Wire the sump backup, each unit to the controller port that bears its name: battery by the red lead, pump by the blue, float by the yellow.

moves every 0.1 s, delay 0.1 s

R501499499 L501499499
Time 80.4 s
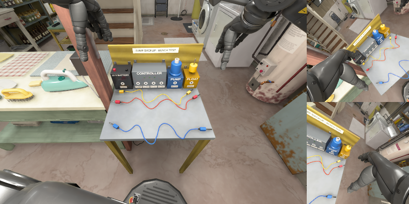C549 R561551344500600500524500597096t515488623i521606624m504606625r487607622l472604602e613533275 L466533326500600500476500403096t515512623i521394624m504394625r487393622l472396602e393497264 E514546

B499504505
B495515518
R498499499 L498499499 B490529535
B486540549
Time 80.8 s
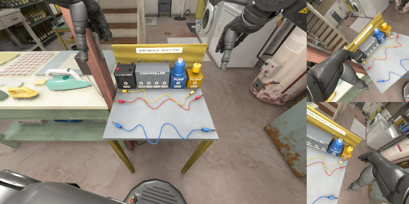C549 R561551344499600500524501597096t515488623i521606624m504606625r487607622l472604602e613533273 L466532326499600500476499403096t515512623i521394624m504394625r487393622l472396602e392497265 E514546

B483548558
B481552562
B482549560
B484541552
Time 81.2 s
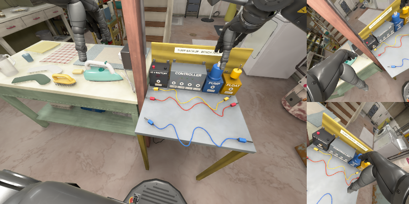C549 R561551344500600500524500597096t515488623i521606624m504606625r487607622l472604602e618532272 L466533326501600500476500403096t515512623i521394624m504394625r487393622l472396602e397498265 E514546

B489531539
B494517522
hold
hold
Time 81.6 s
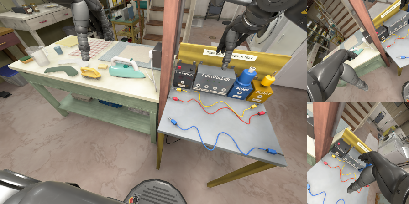C549 R563550344501600500524500597096t515488623i521606624m504606625r487607622l472604602e617533274 L468533326501600500476500403096t515512623i521394624m504394625r487393622l472396602e396496264 E514546

hold
hold
hold
hold
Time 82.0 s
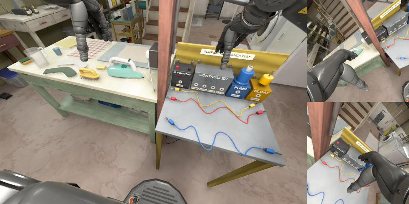C549 R561551344500600500524500597096t515488623i521606624m504606625r487607622l472604602e612533275 L466533326500600500476500403096t515512623i521394624m504394625r487393622l472396602e392497264 E514546

hold
hold
hold
E493499
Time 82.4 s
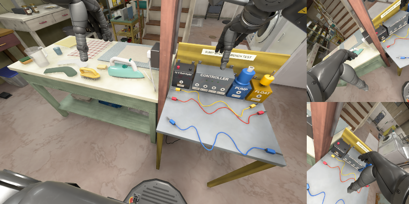C549 R561551344500600500524500597096t515488623i521606624m504606625r487607622l472604602e613533275 L466533326500600500476500403096t515512623i521394624m504394625r487393622l472396602e393497264 E514546

E471496
E438491
R500499499 E406486
E386483
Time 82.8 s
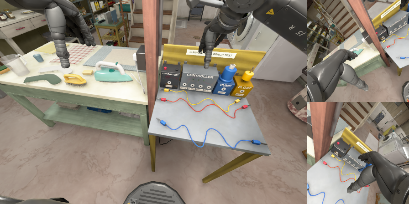C548 R543551351500600500509500600096t515488623i521606624m504606625r487607622l472604602e605533291 L452533319500600500491500400096t515512623i521394624m504394625r487393622l472396602e388498246 E505545

E384482
E402485
E435490
hold
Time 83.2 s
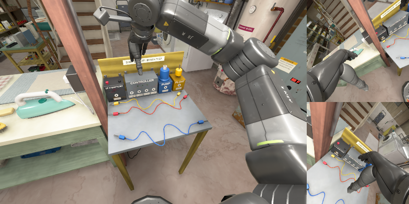C543 R483553354500600500463500593096t515488623i521606624m504606625r487607622l472604602e565535328 L416535285500600500537500407096t515512623i521394624m504394625r487393622l472396602e392499191 E479541

hold
hold
hold
hold
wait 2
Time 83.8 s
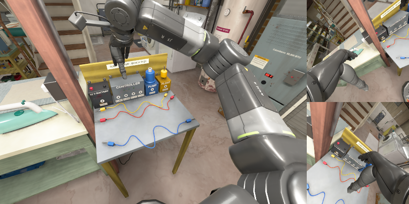C542 R473553352500600500456500590096t515488623i521606624m504606625r487607622l472604602e557535332 L412535278500600500544500410096t515512623i521394624m504394625r487393622l472396602e395500182 E474540

Ri499500500m500496500
Ri498500500m500476497r500484501l500495502
Ri496500500m501450480r500456492l502471507
Ri495500500m502446456r502439465l506443491
Rm502467457r503454448l507443463
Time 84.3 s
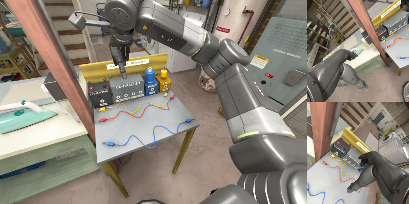C542 R473553352500600500456500590082t515488623i518605624m505565613r487573618l473584609e557535332 L412535278500600500544500410096t515512623i521394624m504394625r487393622l472396602e395500182 E474540

Rm501489475l504469455
Rm500498493l501493468
Rm500499495l500500490
Rt500501501i500498501r500501495l501500495
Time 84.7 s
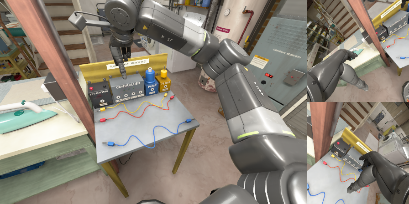C542 R473553352500600500456500590071t515488623i515604624m506544578r490539570l478539562e557535332 L412535278500600500544500410096t515512623i521394624m504394625r487393622l472396602e395500182 E474540

R498505501t500507501i500493501r500501496
R495512502500501501500t500512502i500488501l500501498
R490521504499502503500t500514501i500488500
R486528507498504505500i500489500
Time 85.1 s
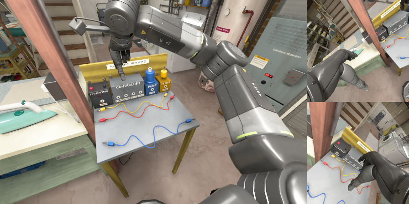C542 R471557353499600500457500590057t515496625i515593626m506544574r490540566l479539559e556536333 L412535278500600500544500410096t515512623i521394624m504394625r487393622l472396602e395500182 E474540

R483539509496509510500i500491500
R481546510495513515500t500504499i500496500
R479550511495515518500t500502500
R478552512495516519500t500513500i500487499m500500498r500500498l500500499
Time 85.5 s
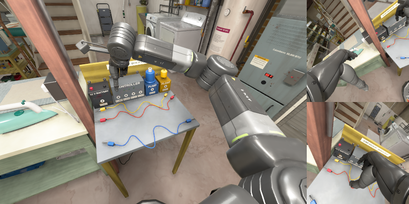C542 R462574357482598495470500595043t515505625i515584626m506544574r490540566l479539559e555547334 L412535278500600500544500410096t515512623i521394624m504394625r487393622l472396602e395500182 E474540

R477554511496516520500t500502500i500499500m501500500r499500500l501500500
R477555511497517520500t500502500m500500501r500500501
R477553510499517520500t500499500i500506500m500500501r500500501l500500501
R476551510500516519500
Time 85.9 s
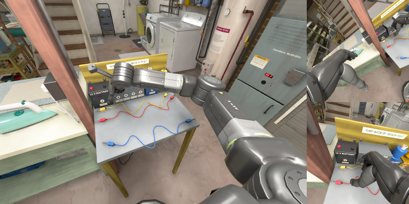C542 R451597362454589497494501600037t515510625i515582626m506544574r490540566l479539559e554564334 L412535278500600500544500410096t515512623i521394624m504394625r487393622l472396602e395500182 E474540

R478542509501512515500
R480534508501508510500
R483524507501505506500
R487516506
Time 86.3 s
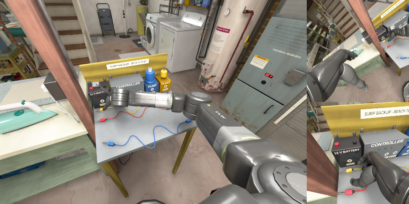C542 R441615366438579505510501600037t515511625i515582625m506544574r490540566l478539560e548579330 L412535278500600500544500410096t515512623i521394624m504394625r487393622l472396602e395500182 E474540

R493508503
hold
R501499500
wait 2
R500500500
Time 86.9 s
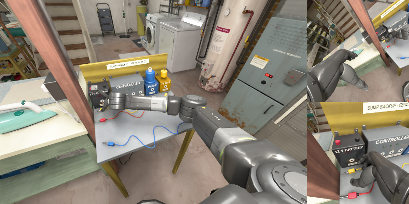C542 R438618367438578507511500599037t515511625i515582625m506544574r490540566l478539560e544581329 L412535278500600500544500410096t515512623i521394624m504394625r487393622l472396602e395500182 E474540

R498501500500501501500
R497502499
R496502499501501501500
R496503500
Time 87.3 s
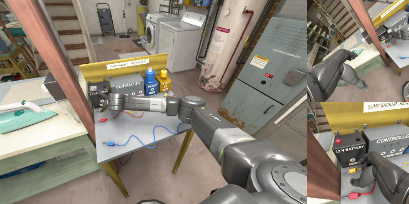C542 R437619367437577507512500599037t515511625i515582625m506544574r490540566l478539560e543582329 L412535278500600500544500410096t515512623i521394624m504394625r487393622l472396602e395500182 E474540

R496503500500501501500
R497502500500502501500
R497502500
R497502500500501501500
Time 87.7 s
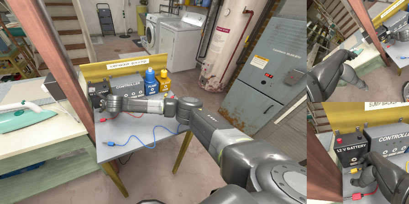C542 R434621367436577509514500599037t515511625i515582625m506544574r490540566l478539560e540583328 L412535278500600500544500410096t515512623i521394624m504394625r487393622l472396602e395500182 E474540

R496502499500501501500
R497503499
R498504500
R498504500
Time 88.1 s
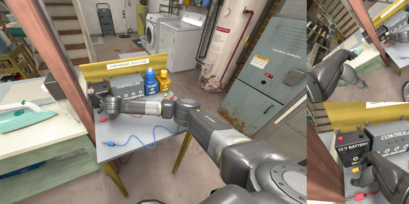C542 R433622367436576510515500599037t515511625i515582625m506544574r490540566l478539560e538584327 L412535278500600500544500410096t515512623i521394624m504394625r487393622l472396602e395500182 E474540

R498503500500501500500
R498504500
R499504500
R500505500
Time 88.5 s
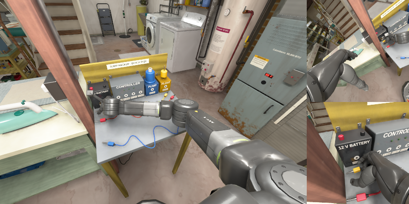C542 R431624367436576510516500599037t515511625i515582625m506544574r490540566l478539560e537585326 L412535278500600500544500410096t515512623i521394624m504394625r487393622l472396602e395500182 E474540

R501505500
R501505500
R501504500
R501503500
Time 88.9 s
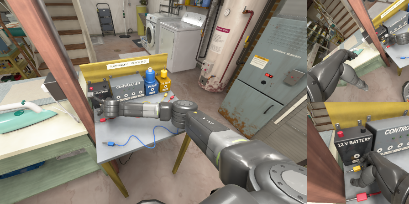C542 R431627368436576510516500599037t515511625i515582625m506544574r490540566l478539560e536586326 L412535278500600500544500410096t515512623i521394624m504394625r487393622l472396602e395500182 E474540

R501503500
R501503500
R501503499
R501502499
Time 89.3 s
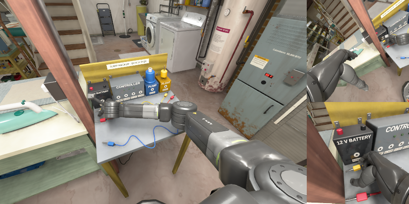C542 R431629368436576510516500599037t516511625i515582625m506544574r490540566l478539560e536587325 L412535278500600500544500410096t515512623i521394624m504394625r487393622l472396602e395500182 E474540

R501499500
hold
Rt498500499
hold
hold
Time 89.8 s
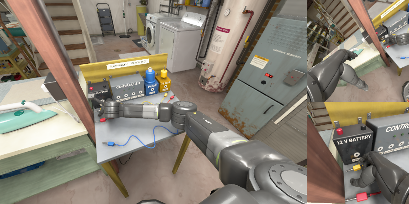C542 R431629368436576510516500599037t515511624i515583625m506544574r490540566l478539560e536587325 L412535278500600500544500410096t515512623i521394624m504394625r487393622l472396602e395500182 E474540

hold
R503498499501498500500t500502500i500498500
R504498499501495500500t500507500i500493500
R505498499500492498500t500512500i500488500
R506498498500490497500t500511500i500489500
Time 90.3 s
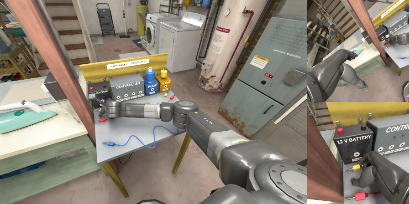C542 R432628367436577507511499599031t515515624i515578625m506544574r490540566l478539560e537587326 L412535278500600500544500410096t515512623i521394624m504394625r487393622l472396602e395500182 E474540

R506498497500488497500t500509499i500491499m500500499r500500499l500500499
R507499498500486497500t502522495i503479494m500500497r500500497l501500497
R505498498500487497500t500498500i500499500m500500501r500499500l501500500
R505498499500488497500t499497501i499502501m500500501r500500501
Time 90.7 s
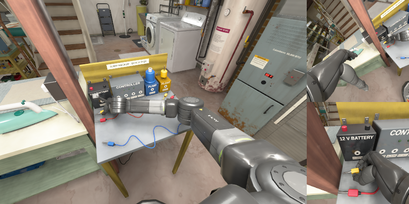C542 R434628366440580496493499600005t516532622i517561623m506544572r490540564l479539558e542584328 L412535278500600500544500410096t515512623i521394624m504394625r487393622l472396602e395500182 E474540

R504498500500489496500t499492502i498508502
R503498501501490496500t500497501i499504501
R499498501501492497500t500499501
R498499501501495498500
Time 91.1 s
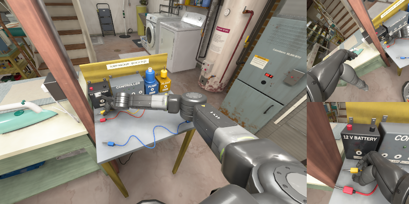C542 R435628366445583488477499597017t515524624i515569625m506544574r490540566l479539560e544579330 L412535278500600500544500410096t515512623i521394624m504394625r487393622l472396602e395500182 E474540

R496499501500497499500t500501500
R496499501500497500500
R498499501
hold
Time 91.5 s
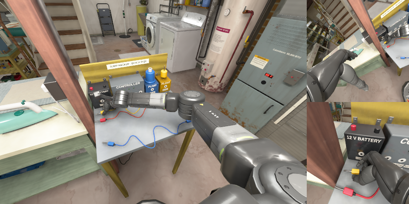C542 R433628366447584485472499596016t515525625i515569626m506544574r490540566l479539560e542578330 L412535278500600500544500410096t515512623i521394624m504394625r487393622l472396602e395500182 E474540

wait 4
R502498499
hold
hold
hold
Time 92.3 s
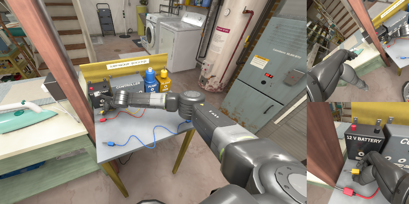C542 R433628366447584485472499596016t515525624i515569626m506544574r490540566l479539560e542578330 L412535278500600500544500410096t515512623i521394624m504394625r487393622l472396602e395500182 E474540

R502499500t500505500i500494500
hold
R502499500t499505500i500494500
Rt500505500i501494500
Rt500504500i501494500
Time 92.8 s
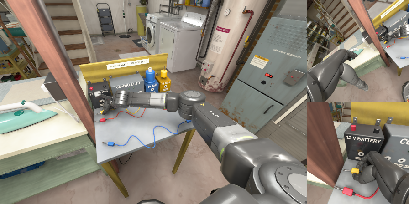C542 R434628366447584485472499596008t515530625i515563626m506544574r490540566l479539560e542578330 L412535278500600500544500410096t515512623i521394624m504394625r487393622l472396602e395500182 E474540

Rt500505500i501494500
Rt500503499i500496499
Rt501508497i501491496m500500498r500500498l500500498
Rt501513496i502487495m500500497r500500497
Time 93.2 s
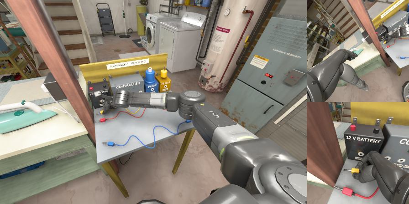C542 R434628366447584485472499596005t515532625i516560626m506544574r490540566l479539560e542578330 L412535278500600500544500410096t515512623i521394624m504394625r487393622l472396602e395500182 E474540

R501498500t501514496m500500497r500500497l500500497
R502491500t501514496i502488496m500500497r500500497
R503483500500501500500m500500497r500500497l501501498
R504472500499503500500t501513496m500500497r500500497l501501498
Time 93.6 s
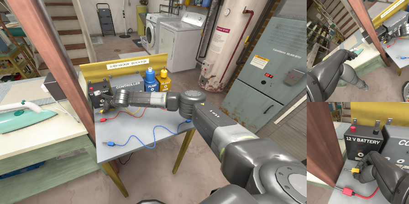C543 R434626367447584485472499596004t515533624i516559625m506544570r490540562l479539556e543577330 L412535278500600500544500410096t515512623i521394624m504394625r487393622l472396602e395500182 E474540

R505464499499505499500m500500497r500500497l500501498
R507456500498512499500
R510452500496519499500m500500497r500501497l500500498
R517453500494523499500
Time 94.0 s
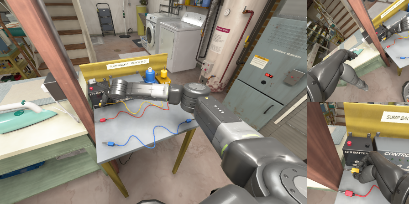C543 R436610367446584491485502599004t515533624i516559625m507544567r490540559l479541554e544570332 L412535278500600500544500410096t515512623i521394624m504394625r487393622l472396602e395500182 E474540

R525460501494526499500m500500497l500501498
R535471503494527499500
R542480504494527500500m500501498r499501499l500501499
R545490504494527501500
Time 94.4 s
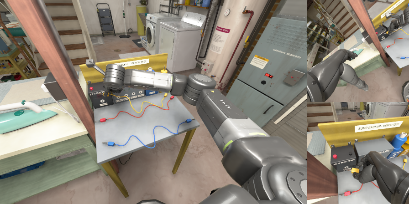C542 R448596368446584504523510597004t515533624i516559625m507544564r490541557l478541552e546562334 L412535278500600500544500410096t515512623i521394624m504394625r487393622l472396602e395500182 E474540

R547496504494527501500
R548500504494527502500r500502499l500500499
R547501504494527502500
R547504505494528503500
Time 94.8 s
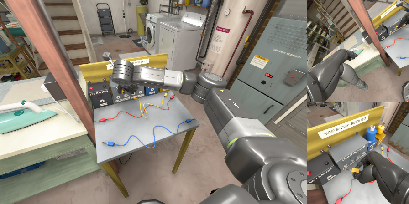C542 R467594371448583518558519579004t515533624i516559625m507545563r490543556l478542551e554561334 L412535278500600500544500410096t515512623i521394624m504394625r487393622l472396602e395500182 E474540

R546508505495527503500
R543516506495527504500
R538524508495527504500e515509497
R529534510496525504500e508508498
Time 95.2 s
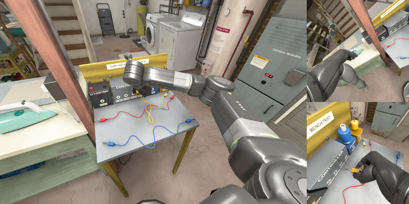C542 R486599374453582532583528549004t515533624i516559625m507545563r490543556l478542551e562564333 L412535278500600500544500410096t515512623i521394624m504394625r487393622l472396602e395500182 E474540

R520541513498522504500e502512498
R510537518499515502500
R502527522499508501500
R496515521
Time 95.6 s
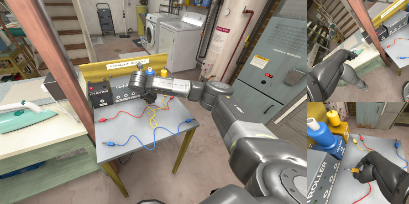C543 R493614381460582541591533524004t515533624i516559625m507545563r490543556l478542551e563568332 L412535278500600500544500410096t515512623i521394624m504394625r487393622l472396602e395500182 E474540

R495507517
R496501509
hold
R501498500
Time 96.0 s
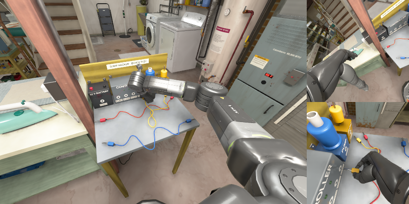C543 R491618387460582541592533522004t515533624i516559625m507545563r490543556l478542551e559570332 L412535278500600500544500410096t515512623i521394624m504394625r487393622l472396602e395500182 E474540

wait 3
R500499499
hold
hold
R500498500
hold
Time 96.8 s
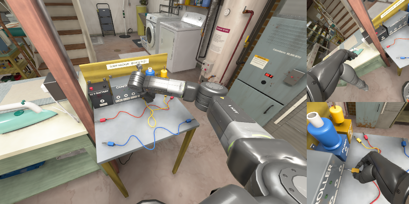C543 R491618387460582541592533522004t515533624i516559625m507545563r490543556l478542551e559570333 L412535278500600500544500410096t515512623i521394624m504394625r487393622l472396602e395500182 E474540

hold
hold
R500500501
R500501503499501500500
R500500504
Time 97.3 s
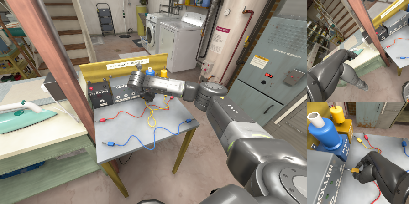C542 R491618388460582541592533522004t515533624i516559625m507545563r490543556l478542551e558570333 L412535278500600500544500410096t515512623i521394624m504394625r487393622l472396602e395500182 E474540

R499499505
R498499505
R499499505
R499499505
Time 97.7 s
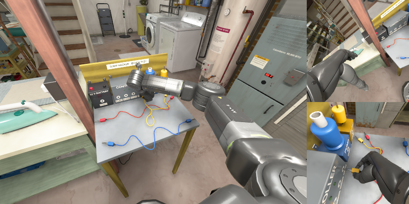C543 R490618390461582541592533521004t515533624i516559625m507545563r490543556l478542551e556570333 L412535278500600500544500410096t515512623i521394624m504394625r487393622l472396602e395500182 E474540

R498499505
R498499504
hold
hold
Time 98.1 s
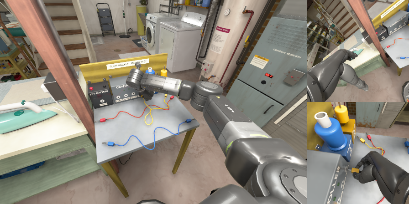C543 R489618392461582541592533521004t515533624i516559625m507545563r490543556l478542551e554569333 L412535278500600500544500410096t515512623i521394624m504394625r487393622l472396602e395500182 E474540

hold
R501498502t501516495i503485495
R500498504t502524490i504477490r500500501l501500501
R497498505t502526489i504475488
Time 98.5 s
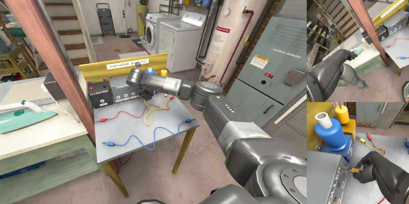C542 R489618393461582541592533521004t515533624i517559626m507545563r490543556l478542551e554569333 L412535278500600500544500410096t515512623i521394624m504394625r487393622l472396602e395500182 E474540

R495498507i503473488
R493498508t504524490i503472487r500500499
R491497510t506524490l500500499
R489497512
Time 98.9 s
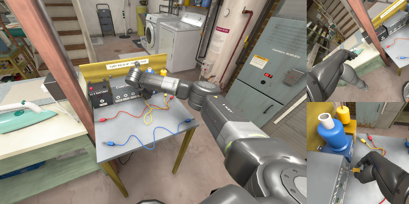C542 R488617395461583541592533521002t513536623i517560626m507545563r490543556l478542551e551569334 L412535278500600500544500410096t515512623i521394624m504394625r487393622l472396602e394500183 E474540

R490498512
R491498513
R491498514
hold
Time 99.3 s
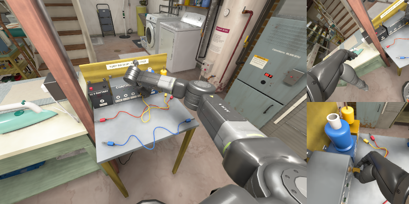C542 R486617398461583540592533520002t513536623i516561626m507545563r490543556l478542551e547568333 L412535278500600500544500410096t515512623i521394624m504394625r487393622l472396602e394500183 E474540

hold
hold
hold
R497499502
R500500498
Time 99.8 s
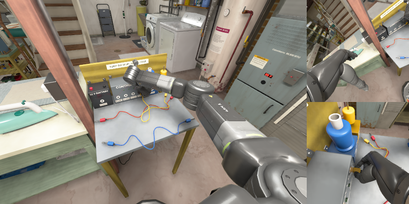C542 R485617399462583540592533520001t512537623i516561626m507545563r490543556l478542551e546568334 L411535278500600500544500410096t515512623i521394624m504394625r487393622l472396602e394500183 E474540

R499500498
R499499499t503524490i505472487
hold
hold
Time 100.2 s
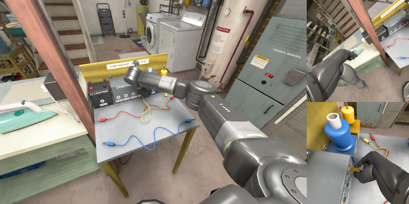C543 R486618397461582541592533521002t515536623i516561626m507545563r490543556l478542551e549568333 L412535278500600500544500410096t515512623i521394624m504394625r487393622l472396602e395500182 E474540

R498499499
hold
Rt502519493i504478492
R498499500t500506498i501492498
R498499501t500499500i500501500
hold
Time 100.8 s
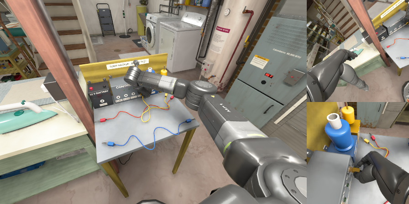C542 R486617397461582541592533521003t514535624i515561626m507545563r490543556l478542551e548568333 L412535278500600500544500410096t515512623i521394624m504394625r487393622l472396602e395500182 E474540

Rt501498500i500501500
Rt501497500i500501500
Rt501494500i500504499m500500502r500499501l500499501
Rt500492501i500507499r500499502
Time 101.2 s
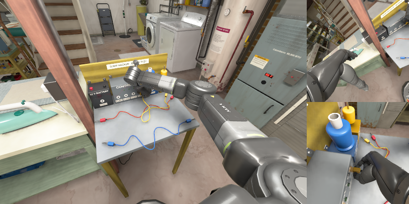C543 R486618398461582541592533521007t515532624i515564626m507545563r490543556l478542551e548568333 L412535278500600500544500410096t515512623i521394624m504394625r487393622l472396602e395500182 E474540

R501498498m500499507r500498506l500499504
R504493494i500502500m500498508r500499504
R507487488500499500500m500499508r500499507l501499506
R506483479500497499500m500500502
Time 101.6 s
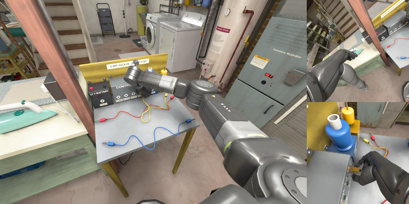C543 R487616396460582541592533522016t514525624i515570625m507543571r490541561l478540555e549568333 L412535278500600500544500410096t515512623i521394624m504394625r487393622l472396602e395500182 E474540

R502483471500493499500i500499500m499500502r500499503l501499504
R493487468501485498500r500500502
R485493470503478496500t501500500m500500502
R479497475503474495500
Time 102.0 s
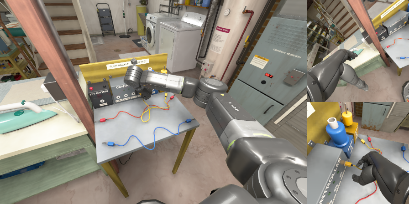C542 R485610384456583536588531536016t514525624i515569625m506543573r490540566l479539559e557566333 L412535278500600500544500410096t515512623i521394624m504394625r487393622l472396602e395500182 E474540

R477499479503472495500
R477500481504471496500
R477501481505471497500
R476500483505471497500
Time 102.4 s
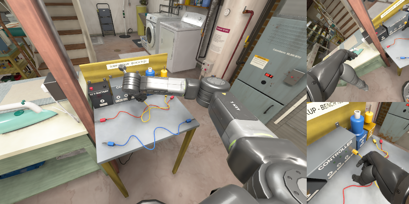C543 R475610375451584521567522571016t515525625i515569625m507543574r490541566l479539559e559565333 L412535278500600500544500410096t515512623i521394624m504394625r487393622l472396602e395500182 E474540

R476500484505472498500
R475500483506471499500
R475501483506472499500
R475501483506471499500
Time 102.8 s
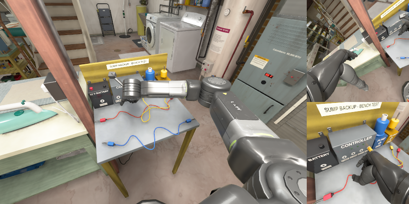C542 R464611367448585506532513594016t515525625i515569625m507543574r490541566l479539559e560565333 L412535278500600500544500410096t515512623i521394624m504394625r487393622l472396602e395500182 E474540

R475502484506472500500
R476504485506473501500
R476506484505474502500
R477509485504477502500
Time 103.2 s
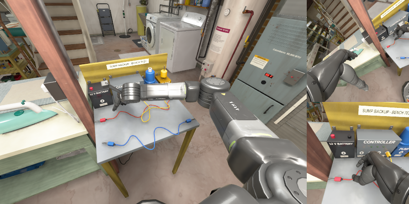C542 R453613360448585492492505600016t515525625i515569625m507543574r490541566l479539559e559565333 L412535278500600500544500410096t515512623i521394624m504394625r487393622l472396602e395500182 E474540

R479512485503482501500
R483513488502489501500
R487512491501495501500
R494507495
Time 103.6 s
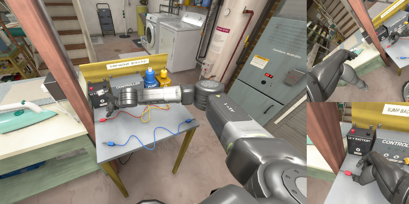C542 R445618354450585483469500595016t515525625i515569625m507543574r490541566l479539559e556568333 L412535278500600500544500410096t515512623i521394624m504394625r487393622l472396602e395500182 E474540

hold
hold
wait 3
R502499501
hold
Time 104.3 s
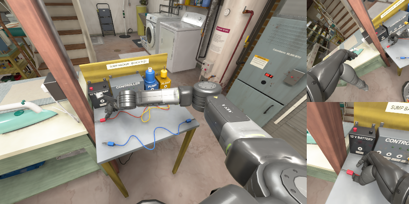C542 R443619353450585483469500595016t515525625i515569625m507543574r490541566l479539559e554569333 L412535278500600500544500410096t515512623i521394624m504394625r487393622l472396602e395500182 E474540

hold
hold
R497503498
R493507497
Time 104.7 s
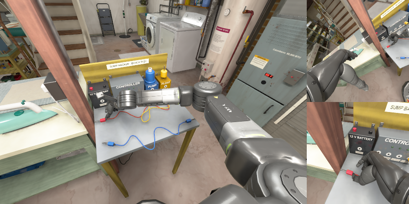C542 R444619353450585483469500595016t515525625i515569625m507543574r490541566l479539559e555569333 L412535278500600500544500410096t515512623i521394624m504394625r487393622l472396602e395500182 E474540

R491511496
R491513496
R493513497
R495511498501500501500
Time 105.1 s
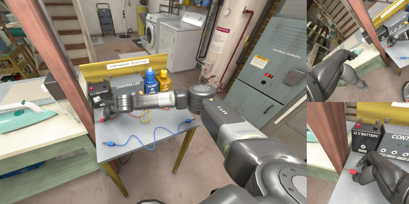C542 R440625352450585483469500595016t515525625i515569625m507543574r490541566l479539559e551572332 L412535278500600500544500410096t515512623i521394624m504394625r487393622l472396602e395500182 E474540

R497509498
R499506499
R500502500500500500500
hold
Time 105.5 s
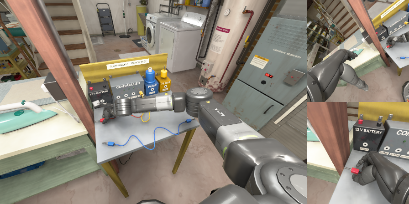C542 R438628351449585484469499595016t515525625i515569625m507543574r490541566l479539559e549575331 L412535278500600500544500410096t515512623i521394624m504394625r487393622l472396602e395500182 E474540

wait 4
R501500499t499499500
hold
hold
hold
R501499500t500504500i500495500
R501498500
Rt500505500i500495500
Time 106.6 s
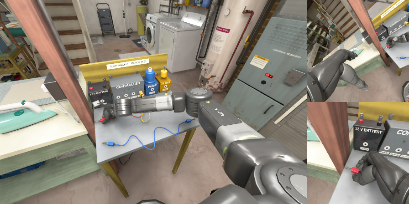C542 R438628351449585484469500595015t515526624i515568626m507543574r490541566l479539559e549575331 L412535278500600500544500410096t515512623i521394624m504394625r487393622l472396602e395500182 E474540

Rt499504500i500495500
Rt499504500i500495500
Rt500504500i501494500
Rt500505500i500494500
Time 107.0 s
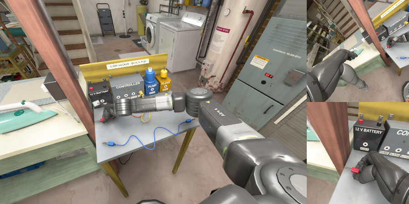C542 R438628351449585484469500595006t515532624i515562626m507543574r490541566l479539559e549575331 L412535278500600500544500410096t515512623i521394624m504394625r487393622l472396602e395500182 E474540

Rt501503499i501496499
Rt501508497i501491496m500500498r500500498l500500498
R501498499t501513495i502487494m500500497r500500497
R501492499i502488496m500500497l501500497
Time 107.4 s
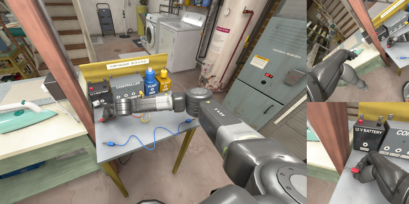C542 R438628351449585484469500595004t515532624i516559626m507543574r490541566l479539559e549575331 L412535278500600500544500410096t515512623i521394624m504394625r487393622l472396602e395500182 E474540

R501485500499502500500t501513496m500500497r500500497
R501484500497507499500i502488496m500500497r500500497l501501497
R501487500495513499500m500500497r500500497
R501489499493518499500
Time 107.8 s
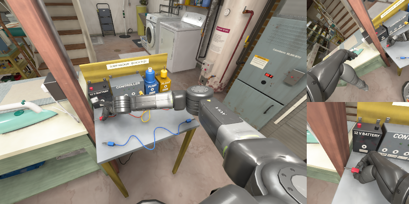C542 R438624351449585484473502596003t515533624i516559625m507544570r490540562l479539556e548573332 L412535278500600500544500410096t515512623i521394624m504394625r487393622l472396602e395500182 E474540

R501490499491521499500m500500497r500500497l500500498
R502490500490524499500
R502491500490525500500m500500497r500501497l500500498
R502490500490525501500
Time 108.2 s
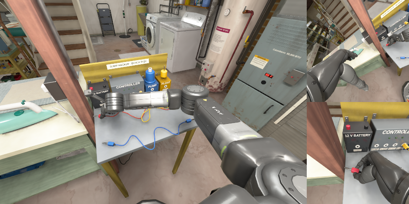C542 R439620351446584490503514599003t515533624i516559625m507544567r491540559l479540553e543572332 L412535278500600500544500410096t515512623i521394624m504394625r487393622l472396602e395500182 E474540

R503491501491524502500m500500497l500501499
R505492502491524503500m500501498r499501499
R506495503491524504500
R504498505491524505500
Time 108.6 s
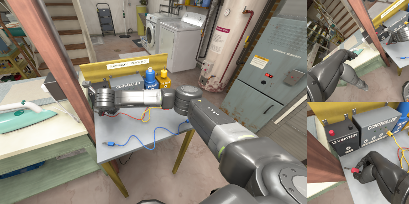C542 R439616352442581499538528588003t514533624i516559625m507544563r490541557l479541552e537572331 L412535278500600500544500410096t515512623i521394624m504394625r487393622l472396602e395500182 E474540

R502500507491525506500t503513497r500501499l500501499
R501501507492525506500
R500502507493524507500
R500501507494523507500
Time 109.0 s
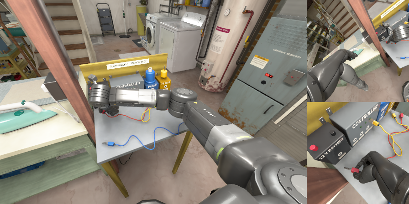C542 R440616355437577511563543565004t515533624i516559625m507545563r490542556l478542551e532574329 L412535278500600500544500410096t515512623i521394624m504394625r487393622l472396602e395500182 E474540

R499501506495523508500
R498501507496519507500
R497503509497516506500
R496502513499509503500
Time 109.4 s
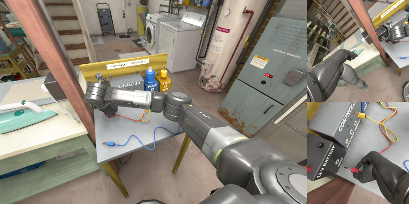C542 R439617359435571526575554538004t515533625i516559625m507545563r490543556l478542551e527577327 L412535278500600500544500410096t515512623i521394624m504394625r487393622l472396602e395500182 E474540

R495502514500503501500
R497500510
hold
hold
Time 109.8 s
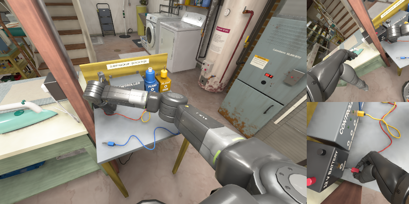C542 R437618364435570530576557531004t515533625i516559625m507545563r490543556l478542551e524576325 L412535278500600500544500410096t515512623i521394624m504394625r487393622l472396602e395500182 E474540

hold
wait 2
R501499502
R501499504
R500499505
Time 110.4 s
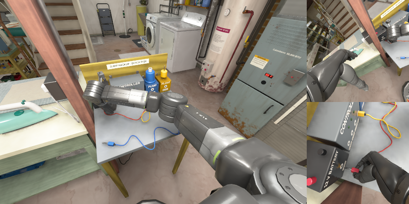C542 R437618365435570530576557531004t515533625i516559625m507545563r490543556l478542551e523576325 L412535278500600500544500410096t515512623i521394624m504394625r487393622l472396602e395500182 E474540

R499499505
R499498505
R499498505
R499499505
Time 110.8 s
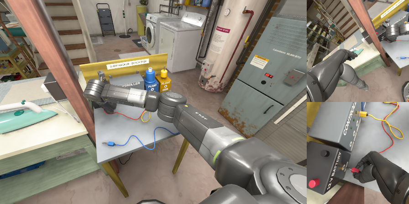C542 R436618367435570530576557531004t515533625i516559625m507545563r490543556l478542551e522575325 L412535278500600500544500410096t515512623i521394624m504394625r487393622l472396602e395500182 E474540

R499499505
hold
hold
hold
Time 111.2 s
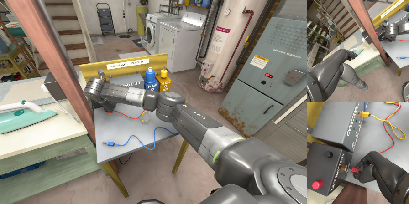C542 R435618369435570530576557531004t515533625i516559625m507545563r490543556l478542551e521575325 L412535278500600500544500410096t515512623i521394624m504394625r487393622l472396602e395500182 E474540

hold
R500499502
R499499504t502520493i503481493l500500501
R498498506t503526489i504476489
R497497508i505475489
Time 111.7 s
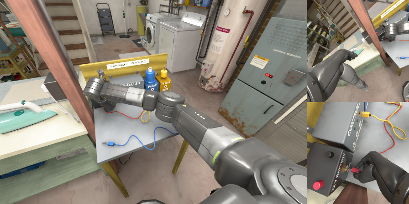C542 R435618370435570530576557531003t514534624i516559625m507545563r490543556l478542551e520575324 L412535278500600500544500410096t515512623i521394624m504394625r487393622l472396602e395500182 E474540

R495497509t505526489i505473488
R493497510
R493497510
R493496512
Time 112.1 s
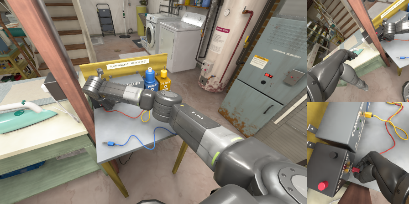C542 R433618372436571530576557531002t513536624i515560626m507545563r490543556l478542551e517573324 L412535278500600500544500410096t515512623i521394624m504394625r487393622l472396602e395500183 E474540

R492496514
R492497516
hold
hold
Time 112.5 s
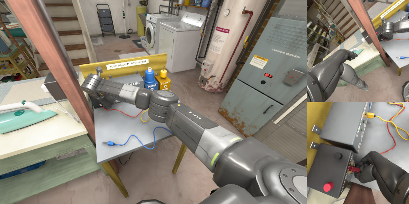C542 R431618375436571530577556530001t513537623i515561626m507545563r490543556l478542551e513572322 L412535278500600500544500410096t515512623i521394624m504394625r487393622l472396602e395500183 E474540

hold
hold
R499499503
R502500499
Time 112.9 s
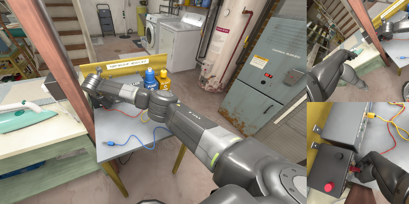C542 R431618375436571530577556530001t513537623i515562626m507545563r490543556l478542551e513571322 L412535278500600500544500410096t515512623i521394624m504394625r487393622l472396602e395500183 E474540

R502500499
hold
Rt503524490l500500499
hold
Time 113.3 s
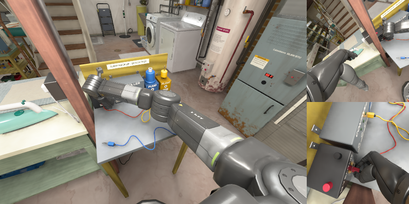C542 R432618374436570530576557531001t515536623i515561626m507545563r490543556l478542551e516572323 L412535278500600500544500410096t515512623i521394624m504394625r487393622l472396602e395500182 E474540

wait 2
R500499501t501513495i502485495
Rt500501500i500501500
R500499501t500499500
Rt500499500i500501500
R500499501t501498500i500501500
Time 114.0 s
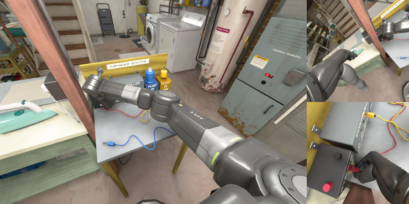C542 R432618374435570530576557531004t514535624i515563626m507545563r490543556l478542550e516572323 L412535278500600500544500410096t515512623i521394624m504394625r487393622l472396602e395500182 E474540

Rt501497500i500502500
Rt501491500i500507499m500500502r500499504l501498502
R502498499m500499507l501498505
R507494495i500504499m500500505r500498507l501499504
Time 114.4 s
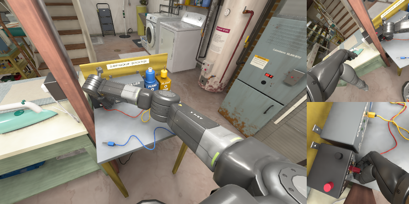C542 R432618374435570530576557531010t515530624i515566626m507545564r490542557l478541551e516572323 L412535278500600500544500410096t515512623i521394624m504394625r487393622l472396602e395500182 E474540

R513489490i500501500m499500506l500499502
R519484482500498500500i500499500m499500505r500500503l500499504
R522482476501495498500m500500502r500500502
R522486468503488494500m500500502r500500502l501500504e527503509
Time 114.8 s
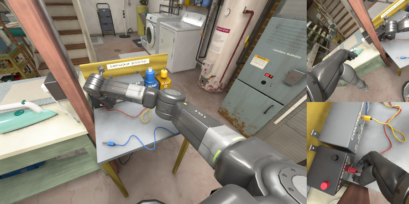C542 R437614370435570530576557532017t515525624i515570625m506544571r490540563l478539556e522572326 L412535278500600500544500410096t515512623i521394624m504394625r487393622l472396602e396500182 E474540

R521491461505481490500m500500502r500500502
R521496459507477489500
R520499460509475489500r500500501
R520501460510474489500
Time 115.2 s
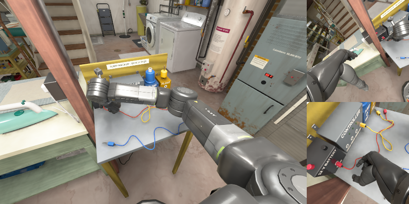C542 R445610355438576520572545554017t515525624i515570625m506544574r490541566l479539560e534573330 L412535278500600500544500410096t515512623i521394624m504394625r487393622l472396602e395500182 E474540

R520501460511474490500
R520501461512475491500
R520502461512475492500
R519504462512475494500
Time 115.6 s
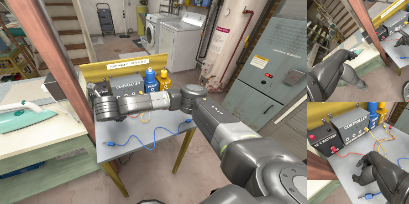C542 R454611338444582511551524583017t515525624i515569625m506544574r490541566l479539560e543571332 L412535278500600500544500410096t515512623i521394624m504394625r487393622l472396602e395500182 E474540

R518506463512476495500
R517510466510481497500
R515514471508486498500
R512515477505491499500e502504499
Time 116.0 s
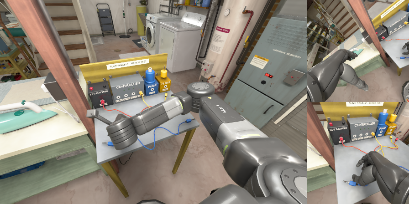C542 R461614322447584507521505598017t515525624i515569625m506544574r490541566l479539560e549570333 L412535278500600500544500410096t515512623i521394624m504394625r487393622l472396602e395500182 E474540

R508513485e498498500
R504507493500499500500e497496501
R501502498
hold
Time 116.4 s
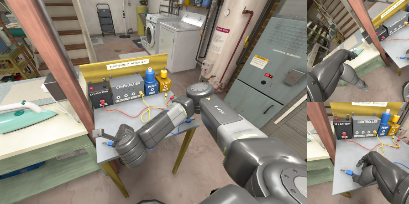C542 R465619315447584507513500599017t515525624i515569625m506544574r490541566l479539560e549571333 L412535278500600500544500410096t515512623i521394624m504394625r487393622l472396602e395500182 E474540

hold
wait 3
R501500501
hold
hold
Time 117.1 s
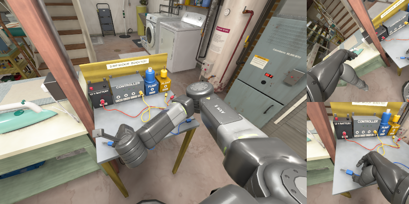C542 R465619315447585507513500599017t515525624i515569625m506544574r490541566l479539560e549570333 L412535278500600500544500410096t515512623i521394624m504394625r487393622l472396602e395500182 E474540

R501499500
hold
R499501500
R495504501
R491509501
R489512501
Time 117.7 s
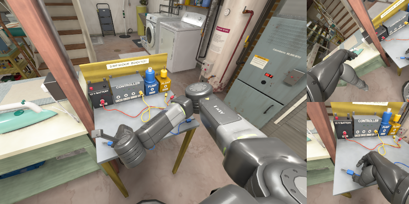C542 R463621315447585507513500599017t515525624i515569625m506544574r490541566l479539560e548571333 L412535278500600500544500410096t515512623i521394624m504394625r487393622l472396602e395500182 E474540

R491513500
R494512501
R496510501
R498507500
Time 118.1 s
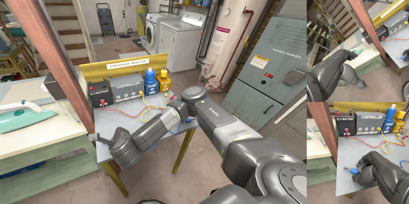C542 R459626316447585507513500599017t515525624i515569625m506544574r490541566l479539560e545574332 L412535278500600500544500410096t515512623i521394624m504394625r487393622l472396602e395500182 E474540

R500504500
hold
R501500500
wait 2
R500500501t500503501i500495500
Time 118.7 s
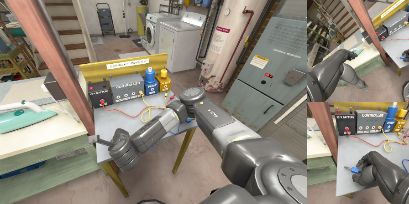C542 R459628315447585507513500599017t515525624i515569625m506544574r490541566l479539560e544575331 L412535278500600500544500410096t515512623i521394624m504394625r487393622l472396602e395500182 E474540

hold
Rt500504500i500495500
Rt500506500i500495500
Ri500495500
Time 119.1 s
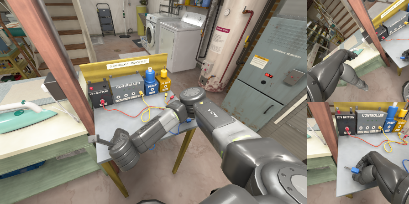C542 R459628316447585507513500599011t515528625i515564625m506544574r490541566l479539560e544575331 L412535278500600500544500410096t515512623i521394624m504394625r487393622l472396602e395500182 E474540

Rt499505500i500495500
Rt499505500i500495500
Rt499502500i500498500
Rt500506498i501495498m500500499r500500499l500500499
R501499500t500511496i502490496m500500497r500500497l500500497
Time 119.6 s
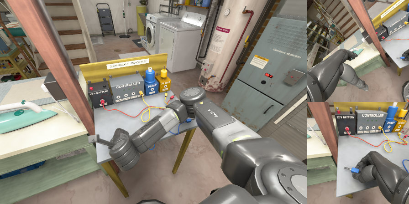C542 R459628316447584506513500599005t516531625i515560626m506544574r490541566l479539560e544575331 L412535278500600500544500410096t515512623i521394624m504394625r487393622l472396602e395500182 E474540

R501493502t500512496i502489496
R501484505500501500500t500507498i501494498m500500497r500500497l501500497
R501477511499504500500t500505499i500495499m500500497r500500497l501501498
R502474519498509500500m500500497l500501498
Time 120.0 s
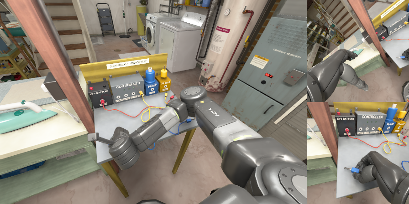C542 R459625316447585507513500599004t515533624i516559625m506544571r490540563l479539557e545574332 L412535278500600500544500410096t515512623i521394624m504394625r487393622l472396602e395500182 E474540

R503478527495515501500i501494498m500500497r500501497l500501498e501485503
R504484533493521502500t501506498m500500497e498482503
R504491536493524503500e497488502
R504494538493525504500
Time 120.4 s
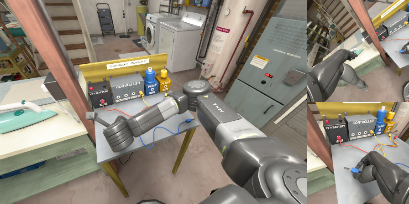C542 R460617327448585512533507594005t515532625i516559625m506544567r490541559l479540554e545567333 L412535278500600500544500410096t515512623i521394624m504394625r487393622l472396602e395500182 E474540

R504497538493525504500
R504499538494526505500
R504500538494526506500
R503500538495525506500
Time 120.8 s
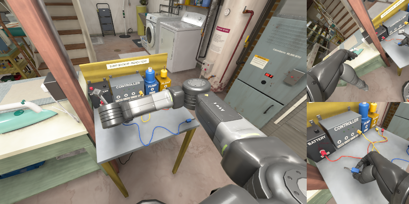C543 R461615344449583523565519574004t516532624i516559625m506544566r490541559l479540554e543567333 L412535277500600500544500410096t515512623i521394624m504394625r487393622l472396602e395500182 E474540

R501500538496524506500
R499502538496523507500
R497503536497518505500l500500499
R495504533499511503500t501508498i501493498m500500499r499501499
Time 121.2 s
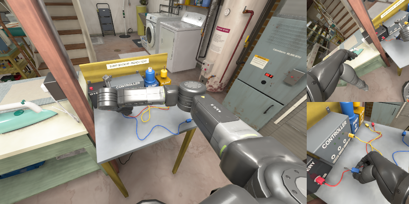C543 R461616361452581535584531545004t516532624i516559625m506544566r490541559l479540554e539569332 L412535277500600500544500410096t515512623i521394624m504394625r487393622l472396602e395500182 E474540

R494503526500505502500t501509498i501492498m500500498r499501498l500501498
R496502519t501511497i501490497m500501497
R498500509t502511497i502489496r500501498
Rt501507498i501492497
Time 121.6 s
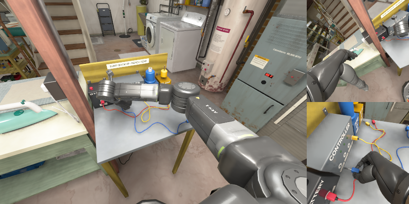C543 R459618373454580538587534535004t516533624i516559625m506545564r490542558l478541552e534569330 L412535277500600500544500410096t515512623i521394624m504394625r487393622l472396602e395500182 E474540

Rt501505499i501495499m500499500
Rm500499502r500500501l500500501
R501499500
Ri501494498
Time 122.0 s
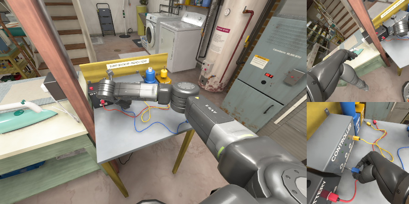C543 R458618373454580538587534535005t516533624i516560626m507544564r490543557l478541552e534569331 L412535277500600500544500410096t515512623i521394624m504394625r487393622l472396602e395500182 E474540

R501499501499501500500
R500499503497502499500
R499499505496502498500
R499499505
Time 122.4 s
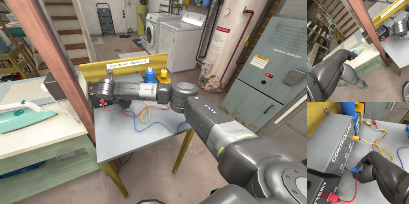C543 R458618374455581537588534533004t516532625i516559626m507544565r490543558l478541552e532569330 L412535277500600500544500410096t515512623i521394624m504394625r487393622l472396602e395500182 E474540

R499499505
R499498505
R499498505
R499499505
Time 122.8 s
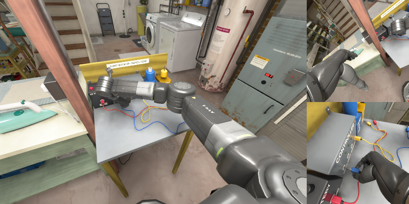C543 R457618376456582536589533532004t516532625i516559626m507544565r490543558l478541552e530568330 L412535277500600500544500410096t515512623i521394624m504394625r487393622l472396602e395500182 E474540

R499499504
hold
hold
R502499500
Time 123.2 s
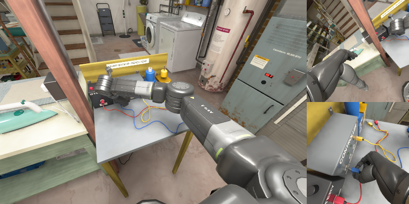C543 R456618378456582536589533532004t516532625i516559626m507544565r490543558l478541552e529568329 L412535277500600500544500410096t515512623i521394624m504394625r487393622l472396602e395500182 E474540

hold
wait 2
R502499499
hold
hold
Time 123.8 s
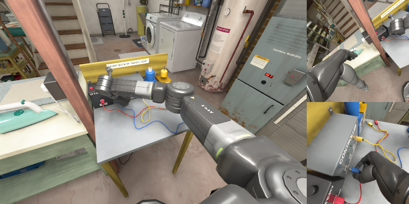C543 R456618378456582536589533532004t516532625i516559625m507544565r490543558l478541552e529568329 L412535277500600500544500410096t515512623i521394624m504394625r487393622l472396602e395500182 E474540

R501498502
R499497504t502510497i501490497m500500501r500499501l501499501
R497497505t503517495i502484494
R496498506t504520493i503480492m500500499r500500499l500500499
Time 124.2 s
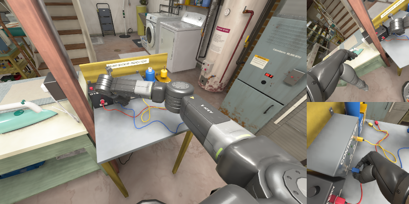C543 R456618379456582536589533532004t515533624i516559625m507544566r490542558l478541553e528567329 L412535278500600500544500410096t515512623i521394624m504394625r487393622l472396602e395500182 E474540

R495498508t504523491i504476490m500501498r500501498
R494498510t505526489i506472487
R493497510t505529487i506469484m500500498l500501499
R492497511t506532484i506465480m500500499r500501499
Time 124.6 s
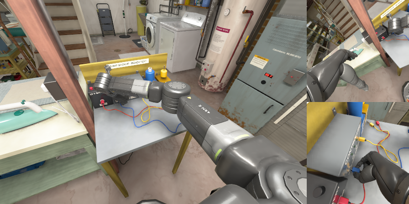C542 R454617381457583536589533531002t514535624i516560626m507545564r490543557l478541552e525567329 L412535278500600500544500410096t515512623i521394624m504394625r487393622l472396602e395500183 E474540

R491497513t506535481i508462478
R491498515
hold
Rt506532483
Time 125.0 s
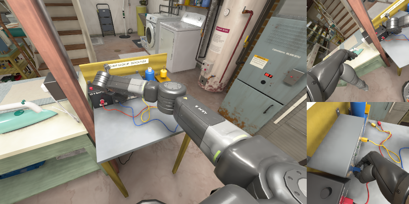C542 R452617384457583535589533531000t513538622i515562626m507545563r490543556l478542551e520566327 L412535278500600500544500410096t515512623i521394624m504394625r487393622l472396602e395500183 E474540

hold
hold
R499498502
R503499499
R503499499
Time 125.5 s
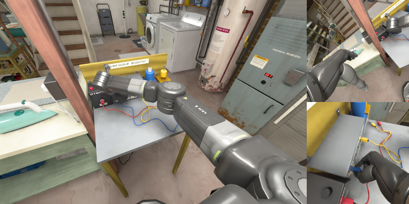C542 R453617384457583536589533531000t513538622i515562626m507545563r490543556l478542551e521566327 L412535278500600500544500410096t515512623i521394624m504394625r487393622l472396602e395500183 E474540

Rt505533482i508461478
hold
hold
Rt502518493i504479492
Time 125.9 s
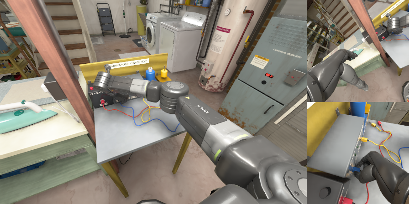C543 R454617383457582536589533532001t514538623i515561626m507545563r490543556l478542551e523566327 L412535277500600500544500410096t515512623i521394624m504394625r487393622l472396602e395500182 E474540

R500498501t500501500i500500501
Rt500499500i499501500
Rt500499499i499501499
R501499501t501499499i500501499
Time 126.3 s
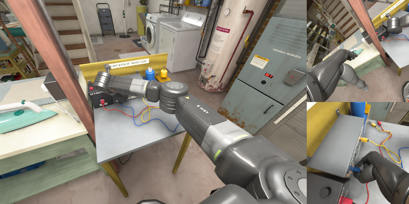C542 R453617384456582536589533532004t514535623i515564626m507545563r490543556l478542551e523566328 L412535278500600500544500410096t515512623i521394624m504394625r487393622l472396602e395500182 E474540

Rt501498500i500502500
Rt501490501i500507500m500498503r500498503l501498502
R502498498i500505499m500498505r500499503l500499503
R506493494t500493501i500502499m500499508r500498506l501498505
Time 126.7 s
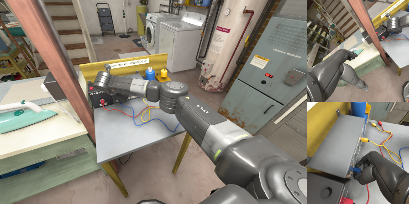C543 R453617384456582536589533532012t515529623i515569626m507544565r490542558l478541552e523566327 L412535278500600500544500410096t515512623i521394624m504394625r487393622l472396602e395500182 E474540

R511487490
R519481488m500501505r500500504
R527476486500499500500m500500502r500500502l500500502
R538472485499495498500m500500502r500500502
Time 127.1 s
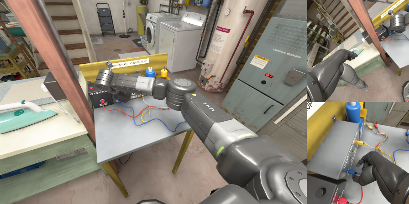C543 R459611380456582536589533532017t515525624i515569625m507543572r490541563l479539557e529565330 L412535277500600500544500410096t515512623i521394624m504394625r487393622l472396602e395500182 E474540

R546470485498490496500l500500502
R551468485498484492500r500500502
R553468485498478489500r500499501
R554467485499475488500r500499501l501500501
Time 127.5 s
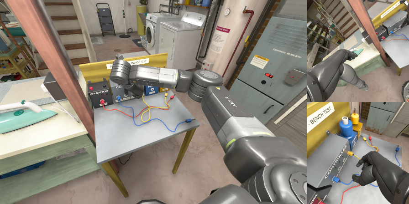C543 R478599373457586527584527547016t515525624i515569625m507543574r490541565l478539559e550559334 L412535277500600500544500410096t515512623i521394624m504394625r487393622l472396602e395500182 E474540

R554468485500475488500
R554468484501476488500
R553468484502476488500
R551468485503476488500
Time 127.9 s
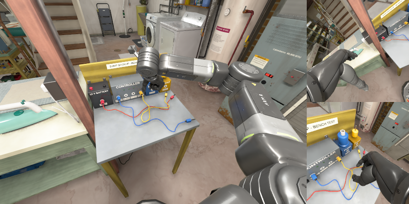C543 R501586366465593514565513575016t515525624i515569625m507543574r490540566l479539559e575550331 L412535277500600500544500410096t515512623i521394624m504394625r487393622l472396602e395500182 E474540

R548470485504478490500
R542474487503484493500
R535479489502490495500
R525485492501495497500
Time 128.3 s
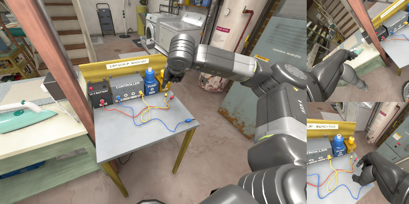C542 R520574361474596511543501590016t515525624i515569625m507543574r490540566l479539560e596546322 L412535278500600500544500410096t515512623i521394624m504394625r487393622l472396602e394500182 E474540

R517489495
R509494498500499499500
hold
hold
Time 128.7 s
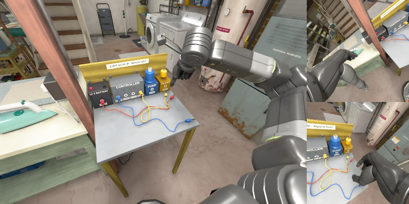C542 R527570359476596511539500592016t515525624i515569625m507543574r490540566l479539560e604546317 L412535278500600500544500410096t515512623i521394624m504394625r487393622l472396602e395500182 E474540

hold
hold
hold
R498499500
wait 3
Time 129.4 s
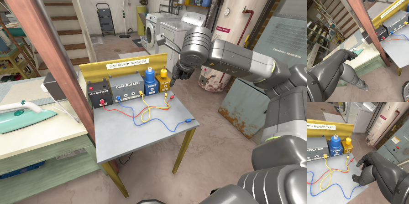C543 R527570359476596511540500592016t515525624i515569625m507543574r490540566l479539560e603546317 L412535278500600500544500410096t515512623i521394624m504394625r487393622l472396602e395500182 E474540

B500498498
B499491491
B497482481
B496472471
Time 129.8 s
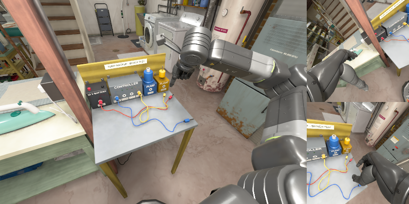C542 R527570359476597511540499592016t515525624i515569625m507543574r490540566l479539560e603546318 L412535278501600500544500410096t515512623i521394624m504394625r487393622l472396602e396500182 E474540

B495463462
B493455454
B492449448
B491444441
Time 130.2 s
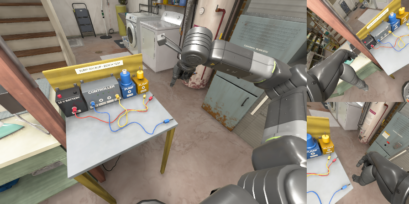C543 R527570359476596511540500592016t515525624i515569625m507543574r490540566l479539560e600546317 L412535278500600500544500410096t515512623i521394624m504394625r487393622l472396602e394499179 E474540

B490441438
B489438435
B489437435
B489438435
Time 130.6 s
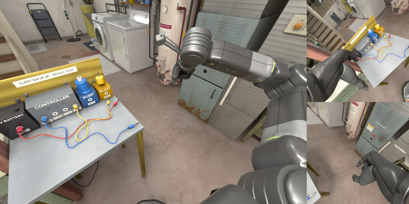C543 R527570359476596511540500592016t515525624i515569625m507543574r490540566l479539560e598546318 L412535277500600500544500410096t515512623i521394624m504394625r487393622l472396602e393500178 E474540

B490441438
B490444442
R498499498500500500500 B492450449
B493457455
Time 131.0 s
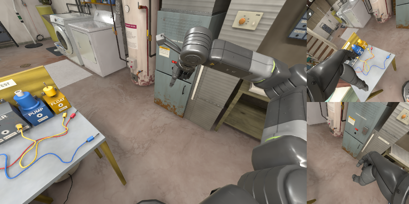C543 R526571359476596510540500592016t515525624i515569625m507543574r490540566l479539560e598546317 L411535277500600500544500410096t515512623i521394624m504394625r487393622l472396602e392500178 E474540

B495465462
B496473471
B498482482
B499492492
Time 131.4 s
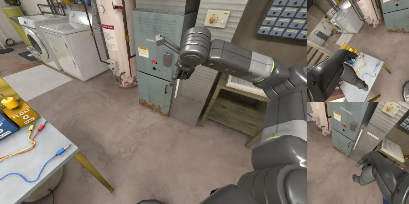C543 R526571358475596510539500592016t515525624i515569625m507543574r490540566l479539560e600545317 L411534277500600500544500410096t515512623i521394624m504394625r487393622l472396602e393500180 E474540

hold
hold
hold
hold
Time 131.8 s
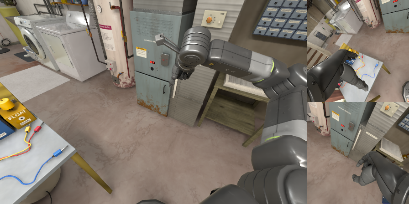C542 R526570359476596511539500592016t515525624i515569625m507543574r490540566l479539560e603545317 L411535277500600500544500410096t515512623i521394624m504394625r487393622l472396602e395500182 E474540

hold
hold
R500499500
hold
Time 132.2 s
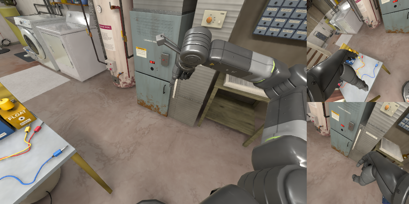C543 R527570359476596510540500592016t515525624i515569625m507543574r490540566l479539560e603546317 L412535278500600500544500410096t515512623i521394624m504394625r487393622l472396602e394500182 E474540

hold
hold
E505500
E521498
E549496
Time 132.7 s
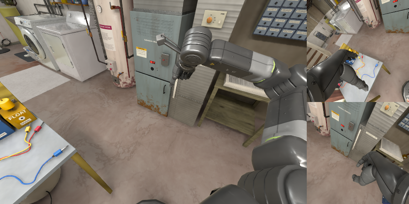C543 R527570359476596511540500592016t515525624i515569625m507543574r490540566l479539560e604546317 L412535278500600500544500410096t515512623i521394624m504394625r487393622l472396602e395500183 E474540

E581493
E611490
E635488
E650487
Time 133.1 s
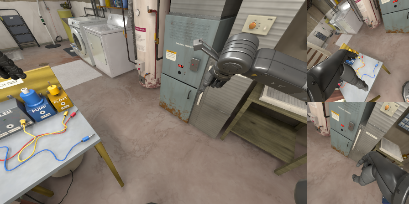C541 R564571346480596517565500576016t515525624i515569625m507543574r490540566l479539560e625546284 L431535302500600500516500401096t515512623i521394624m504394625r487393622l472396602e387500216 E491539

E655486
E649487
E634488
E610490
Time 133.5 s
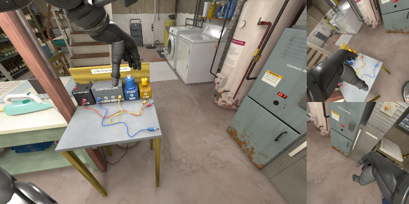C538 R625573284494596526598500521016t515525624i515569625m507543574r490540566l479539560e636548197 L492537330500600500453500412096t515512623i521394624m504394625r487393622l472396602e405502289 E529535

E578493
hold
hold
hold
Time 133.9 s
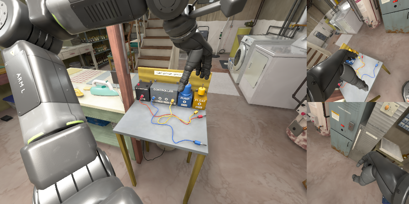C535 R639574232505596526598500482016t515525624i515569625m507543574r490540566l479539560e615549148 L534538326500600500422500437096t515512623i521394624m504394625r487393622l472396602e437503322 E551533

hold
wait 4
Li499500500m500510500r500504501
Li497500500m500534493r500524499l501512505
Li495500500m501554471r501557481l504543504
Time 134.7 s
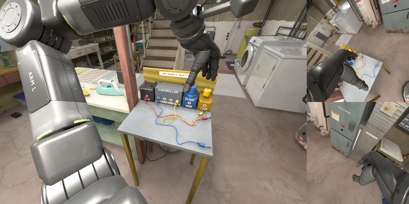C535 R639574229505596526598500480016t515525624i515569625m507543574r490540566l479539560e613549146 L536538326500600500421500439096t515512623i521394624m504396625r487394622l472396602e440503323 E553533

Li495500500m502548457r502559455l507562480
Lm502525463r503536450l505548456
Lr501510468l502520458
Lm500502493r501501489l500501477
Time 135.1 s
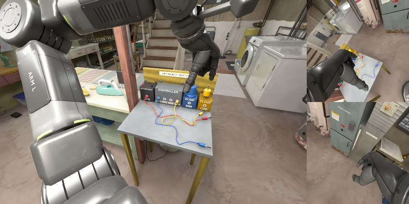C535 R639574229505596526598500480016t515525624i515569625m507543574r490540566l479539560e613549146 L536538326500600500421500439072t515512623i515395624m506455584r490460580l478460584e440503323 E553533

Lm500501495l501500495
Lm500500496r500499496l501500497
L500499501
L499499505500499499500r500500498
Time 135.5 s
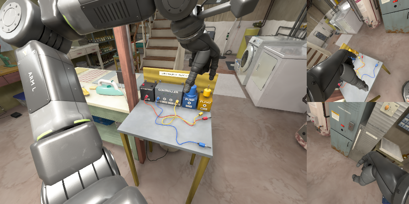C535 R639574229505596526598500480016t515525624i515569625m507543574r490540566l479539560e613549146 L536538326500600500421500439072t515512623i515395624m506457575r490460568l479462562e440503323 E553533

L496499512499496497500
L492499522499493495500
L488499532499490494500
L485501539498488492500
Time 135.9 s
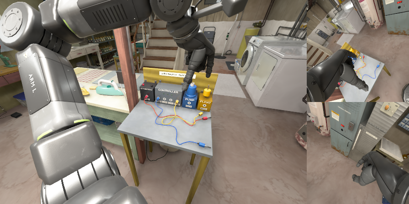C535 R639574229505596526598500480016t515525624i515569625m507543574r490540566l479539560e613549146 L535538331504600499424502435072t515512623i515395624m506456575r490460566l479461560e437506325 E553533

L483505546497486490500e480529509
L480511551496484489500e479535510
L479517553496483490500e481540512
L479525554495483490500e483546513
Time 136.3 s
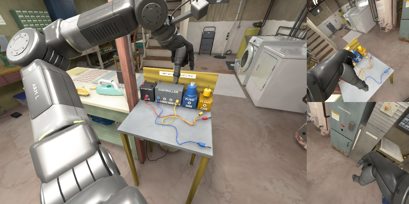C535 R639574229505596526598500480016t515525624i515569625m507543574r490540566l479539560e613549146 L528540349518598497440509421072t515512623i515395624m506456575r490460566l479461560e429518328 E553533

L482533552494483490500e487550513
L487541548493484490500e493556514
L495548542493485491500e500557514
L504554535493486493500
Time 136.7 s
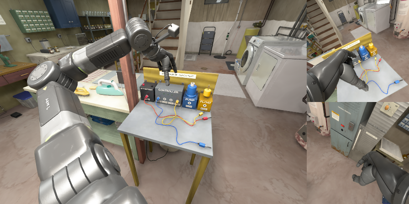C535 R639574229505596526598500480016t515525624i515569625m507543574r490540566l479539560e613549145 L521554371534594494462508408072t515512623i515395624m506456575r490460566l479461560e424540334 E553533

L513556526494489494500e516555513
L523557518494491495500e523559513
L533554509495494495500e531553512
L540549500496496497500e533546509
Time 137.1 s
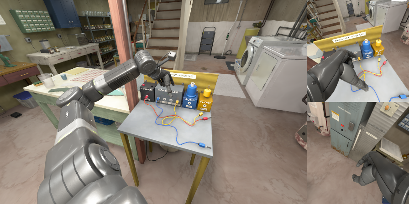C535 R639574229506596526598500480016t515525624i515569625m507543574r490540566l479539560e614549145 L526578383545589491479501402072t515512623i515395624m506456575r490460566l479461560e430565340 E553533

L546543492497498497500e536542507
L547534487499500497500e538532506
L547529483500501498500e537528504
L544521481501502498500e535522502
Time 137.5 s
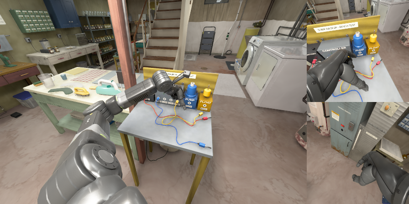C535 R639574229505596526598500480016t515525624i515569625m507543574r490540566l479539560e613549145 L545596381549586488482497402072t515512623i515395624m506456575r490460566l479461560e445582343 E553533

L540516480501502498500e532518501
L533510482502502498500e527513500
L525507485e521509500
L517503490501501499500e514505500
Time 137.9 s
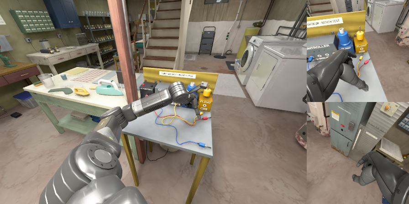C535 R639574229505596526598500480016t515525624i515569625m507543574r490540566l479539560e613549145 L562604373551585488479499402072t515512623i515395624m506456575r490460566l479461560e458590344 E553533

L509502494
hold
hold
hold
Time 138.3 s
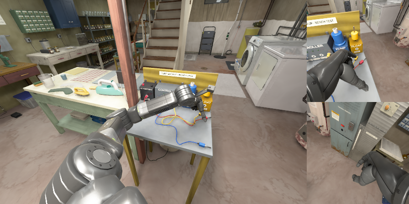C535 R639574229505596526598500480016t515525624i515569625m507543574r490540566l479539560e613549145 L567605371551585488478500402072t515512623i515395624m506456575r490460566l479461560e462592344 E553533

hold
L499498499
hold
L499498499
hold
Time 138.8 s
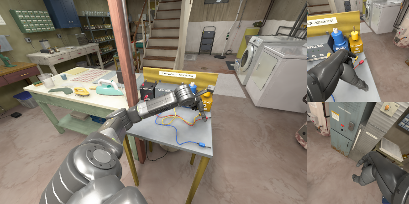C535 R639574229505596526598500480016t515525624i515569625m507543574r490540566l479539560e613549145 L567605370551585488478500402072t515512623i515395624m506456575r490460566l479461560e462592344 E553533

hold
L499499500
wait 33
L501502504t500498501i500508502
L503506510t500493502i500513502
L505510516t500488501i500516501
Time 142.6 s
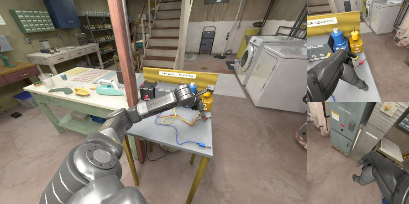C535 R639574229505596526598500480016t515525624i515569625m507543574r490540566l479539560e613549145 L567605371551585488478500402071t515512623i515397624m506456575r490460566l479461560e462592344 E553533

L507514521t500487501i500512500
L509519526i500511500
L510523529501500499500i500512500
L509522525t500496499i500512500
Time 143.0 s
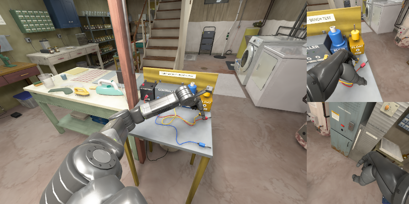C535 R639574229505596526598500480016t515525624i515569625m507543574r490540566l479539560e613549145 L570612380551585488478499403047t515497626i515415626m506456575r490460566l479461560e466593343 E553533

L507519520t500492499i500512500
L505515514t500491500i500505500
L502512509t500490500i500505500
L501506503t500489500
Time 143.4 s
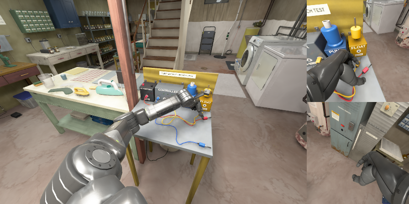C535 R639574229505596526598500480016t515525624i515569625m507543574r490540566l479539560e613549145 L573621389552585488477500403032t515490625i515429626m506456575r490460566l479461560e470596342 E553533

L500501500500500500500t500489500
L499498499t500497499i500505499
Lt501487497i502515496m500500497r500499498l500499498
L500499500t500497500i500499500m500500499r500499500l500499500
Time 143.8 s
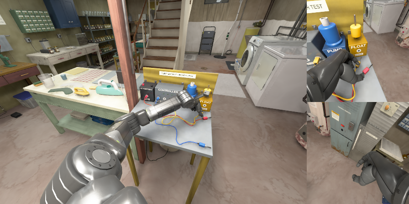C535 R639574229505596526598500480016t515525624i515569625m507543574r490540566l479539560e613549145 L574623390552585488477500403019t515478625i515432625m506456575r490460566l479461560e471596342 E553533

L503502499t500492499i500504499m500500499r500500499l500500499
L507506497t499503501i498492502m500500502r500500501l500500501
L510510497i499495501
L510512497m500500501
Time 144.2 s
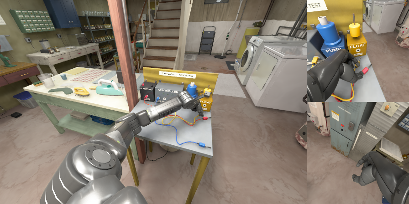C535 R639574229505596526598500480016t515525624i515569625m507543574r490540566l479539560e613549145 L575624390552585488477500403010t515472623i516437624m506456573r490460566l479461559e472597341 E553533

L508512497
L505511498
L503508499
L501506499
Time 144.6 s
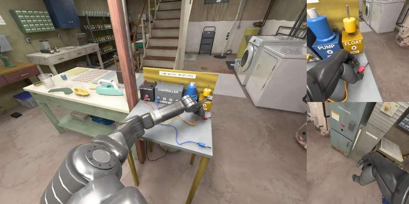C535 R639574229505596526598500480016t515525624i515569625m507543574r490540566l479539560e613549145 L579629389552585488477500403016t515475624i515432625m506456574r490460566l479461560e476600340 E553533

hold
L500500499
hold
hold
Lt500495500i500505500
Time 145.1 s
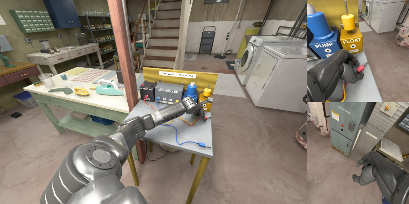C535 R639574229505596526598500480016t515525624i515569625m507543574r490540566l479539560e613549145 L580631389552585488477500403016t515475624i515432625m506456574r490460566l479461560e476600339 E553533

L500498499
Li500506500
Lt500496500i500506500
L499498500i501506500
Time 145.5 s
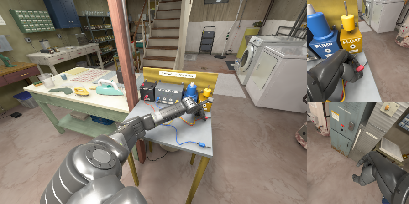C535 R639574229505596526598500480016t515525624i515569625m507543574r490540566l479539560e613549145 L580631389552585488477500403009t515471624i515437626m506457574r490460566l479461560e477600339 E553533

Lt500499500i501506500
Lt501497499i501505498r500500499l500500499
Lt501491497i501509496m500500497r500500497l500500498
Lt502486496i502511495l501500497
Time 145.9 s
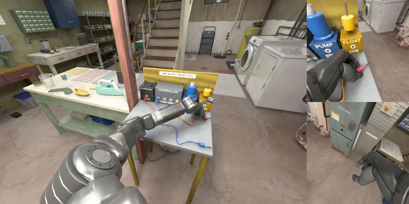C535 R639574229505596526598500480016t515525624i515569625m507543574r490540566l479539560e613549145 L580631389552585488477500403007t515470624i516441626m506456574r490460566l478461559e477600339 E553533

L499498499m500500497r500500497
L496494495m500500497r500500497l501499497
L493488490500499501500m500500497
L489481484499497501500m500500497r500500497l500500498e487495503
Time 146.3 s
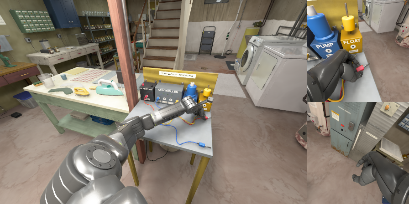C535 R639574229505596526598500480016t515525624i515569625m507543574r490540566l479539560e613549145 L579630388552585488478500403005t515469624i516441625m506456570r490460562l479460556e476600340 E553533

L484475480498494500500m500500497r500500497l500500498e484494504
L476471480496487499500e482495503
L468470483494480499500t503488497m500500497r500499497l500499498
L462476495494477499500
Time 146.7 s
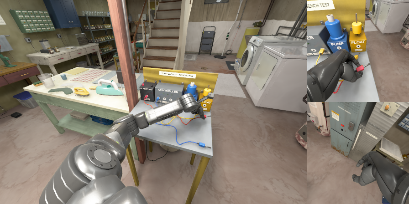C535 R639574229505596526598500480016t515525624i515569625m507543574r490540566l479539560e613549145 L571619380554584493492496400005t514468624i516441625m506456567r491460559l479460553e469598341 E553533

L457484506493475498500m500500497r499499498l500499498
L455491515492473497500
L456496521493473496500
L458499523494474496500m500499499r500498499
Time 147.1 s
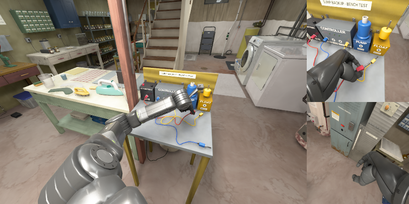C535 R639574229505596526598500480016t515525624i515569625m507543574r490540566l479539560e613549145 L554613384557582505528486405005t515468624i516441625m507456564r490459556l478459551e461597341 E553533

L458500524494474495500e483495499
L458500524494474495500e484495499
L458500525495473495500e485497498
L461503527496475495500e490499498
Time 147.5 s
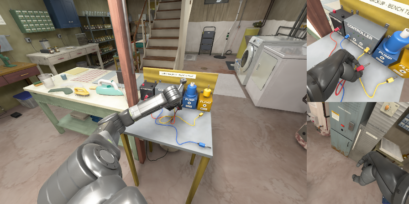C535 R639574229505596526598500480016t515525624i515569625m507543574r490540566l479539560e613549145 L536613395559578521560475424005t515468624i516441625m507455563r490457556l478458551e454596340 E553533

L467506530497478495500e494500498
L478510531498484496500e501502499
L489513530499491498500e507503501
L498513523e510503501
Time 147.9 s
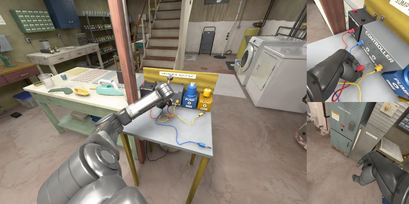C535 R639574229505596526598500480016t515525624i515569625m507543574r490540566l479539560e613549145 L524617408556575534577467445005t515468624i516441625m507455563r490457556l478458551e451595339 E553533

L503510516501499500500e510502501
L503504508
L501501502
hold
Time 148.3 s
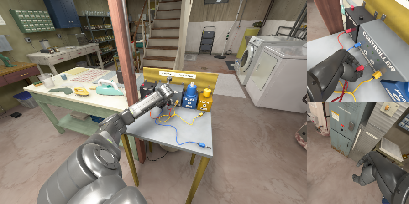C535 R639574229505596526598500480016t515525624i515569625m507543574r490540566l479539560e613549145 L524621414556575535578467446005t515468624i516441625m507455563r490457556l478458551e455596340 E553533

Lt503488497
hold
hold
L500499499
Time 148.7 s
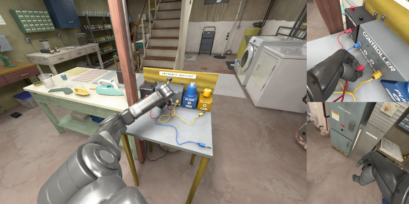C535 R639574229505596526598500480016t515525624i515569625m507543574r490540566l479539560e613549145 L524621414556575535578467446005t516468624i516441625m507455563r490457556l478458551e455596340 E553533

L501499499
hold
hold
hold
L500499500499500500500
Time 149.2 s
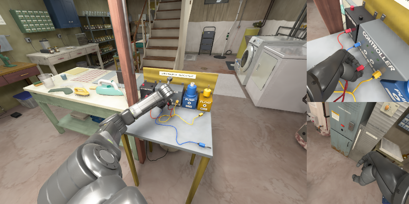C535 R639574229505596526598500480016t515525624i515569625m507543574r490540566l479539560e613549145 L525621414556575535578467446005t516468624i516441625m507455563r490457556l478458551e455597340 E553533

L501500502499501500500
L502500504499502500500
L502500504
L501499504
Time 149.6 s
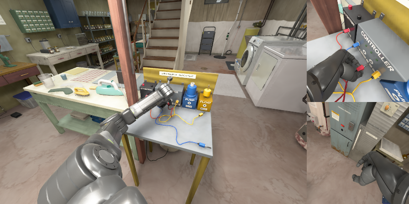C535 R639574229505596526598500480016t515525624i515569625m507543574r490540566l479539560e613549145 L525621415556576533577467446005t516468624i516441625m507455563r490457556l478458551e456596340 E553533

L501499504
L501498504
L501499504
L501499504
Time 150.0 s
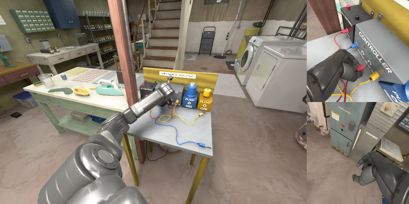C535 R639574229505596526598500480016t515525624i515569625m507543574r490540566l479539560e613549145 L526621417556576533577467446005t516468624i516441625m507455563r490457556l478458551e458596341 E553533

L501499504
L501498503
hold
hold
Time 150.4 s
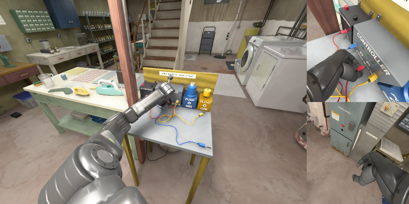C535 R639574229505596526598500480016t515525624i515569625m507543574r490540566l479539560e613549145 L526621419556576533577467446005t516468624i516441625m507455563r490457556l478458551e459596341 E553533

hold
hold
L500499501t502481493i502518493r500500501
L501500504t503475490i504523490
L503499506i504524490
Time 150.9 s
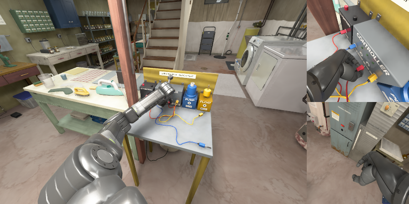C535 R639574229505596526598500480016t515525624i515569625m507543574r490540566l479539560e613549145 L526621419556576533577467446004t516467624i516441625m507455563r490457556l478458551e460596341 E553533

L504498507t504475490i505525490r500500499
L505498508
L506498508t503476490i504526488
L507497509
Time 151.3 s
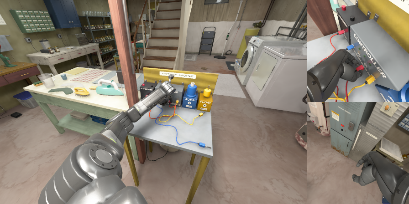C535 R639574229506596526598500480016t515525624i515569625m507543574r490540566l479539560e613549146 L528622422556576533577467446004t515467624i516441626m507455563r490457556l478459551e463596342 E553533

L508497511
L508498512
L507498512
L506498509
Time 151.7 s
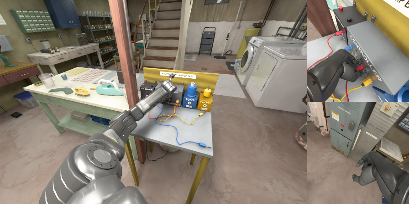C535 R639574229506596526598500480016t515525624i515569625m507543574r490540566l479539560e614549146 L529621425555577533578467446004t514467623i516441625m507455563r490457556l478459551e467595343 E553533

Lt504476491i505526488
hold
hold
L504499501
L502499496
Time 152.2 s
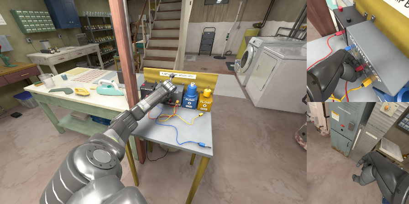C535 R639574229506596526598500480016t515525624i515569625m507543574r490540566l479539560e614549146 L529621426555577533578467447004t513467624i516441625m507455563r490457556l478459551e468595344 E553533

L502499497
hold
L503498498
hold
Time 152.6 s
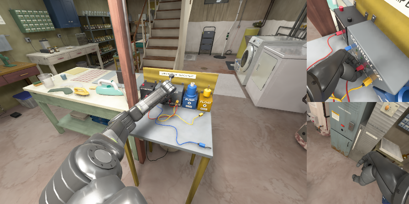C535 R639574229505596526598500480016t515525624i515569625m507543574r490540566l479539560e613549145 L529621424556576533577467446004t515466624i516441625m507455563r490457556l478459551e465595342 E553533

L503498498500501500500
hold
L503498499t501482494i504521492
Lt500494498i501507498
L503498500t500501500i499500500
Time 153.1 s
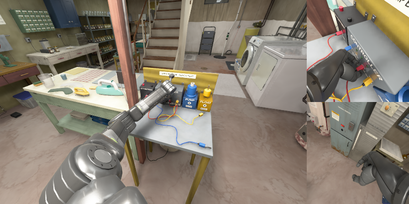C535 R639574229506596526598500480016t515525624i515569625m507543574r490540566l479539560e613549145 L529621424555576533578467446004t516467624i518440626m507455563r490457556l478459551e465595342 E553533

Lt499501500i498499500
Lt500502500i500499499
Lt500503500i500499499
Lt500506500i500495499m500500502r500501501l500501501
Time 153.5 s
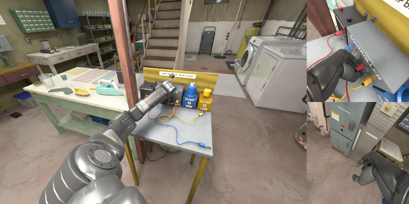C535 R639574229505596526598500480016t515525624i515569625m507543574r490540566l479539560e613549145 L529621424556576533577467446008t516468624i516437626m507455563r490457556l478459551e466595342 E553533

Lt499506500i499494499r500501502l501502503
L500498499i499494500m500501507r500502506l500502505
L495494495i500498500m500500506r500501504
L491488489t500501501m500500506
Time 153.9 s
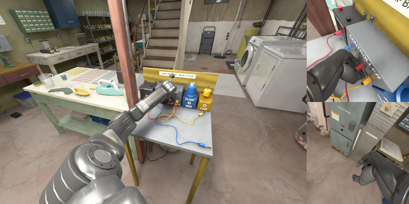C535 R639574229505596526598500480016t515525624i515569625m507543574r490540566l479539560e613549145 L529621424556576533577467445016t515474624i515430625m507456568r490459560l478461555e465595342 E553533

L491483480500501500500m500500502r500502503l501500502
L495482472500503501500m500500502r500502503e479496499
L504485463501510502500m500500502r500501503l501500502
L513491457502517504500l500500502
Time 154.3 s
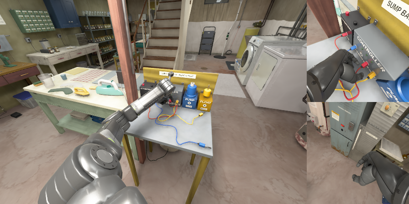C535 R639574229505596526598500480016t515525624i515569625m507543574r490540566l479539560e613549145 L527614415556576532576468443017t515475625i515430625m507456572r490461564l479461557e459594342 E553533

L516495455503523505500m499500502r500499501
L516498458504526505500r500499501
L516500459504527504500r500499501l500500501
L515500460504527504500e481492498
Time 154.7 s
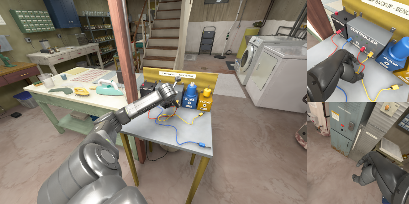C535 R639574229505596526598500480016t515525624i515569625m507543574r490540566l479539560e613549145 L533613396559579516554476419017t515475625i515430625m506456574r490460565l479461559e450594340 E553533

L515500460505527504500e482490498
L515500460505527503500
L516500460505527503500
L516500460506527502500
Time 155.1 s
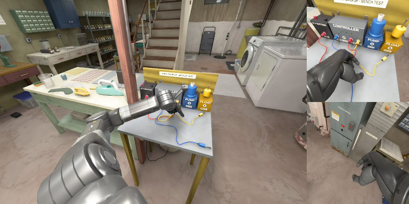C535 R639574229505596526598500480016t515525624i515569625m507543574r490540566l479539560e613549145 L540614378557582498519485403017t515475625i516430625m506456574r490460566l478461560e443591339 E553533

L516501460506527501500
L516501460506526501500
L515503461506525500500
L515506461505524499500
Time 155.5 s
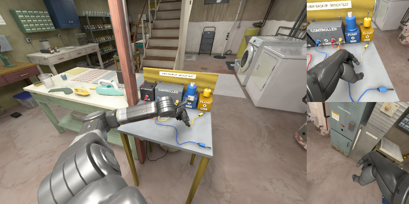C535 R639574229505596526598500480016t515525624i515569625m507543574r490540566l479539560e613549145 L547615361552584485481494402017t515475625i516430625m506456574r490460566l478461560e440589338 E553533

L514511465504518499500
L512514469503513500500
L509514477501507500500
L506512485500503499500
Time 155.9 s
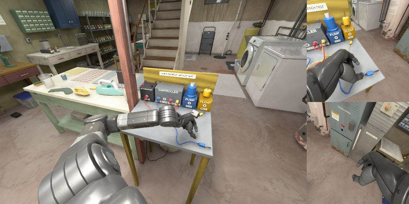C535 R639574229505596526598500480016t515525624i515569625m507543574r490540566l479539560e613549146 L552620346547585477457500410017t515475625i516430625m506456574r490460566l478461560e440593337 E553533

L503507492e501503499
L500502497500500500500
hold
hold
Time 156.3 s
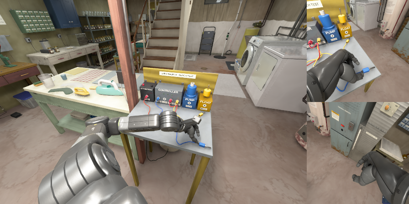C535 R639574229505596526598500480016t515525624i515569625m507543574r490540566l479539560e613549146 L553622343548585477456500410017t515475625i516430625m506456574r490460566l478461560e441595336 E553533

hold
hold
L500499501
L500500501
L500500501
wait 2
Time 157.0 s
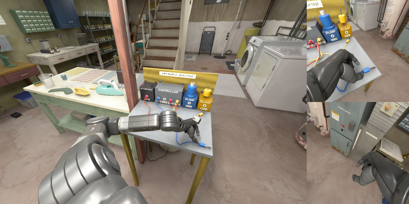C535 R639574229505596526598500480016t515525624i515569625m507543574r490540566l479539560e613549146 L553623343548585477456500410017t515475625i516430625m506456574r490460566l478461560e441594336 E553533

L504503498
L507507497
L509511496
L509513496
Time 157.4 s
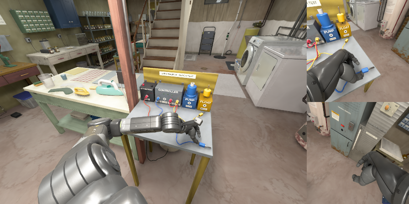C535 R639574229505596526598500480016t515525624i515569625m507543574r490540566l479539560e613549146 L555625343548585477456500410017t515475625i516430625m506456574r490460566l478461560e443597336 E553533

L508513497
L505511498
L503508498
L502506498
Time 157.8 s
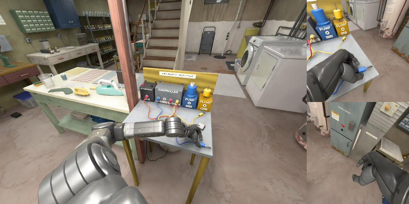C535 R639574229505596526598500480016t515525624i515569625m507543574r490540566l479539560e613549146 L558630342548585477456500410017t515475625i516430625m506456574r490460566l478461560e446601334 E553533

L501503499
hold
hold
Lt500496500
L500499500t500494500i499503501
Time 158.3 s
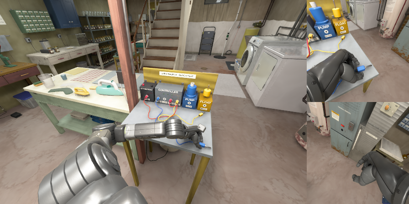C535 R639574229505596526598500480016t515525624i515569625m507543574r490540566l479539560e613549146 L559631341548585477456500410017t515475625i516430625m506456574r490460566l478461560e446603333 E553533

Lt500494500
Lt500495500i500505500
Lt500495500i501508500
Lt500495500
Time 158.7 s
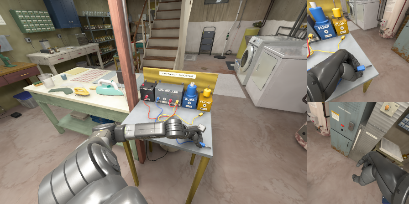C535 R639574229505596526598500480016t515525624i515569625m507543574r490540566l479539560e613549146 L559631341548585477456500410008t515468625i515434626m506456574r490460566l478461560e446603333 E553533

Lt500495500i500507500
L500499500t500497499i500504499
Lt501492497i501509497m500501499r500500499l500500499
L500498500t501487495i502513495m501500497r500500497l501500497
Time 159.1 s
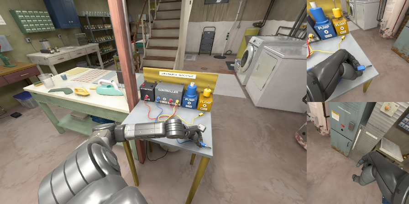C535 R639574229505596526598500480016t515525624i515569625m507543574r490540566l479539560e613549146 L559631341548585477456500410004t515466625i515439626m506456574r490460566l478461560e446603333 E553533

L500492502t501486495i502513495
L499485505500499500500m500500497r500500497l501499497
L498479511499495501500m500500497r500500497l501500497
L497476517498489501500m500500497l500500498
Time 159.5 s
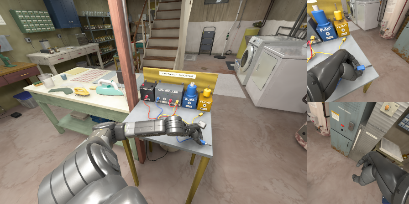C535 R639574229505596526598500480016t515525624i515569625m507543574r490540566l479539560e613549146 L559627343548585477457500410003t515465624i515440625m506456570r491460562l479460556e447601334 E553533

L496479522497483501500m500500497r499500497l500500498
L496486524496478501500
L496491525495475501500m500500497r500499497l500499498
L496494525495474501500
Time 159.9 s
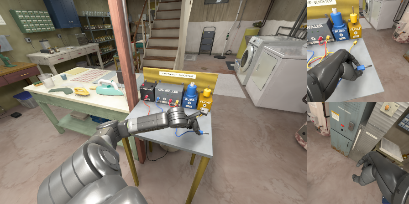C535 R639574229505596526598500480016t515525624i515569625m507543574r490540566l479539560e613549146 L557620353552585486483494402003t515465624i515439625m507456567r490460559l479460554e451601336 E553533

L496496525495474500500e522506501
L497498525495474500500m500500497r499499499l500499499e523505501
L496499524495474500500e524506500
L496500524495474499500e524506499
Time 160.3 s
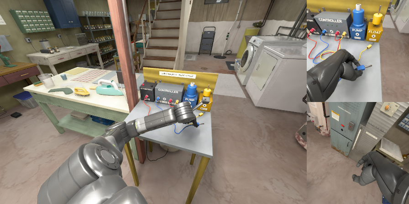C535 R639574229505596526598500480016t515525624i515569625m507543574r490540566l479539560e613549145 L556619364554584500521486403003t515465624i515439625m507456564r490459557l478459552e460604336 E553533

L496500525495474498500m500499499r500499499l500499499e524505499
L497499525495474498500e525503499
L497499524496474497500e525501499
L497499524497474497500
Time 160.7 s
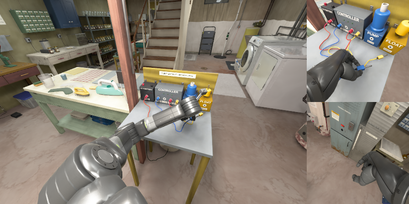C535 R639574229505596526598500480016t515525624i515569625m507543574r490540566l479539560e613549145 L554619375554583514555478420003t515465624i515439625m507455562r490458556l478458551e471606336 E553533

L497500525497473497500
L498500525497474496500
L499500526497475495500
L500501527497477496500
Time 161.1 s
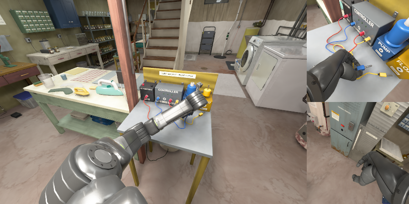C535 R639574229505596526598500480016t515525624i515569625m507543574r490540566l479539560e613549145 L553619387549581531580471448003t515465624i515439625m507455562r490458556l478458551e482606335 E553533

L502501529498482497500
L504502531500487498500
L505502526500493499500
L504502518
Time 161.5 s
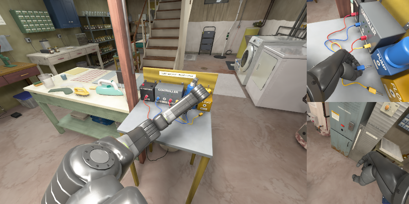C535 R639574229505596526598500480016t515525624i515569625m507543574r490540566l479539560e613549145 L554620400544580540589466470003t515465624i515439625m507455562r490458556l478458551e492602335 E553533

L502501509
L500500503
hold
hold
hold
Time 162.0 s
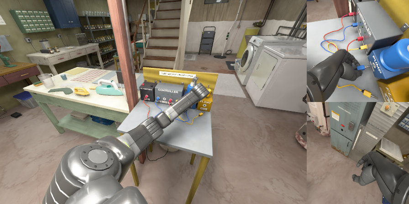C535 R639574229505596526598500480016t515525624i515569625m507543574r490540566l479539560e613549145 L555621403544580540589466470003t515465624i515439625m507455562r490458556l478458551e495600336 E553533

hold
hold
L499498499
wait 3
L500499500499498500500
L503499501497496501500
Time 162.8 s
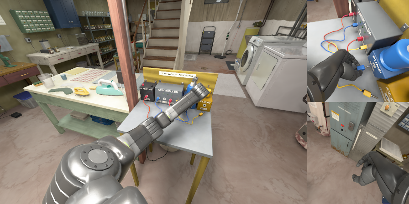C535 R639574229505596526598500480016t515525624i515569625m507543574r490540566l479539560e613549145 L555621403544580540589466470003t515465624i515439625m507455562r490458556l478458551e495600336 E553533

L504499502497495501500
L503499503
L501499504499499500500
L500498505
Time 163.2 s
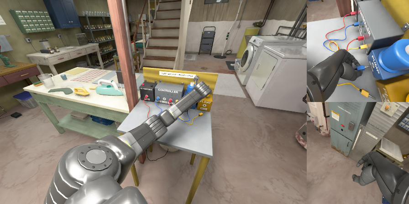C535 R639574229505596526598500480016t515525624i515569625m507543574r490540566l479539560e613549145 L557621404541582540591466476003t515465624i515439625m507455562r490458556l478458551e500597336 E553533

L500498505
L501499504
L501499503
L500499502
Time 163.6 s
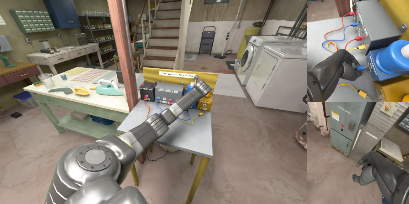C535 R639574229505596526598500480016t515525624i515569625m507543574r490540566l479539560e613549145 L557621406541582540591466477003t515465624i515439625m507455562r490458556l478458551e501595336 E553533

hold
hold
L500498501
L501498504t503480493i503520493m500501501r500499500
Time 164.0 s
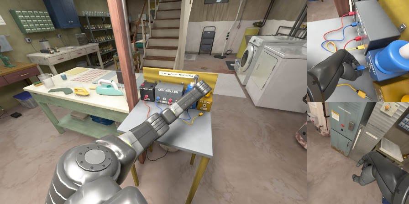C535 R639574229505596526598500480016t515525624i515569625m507543574r490540566l479539560e613549145 L557621407541582540591466477003t515465624i515439625m507455562r490458556l478458551e502595336 E553533

L503498506t504474489i505525489
L504498507i505526489
L505498508i505527488
L506497509m500499500
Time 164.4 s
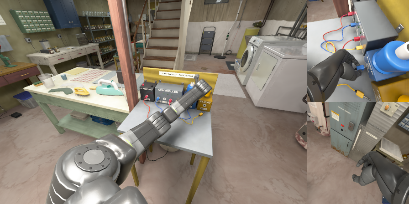C535 R639574229505596526598500480016t515525624i515569625m507543574r490540566l479539560e613549146 L559621409540583539591466477001t514464624i515439626m507456563r490457556l478458551e504593337 E553533

L507497509
L508497511
L508497514
L508497515
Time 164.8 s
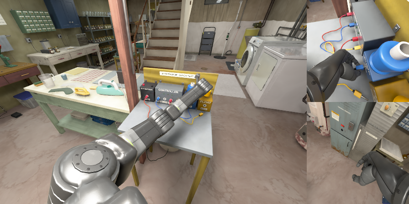C535 R639574229506596526598500480016t515525624i515569625m507543574r490540566l479539560e613549146 L560620412539583539592467478001t512462623i515437626m507455563r490457556l478458551e508589338 E553533

L507497511
hold
hold
hold
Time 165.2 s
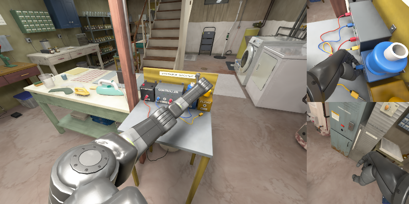C535 R639574229506596526598500480016t515525624i515569625m507543574r490540566l479539560e613549146 L561621414539583539592467478000t512461623i515437626m507455563r490457556l478458551e510587338 E553533

L502498502
L499498498
L499498498
Lt504477490
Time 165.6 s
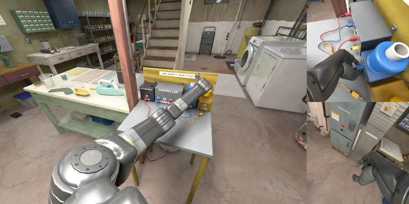C535 R639574229505596526598500480016t515525624i515569625m507543574r490540566l479539560e613549146 L560621413540583539592467478001t514462623i516437626m507455563r490457556l478458551e508589337 E553533

hold
hold
Lt501488495i502515495
L501497501t500499500i500499500
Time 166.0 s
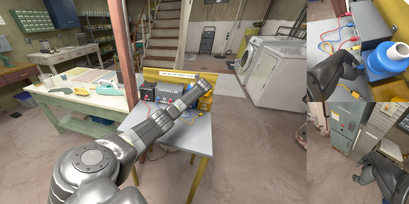C535 R639574229505596526598500480016t515525624i515569625m507543574r490540566l479539560e613549145 L560621412540583539591466477001t514462623i516437626m507455563r490457556l478458551e507589337 E553533

Lt500501500
L501498501t500501500i500499500
Lt501502500i500499500
Lt501503500i500499500
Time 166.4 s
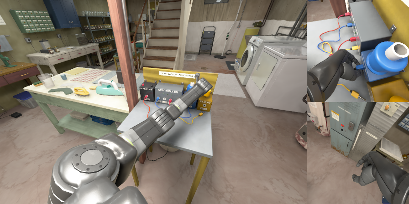C535 R639574229505596526598500480016t515525624i515569625m507543574r490540566l479539560e613549145 L560620413540582540591466477004t514463623i516434626m507455563r490457556l478458551e507589337 E553533

Lt501510500i500495499m500501504r500502503l501502502
L498498498i500495499m500500506r500503504l500501503
L495493494t500508501i499497499m500500506r500502506l501502505e492502503
L492488489i499501500m499500506l500501503
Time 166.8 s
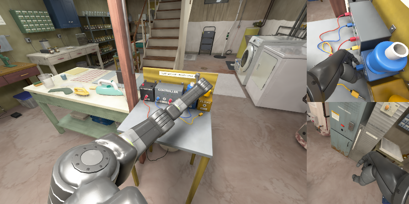C535 R639574229505596526598500480016t515525624i515569625m507543574r490540566l479539560e613549145 L560620412541582540591466477015t515472623i515429625m507455568r490460559l478459553e507589337 E553533

L490484484501504502500i500502500m499501505
L490484479502509504500i500502500m500500502r500500502l500500502
L494487477504515506500m500500502r500500502
L501493477505521508500r500500502
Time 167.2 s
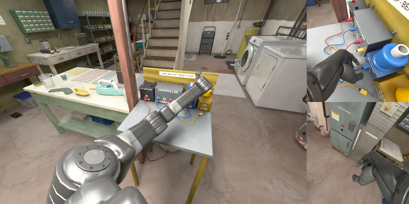C535 R639574229505596526598500480016t515525624i515569625m507543574r490540566l479539560e613549145 L557614405541583538590470468017t514475624i515430625m506456573r490460563l478460557e500593338 E553533

L510499481506524509500r500500502l500500502
L517503485507525508500
L519506489508524507500
L518509491509523506500l501501501e487504501
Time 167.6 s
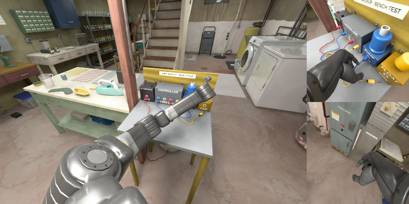C535 R639574229505596526598500480016t515525624i515569625m507543574r490540566l479539560e613549145 L562614397543585531576485436017t514475624i515430625m506456574r490460566l478460559e493598338 E553533

L514511494508521505500
L510512495506517504500
L509513496505512502500
L508511497503507500500
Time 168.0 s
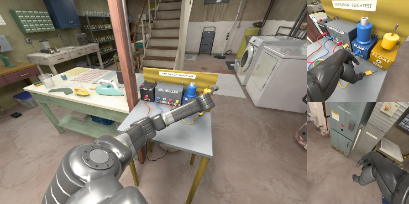C535 R639574229505596526598500480016t515525624i515569625m507543574r490540566l479539560e613549145 L569620394545585528555498417017t514475624i515430625m506456574r490460566l479461560e488600338 E553533

L505507497501503500500
hold
L499499500
hold
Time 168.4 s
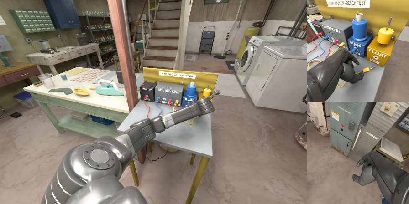C535 R639574229505596526598500480016t515525624i515569625m507543574r490540566l479539560e613549145 L571623394546585528552500414017t514475624i515430625m506456574r490460566l479461560e488601337 E553533

hold
hold
L502503501
L506507504
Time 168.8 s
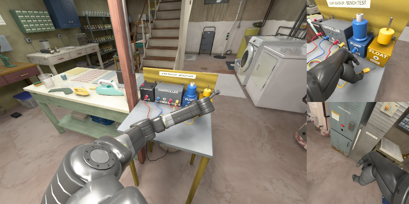C535 R639574229505596526598500480016t515525624i515569625m507543574r490540566l479539560e613549145 L571623394546584528552500414017t514475624i515430625m506456574r490460566l479461560e488601337 E553533

L508510505
L508512506
L506513504500500501500
L504511503
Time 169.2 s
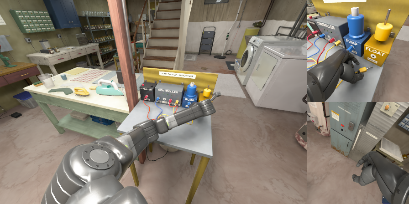C535 R639574229505596526598500480016t515525624i515569625m507543574r490540566l479539560e613549145 L574628396546585528552500414017t514475624i515430625m506456574r490460566l479461560e491602336 E553533

L502508501
L501506501
L500503500
hold
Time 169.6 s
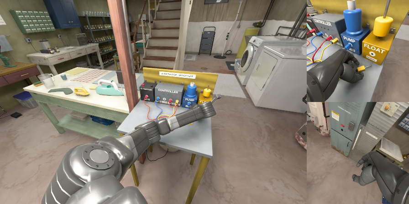C535 R639574229505596526598500480016t515525624i515569625m507543574r490540566l479539560e613549145 L575632397545585527552500414017t514475624i515430625m506456574r490460566l479461560e493602335 E553533

hold
L499499500t501497500i500503500
L500499501t500495500i500505500
Lt500495500i500505500
Lt500495500i500505500
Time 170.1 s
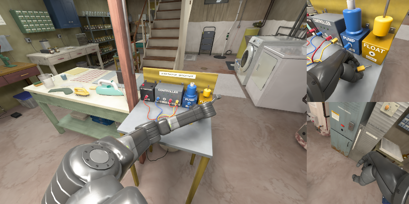C535 R639574229505596526598500480016t515525624i515569625m507543574r490540566l479539560e613549145 L576632397545585528552500414012t515472624i515434626m506456574r490460566l479461560e493602335 E553533

Lt500496500i500505500
Lt500496500i501506500
Lt500496500i501506500
Lt500498499i500503499
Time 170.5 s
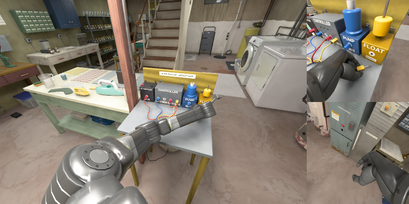C535 R639574229505596526598500480016t515525624i515569625m507543574r490540566l479539560e613549145 L576632397545585528552500414005t515468625i516439626m506456574r490460566l479461560e494602335 E553533

Lt500491497i501509497m500501499r500500499l500500499
L499498500t501486496i502514495m500500497r500500497l500500497
L499491499499499499500t501485496i502515495l501500497
L499484498498497498500m500500497r500500497
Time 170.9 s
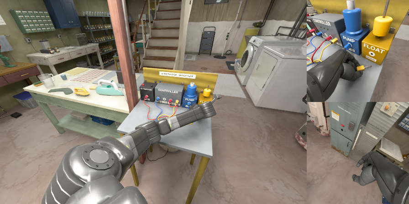C535 R639574229505596526598500480016t515525624i515569625m507543574r490540566l479539560e613549145 L576631397545585527552500415003t515467624i516441625m506456572r490460564l479461558e494602335 E553533

L499481498495493496500m500500497r500500497l501499497
L499482497492489494500m500500497e511491503
L499483495489484491500m500500497r500500497l500500498
L498484493487481489500m500500497r500499497l500500498
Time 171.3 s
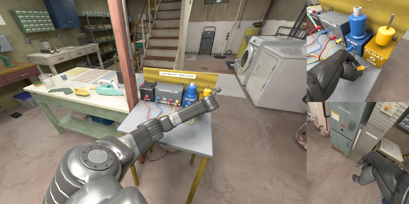C535 R639574229505596526598500480016t515525624i515569625m507543574r490540566l479539560e613549145 L576624396547584526562489422003t515467625i516441626m506456569r490460561l479460555e496600335 E553533

L497486489486479487500
L498490485487478486500m500500497r500499498l500499498
L499495483489478485500
L500500485490480485500m500500497r499499498
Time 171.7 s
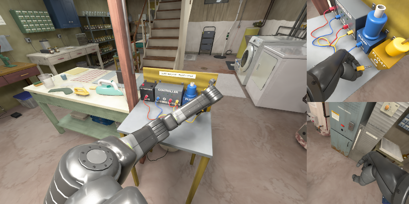C535 R639574229505596526598500480016t515525624i515569625m507543574r490540566l479539560e613549145 L575619391556579526577462449003t514467625i516441626m506455565r490459558l479460552e502599334 E553533

L502504496493483487500
L505505508495486489500r500499499l500499499
L506504515497491493500
L505503516499496496500
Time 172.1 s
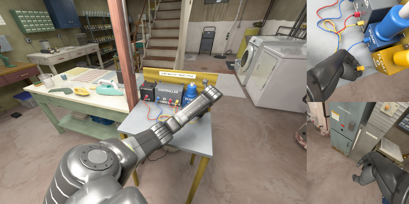C535 R639574229505596526598500480016t515525624i515569625m507543574r490540566l479539560e613549145 L577621391562571533578444472003t514467624i516441626m506455563r490458556l478459551e505602330 E553533

L502502510
L500499503500500500500
L499498500
hold
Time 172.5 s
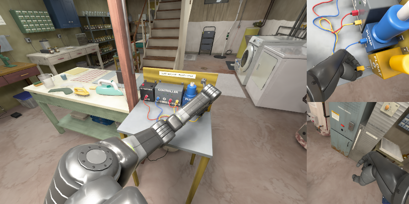C535 R639574229505596526598500480016t515525624i515569625m507543574r490540566l479539560e613549145 L579621395563570534578442474003t514467624i516441626m506455563r490458556l478459551e507599330 E553533

L499500500500499500500
L501499501499495500500t503485495r499499499
L502499503498492500500
L502498504498494501500
L501499505
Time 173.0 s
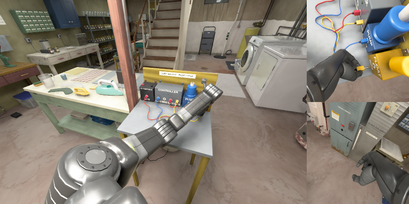C535 R639574229505596526598500480016t515525624i515569625m507543574r490540566l479539560e613549145 L579621396561570537579442480003t514466624i516441626m506455563r490457556l478459551e510598330 E553533

L501498505
L501499505
L501499505
L501499505
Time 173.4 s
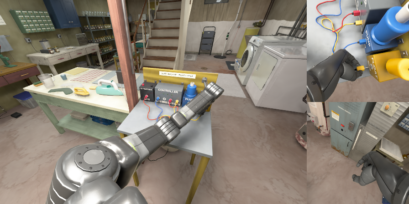C535 R639574229505596526598500480016t515525624i515569625m507543574r490540566l479539560e613549145 L580621398559571537580443482003t514466624i516441626m506455563r490457556l478459551e512595330 E553533

hold
hold
hold
L499498502t504479493i504521492r500500501
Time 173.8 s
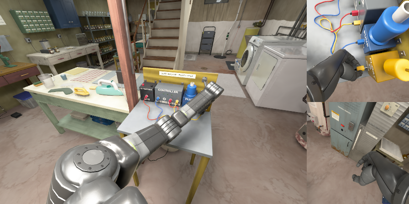C535 R639574229505596526598500480016t515525624i515569625m507543574r490540566l479539560e613549145 L581621399559571537580443482003t514466624i516441626m506455563r490457556l478459551e513593331 E553533

L500498505t504473489i505527488
L502498506t505473489
L504497507i504528487r500499500
L505496509501500499500
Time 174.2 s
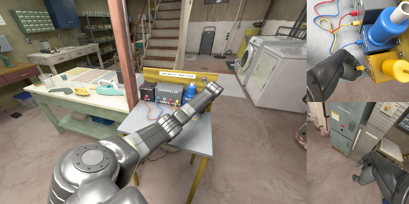C535 R639574229505596526598500480016t515525624i515569625m507543574r490540566l479539560e613549146 L581621401559572537580443482002t513465624i516441626m506456563r490457556l478459551e514592331 E553533

L506497510
L506496510
L506496512501500499500
L507496515t506474489m500499500r500500499
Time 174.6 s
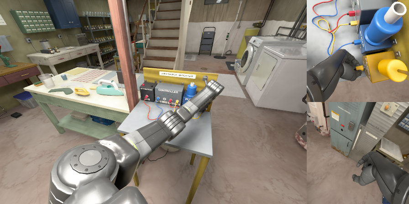C535 R639574229505596526598500480016t515525624i515569625m507543574r490540566l479539560e613549146 L583621404559572537580443483001t512464624i515439626m506456563r490457556l478459551e517588332 E553533

L507497515
L506497511
hold
hold
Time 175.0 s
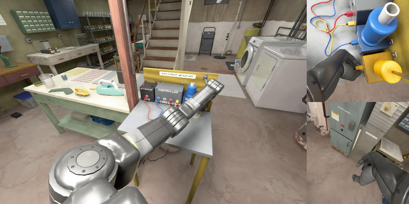C535 R639574229506596526598500480016t515525624i515569625m507543574r490540566l479539560e613549147 L584621406559572537581443483001t511463623i515438626m507455563r490457556l478459551e520583333 E553533

hold
L501498502
L498499497
L498499497
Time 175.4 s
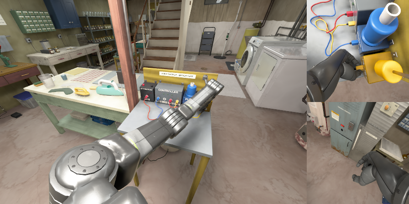C535 R639574229505596526598500480016t515525624i515569625m507543574r490540566l479539560e613549146 L583621405559572537580443483002t513463624i515439626m507455563r490457556l478459551e519584332 E553533

hold
hold
Lt503475489
L500498499
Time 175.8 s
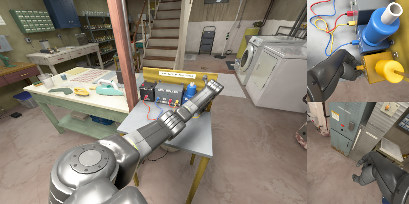C535 R639574229505596526598500480016t515525624i515569625m507543574r490540566l479539560e613549145 L583621404559571538580443482002t514464624i515439626m507455563r490457556l478459551e517587331 E553533

hold
Lt502480492i504522491
L500498499t500493498i501508498
L500498500t500501500i500499500
Lt500501500i500499500
Lt500502500i500499500
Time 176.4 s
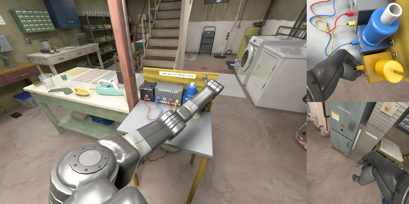C535 R639574229505596526598500480016t515525624i515569625m507543574r490540566l479539560e613549145 L583621404560571538580443482004t513465624i515437626m507455563r490457556l478459551e517587331 E553533

Lt501503500i500499500
Lt501506500i500497499m500500502r500501501l500501501
Lt501509500i500494498m500499504r500501502l501503503
L498499499m500501505r500502506l501502505
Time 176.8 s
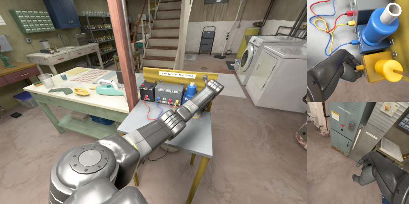C535 R639574229505596526598500480016t515525624i515569625m507543574r490540566l479539560e613549145 L583621404560571538580442482010t514469624i515434626m507455564r490457556l478459551e517587331 E553533

L494495496i500497500m500502507r500501504
L490489491i500500501m500502507r500501507e488509504
L488482486t501501500m500500502r500501505l500499503
L487477482500502500500i500502500m500500502r500501503
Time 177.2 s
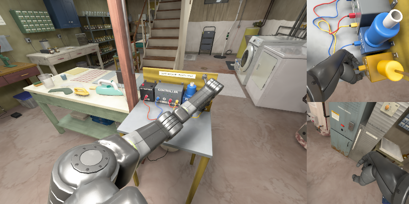C535 R639574229505596526598500480016t515525624i515569625m507543574r490540566l479539560e613549145 L581618402560571538580443482017t514475624i515430626m507457572r490459564l479461556e514589332 E553533

L487469477500507500500m500500502r500500501l500500502
L488464473500512500500
L490461471499516500500r500500501l500500501
L491460471499518500500l500500501
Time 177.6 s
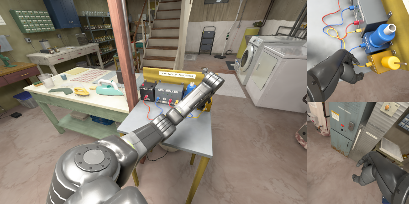C535 R639574229505596526598500480016t515525624i515569625m507543574r490540566l479539560e613549145 L576605391564571531577443472017t515475624i515431626m507457574r490460566l478461558e508594333 E553533

L493464475500516500500e490493510
L495470479500513500500e482483518
L496478484500508500500e479478520
L496484489499504500500e483480516
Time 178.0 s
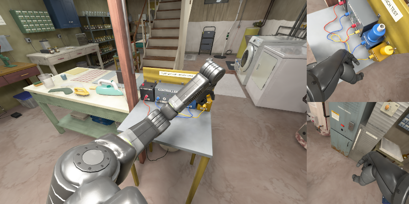C535 R639574229505596526598500480016t515525624i515569625m507543574r490540566l479539560e613549145 L574591381568571517570443457017t515476624i515431626m507457574r490460566l478461559e503591338 E553533

L497491494e491488509
hold
hold
hold
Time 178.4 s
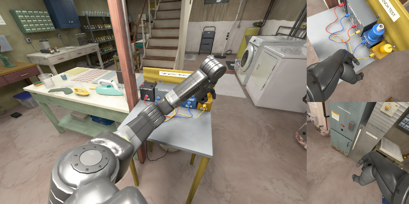C535 R639574229505596526598500480016t515525624i515569625m507543574r490540566l479539560e613549145 L574588378569571515569443456017t515475624i515431626m507457574r490460566l478461559e498585342 E553533

hold
hold
hold
hold
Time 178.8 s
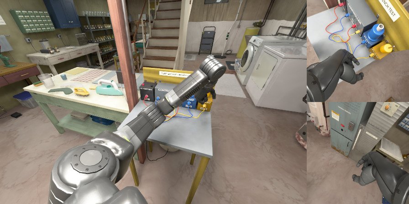C535 R639574229505596526598500480016t515525624i515569625m507543574r490540566l479539560e613549145 L574588378569571515569442456017t515476624i515431626m507457574r490460566l478461559e498585342 E553533

hold
hold
hold
hold
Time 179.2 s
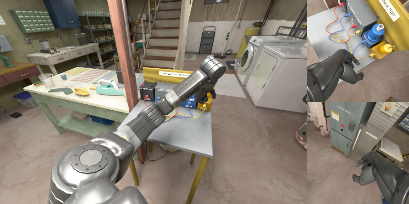C535 R639574229505596526598500480016t515525624i515569625m507543574r490540566l479539560e613549145 L574588378569571515569442456017t515476624i515431626m507457574r490460566l478461559e498585342 E553533

done
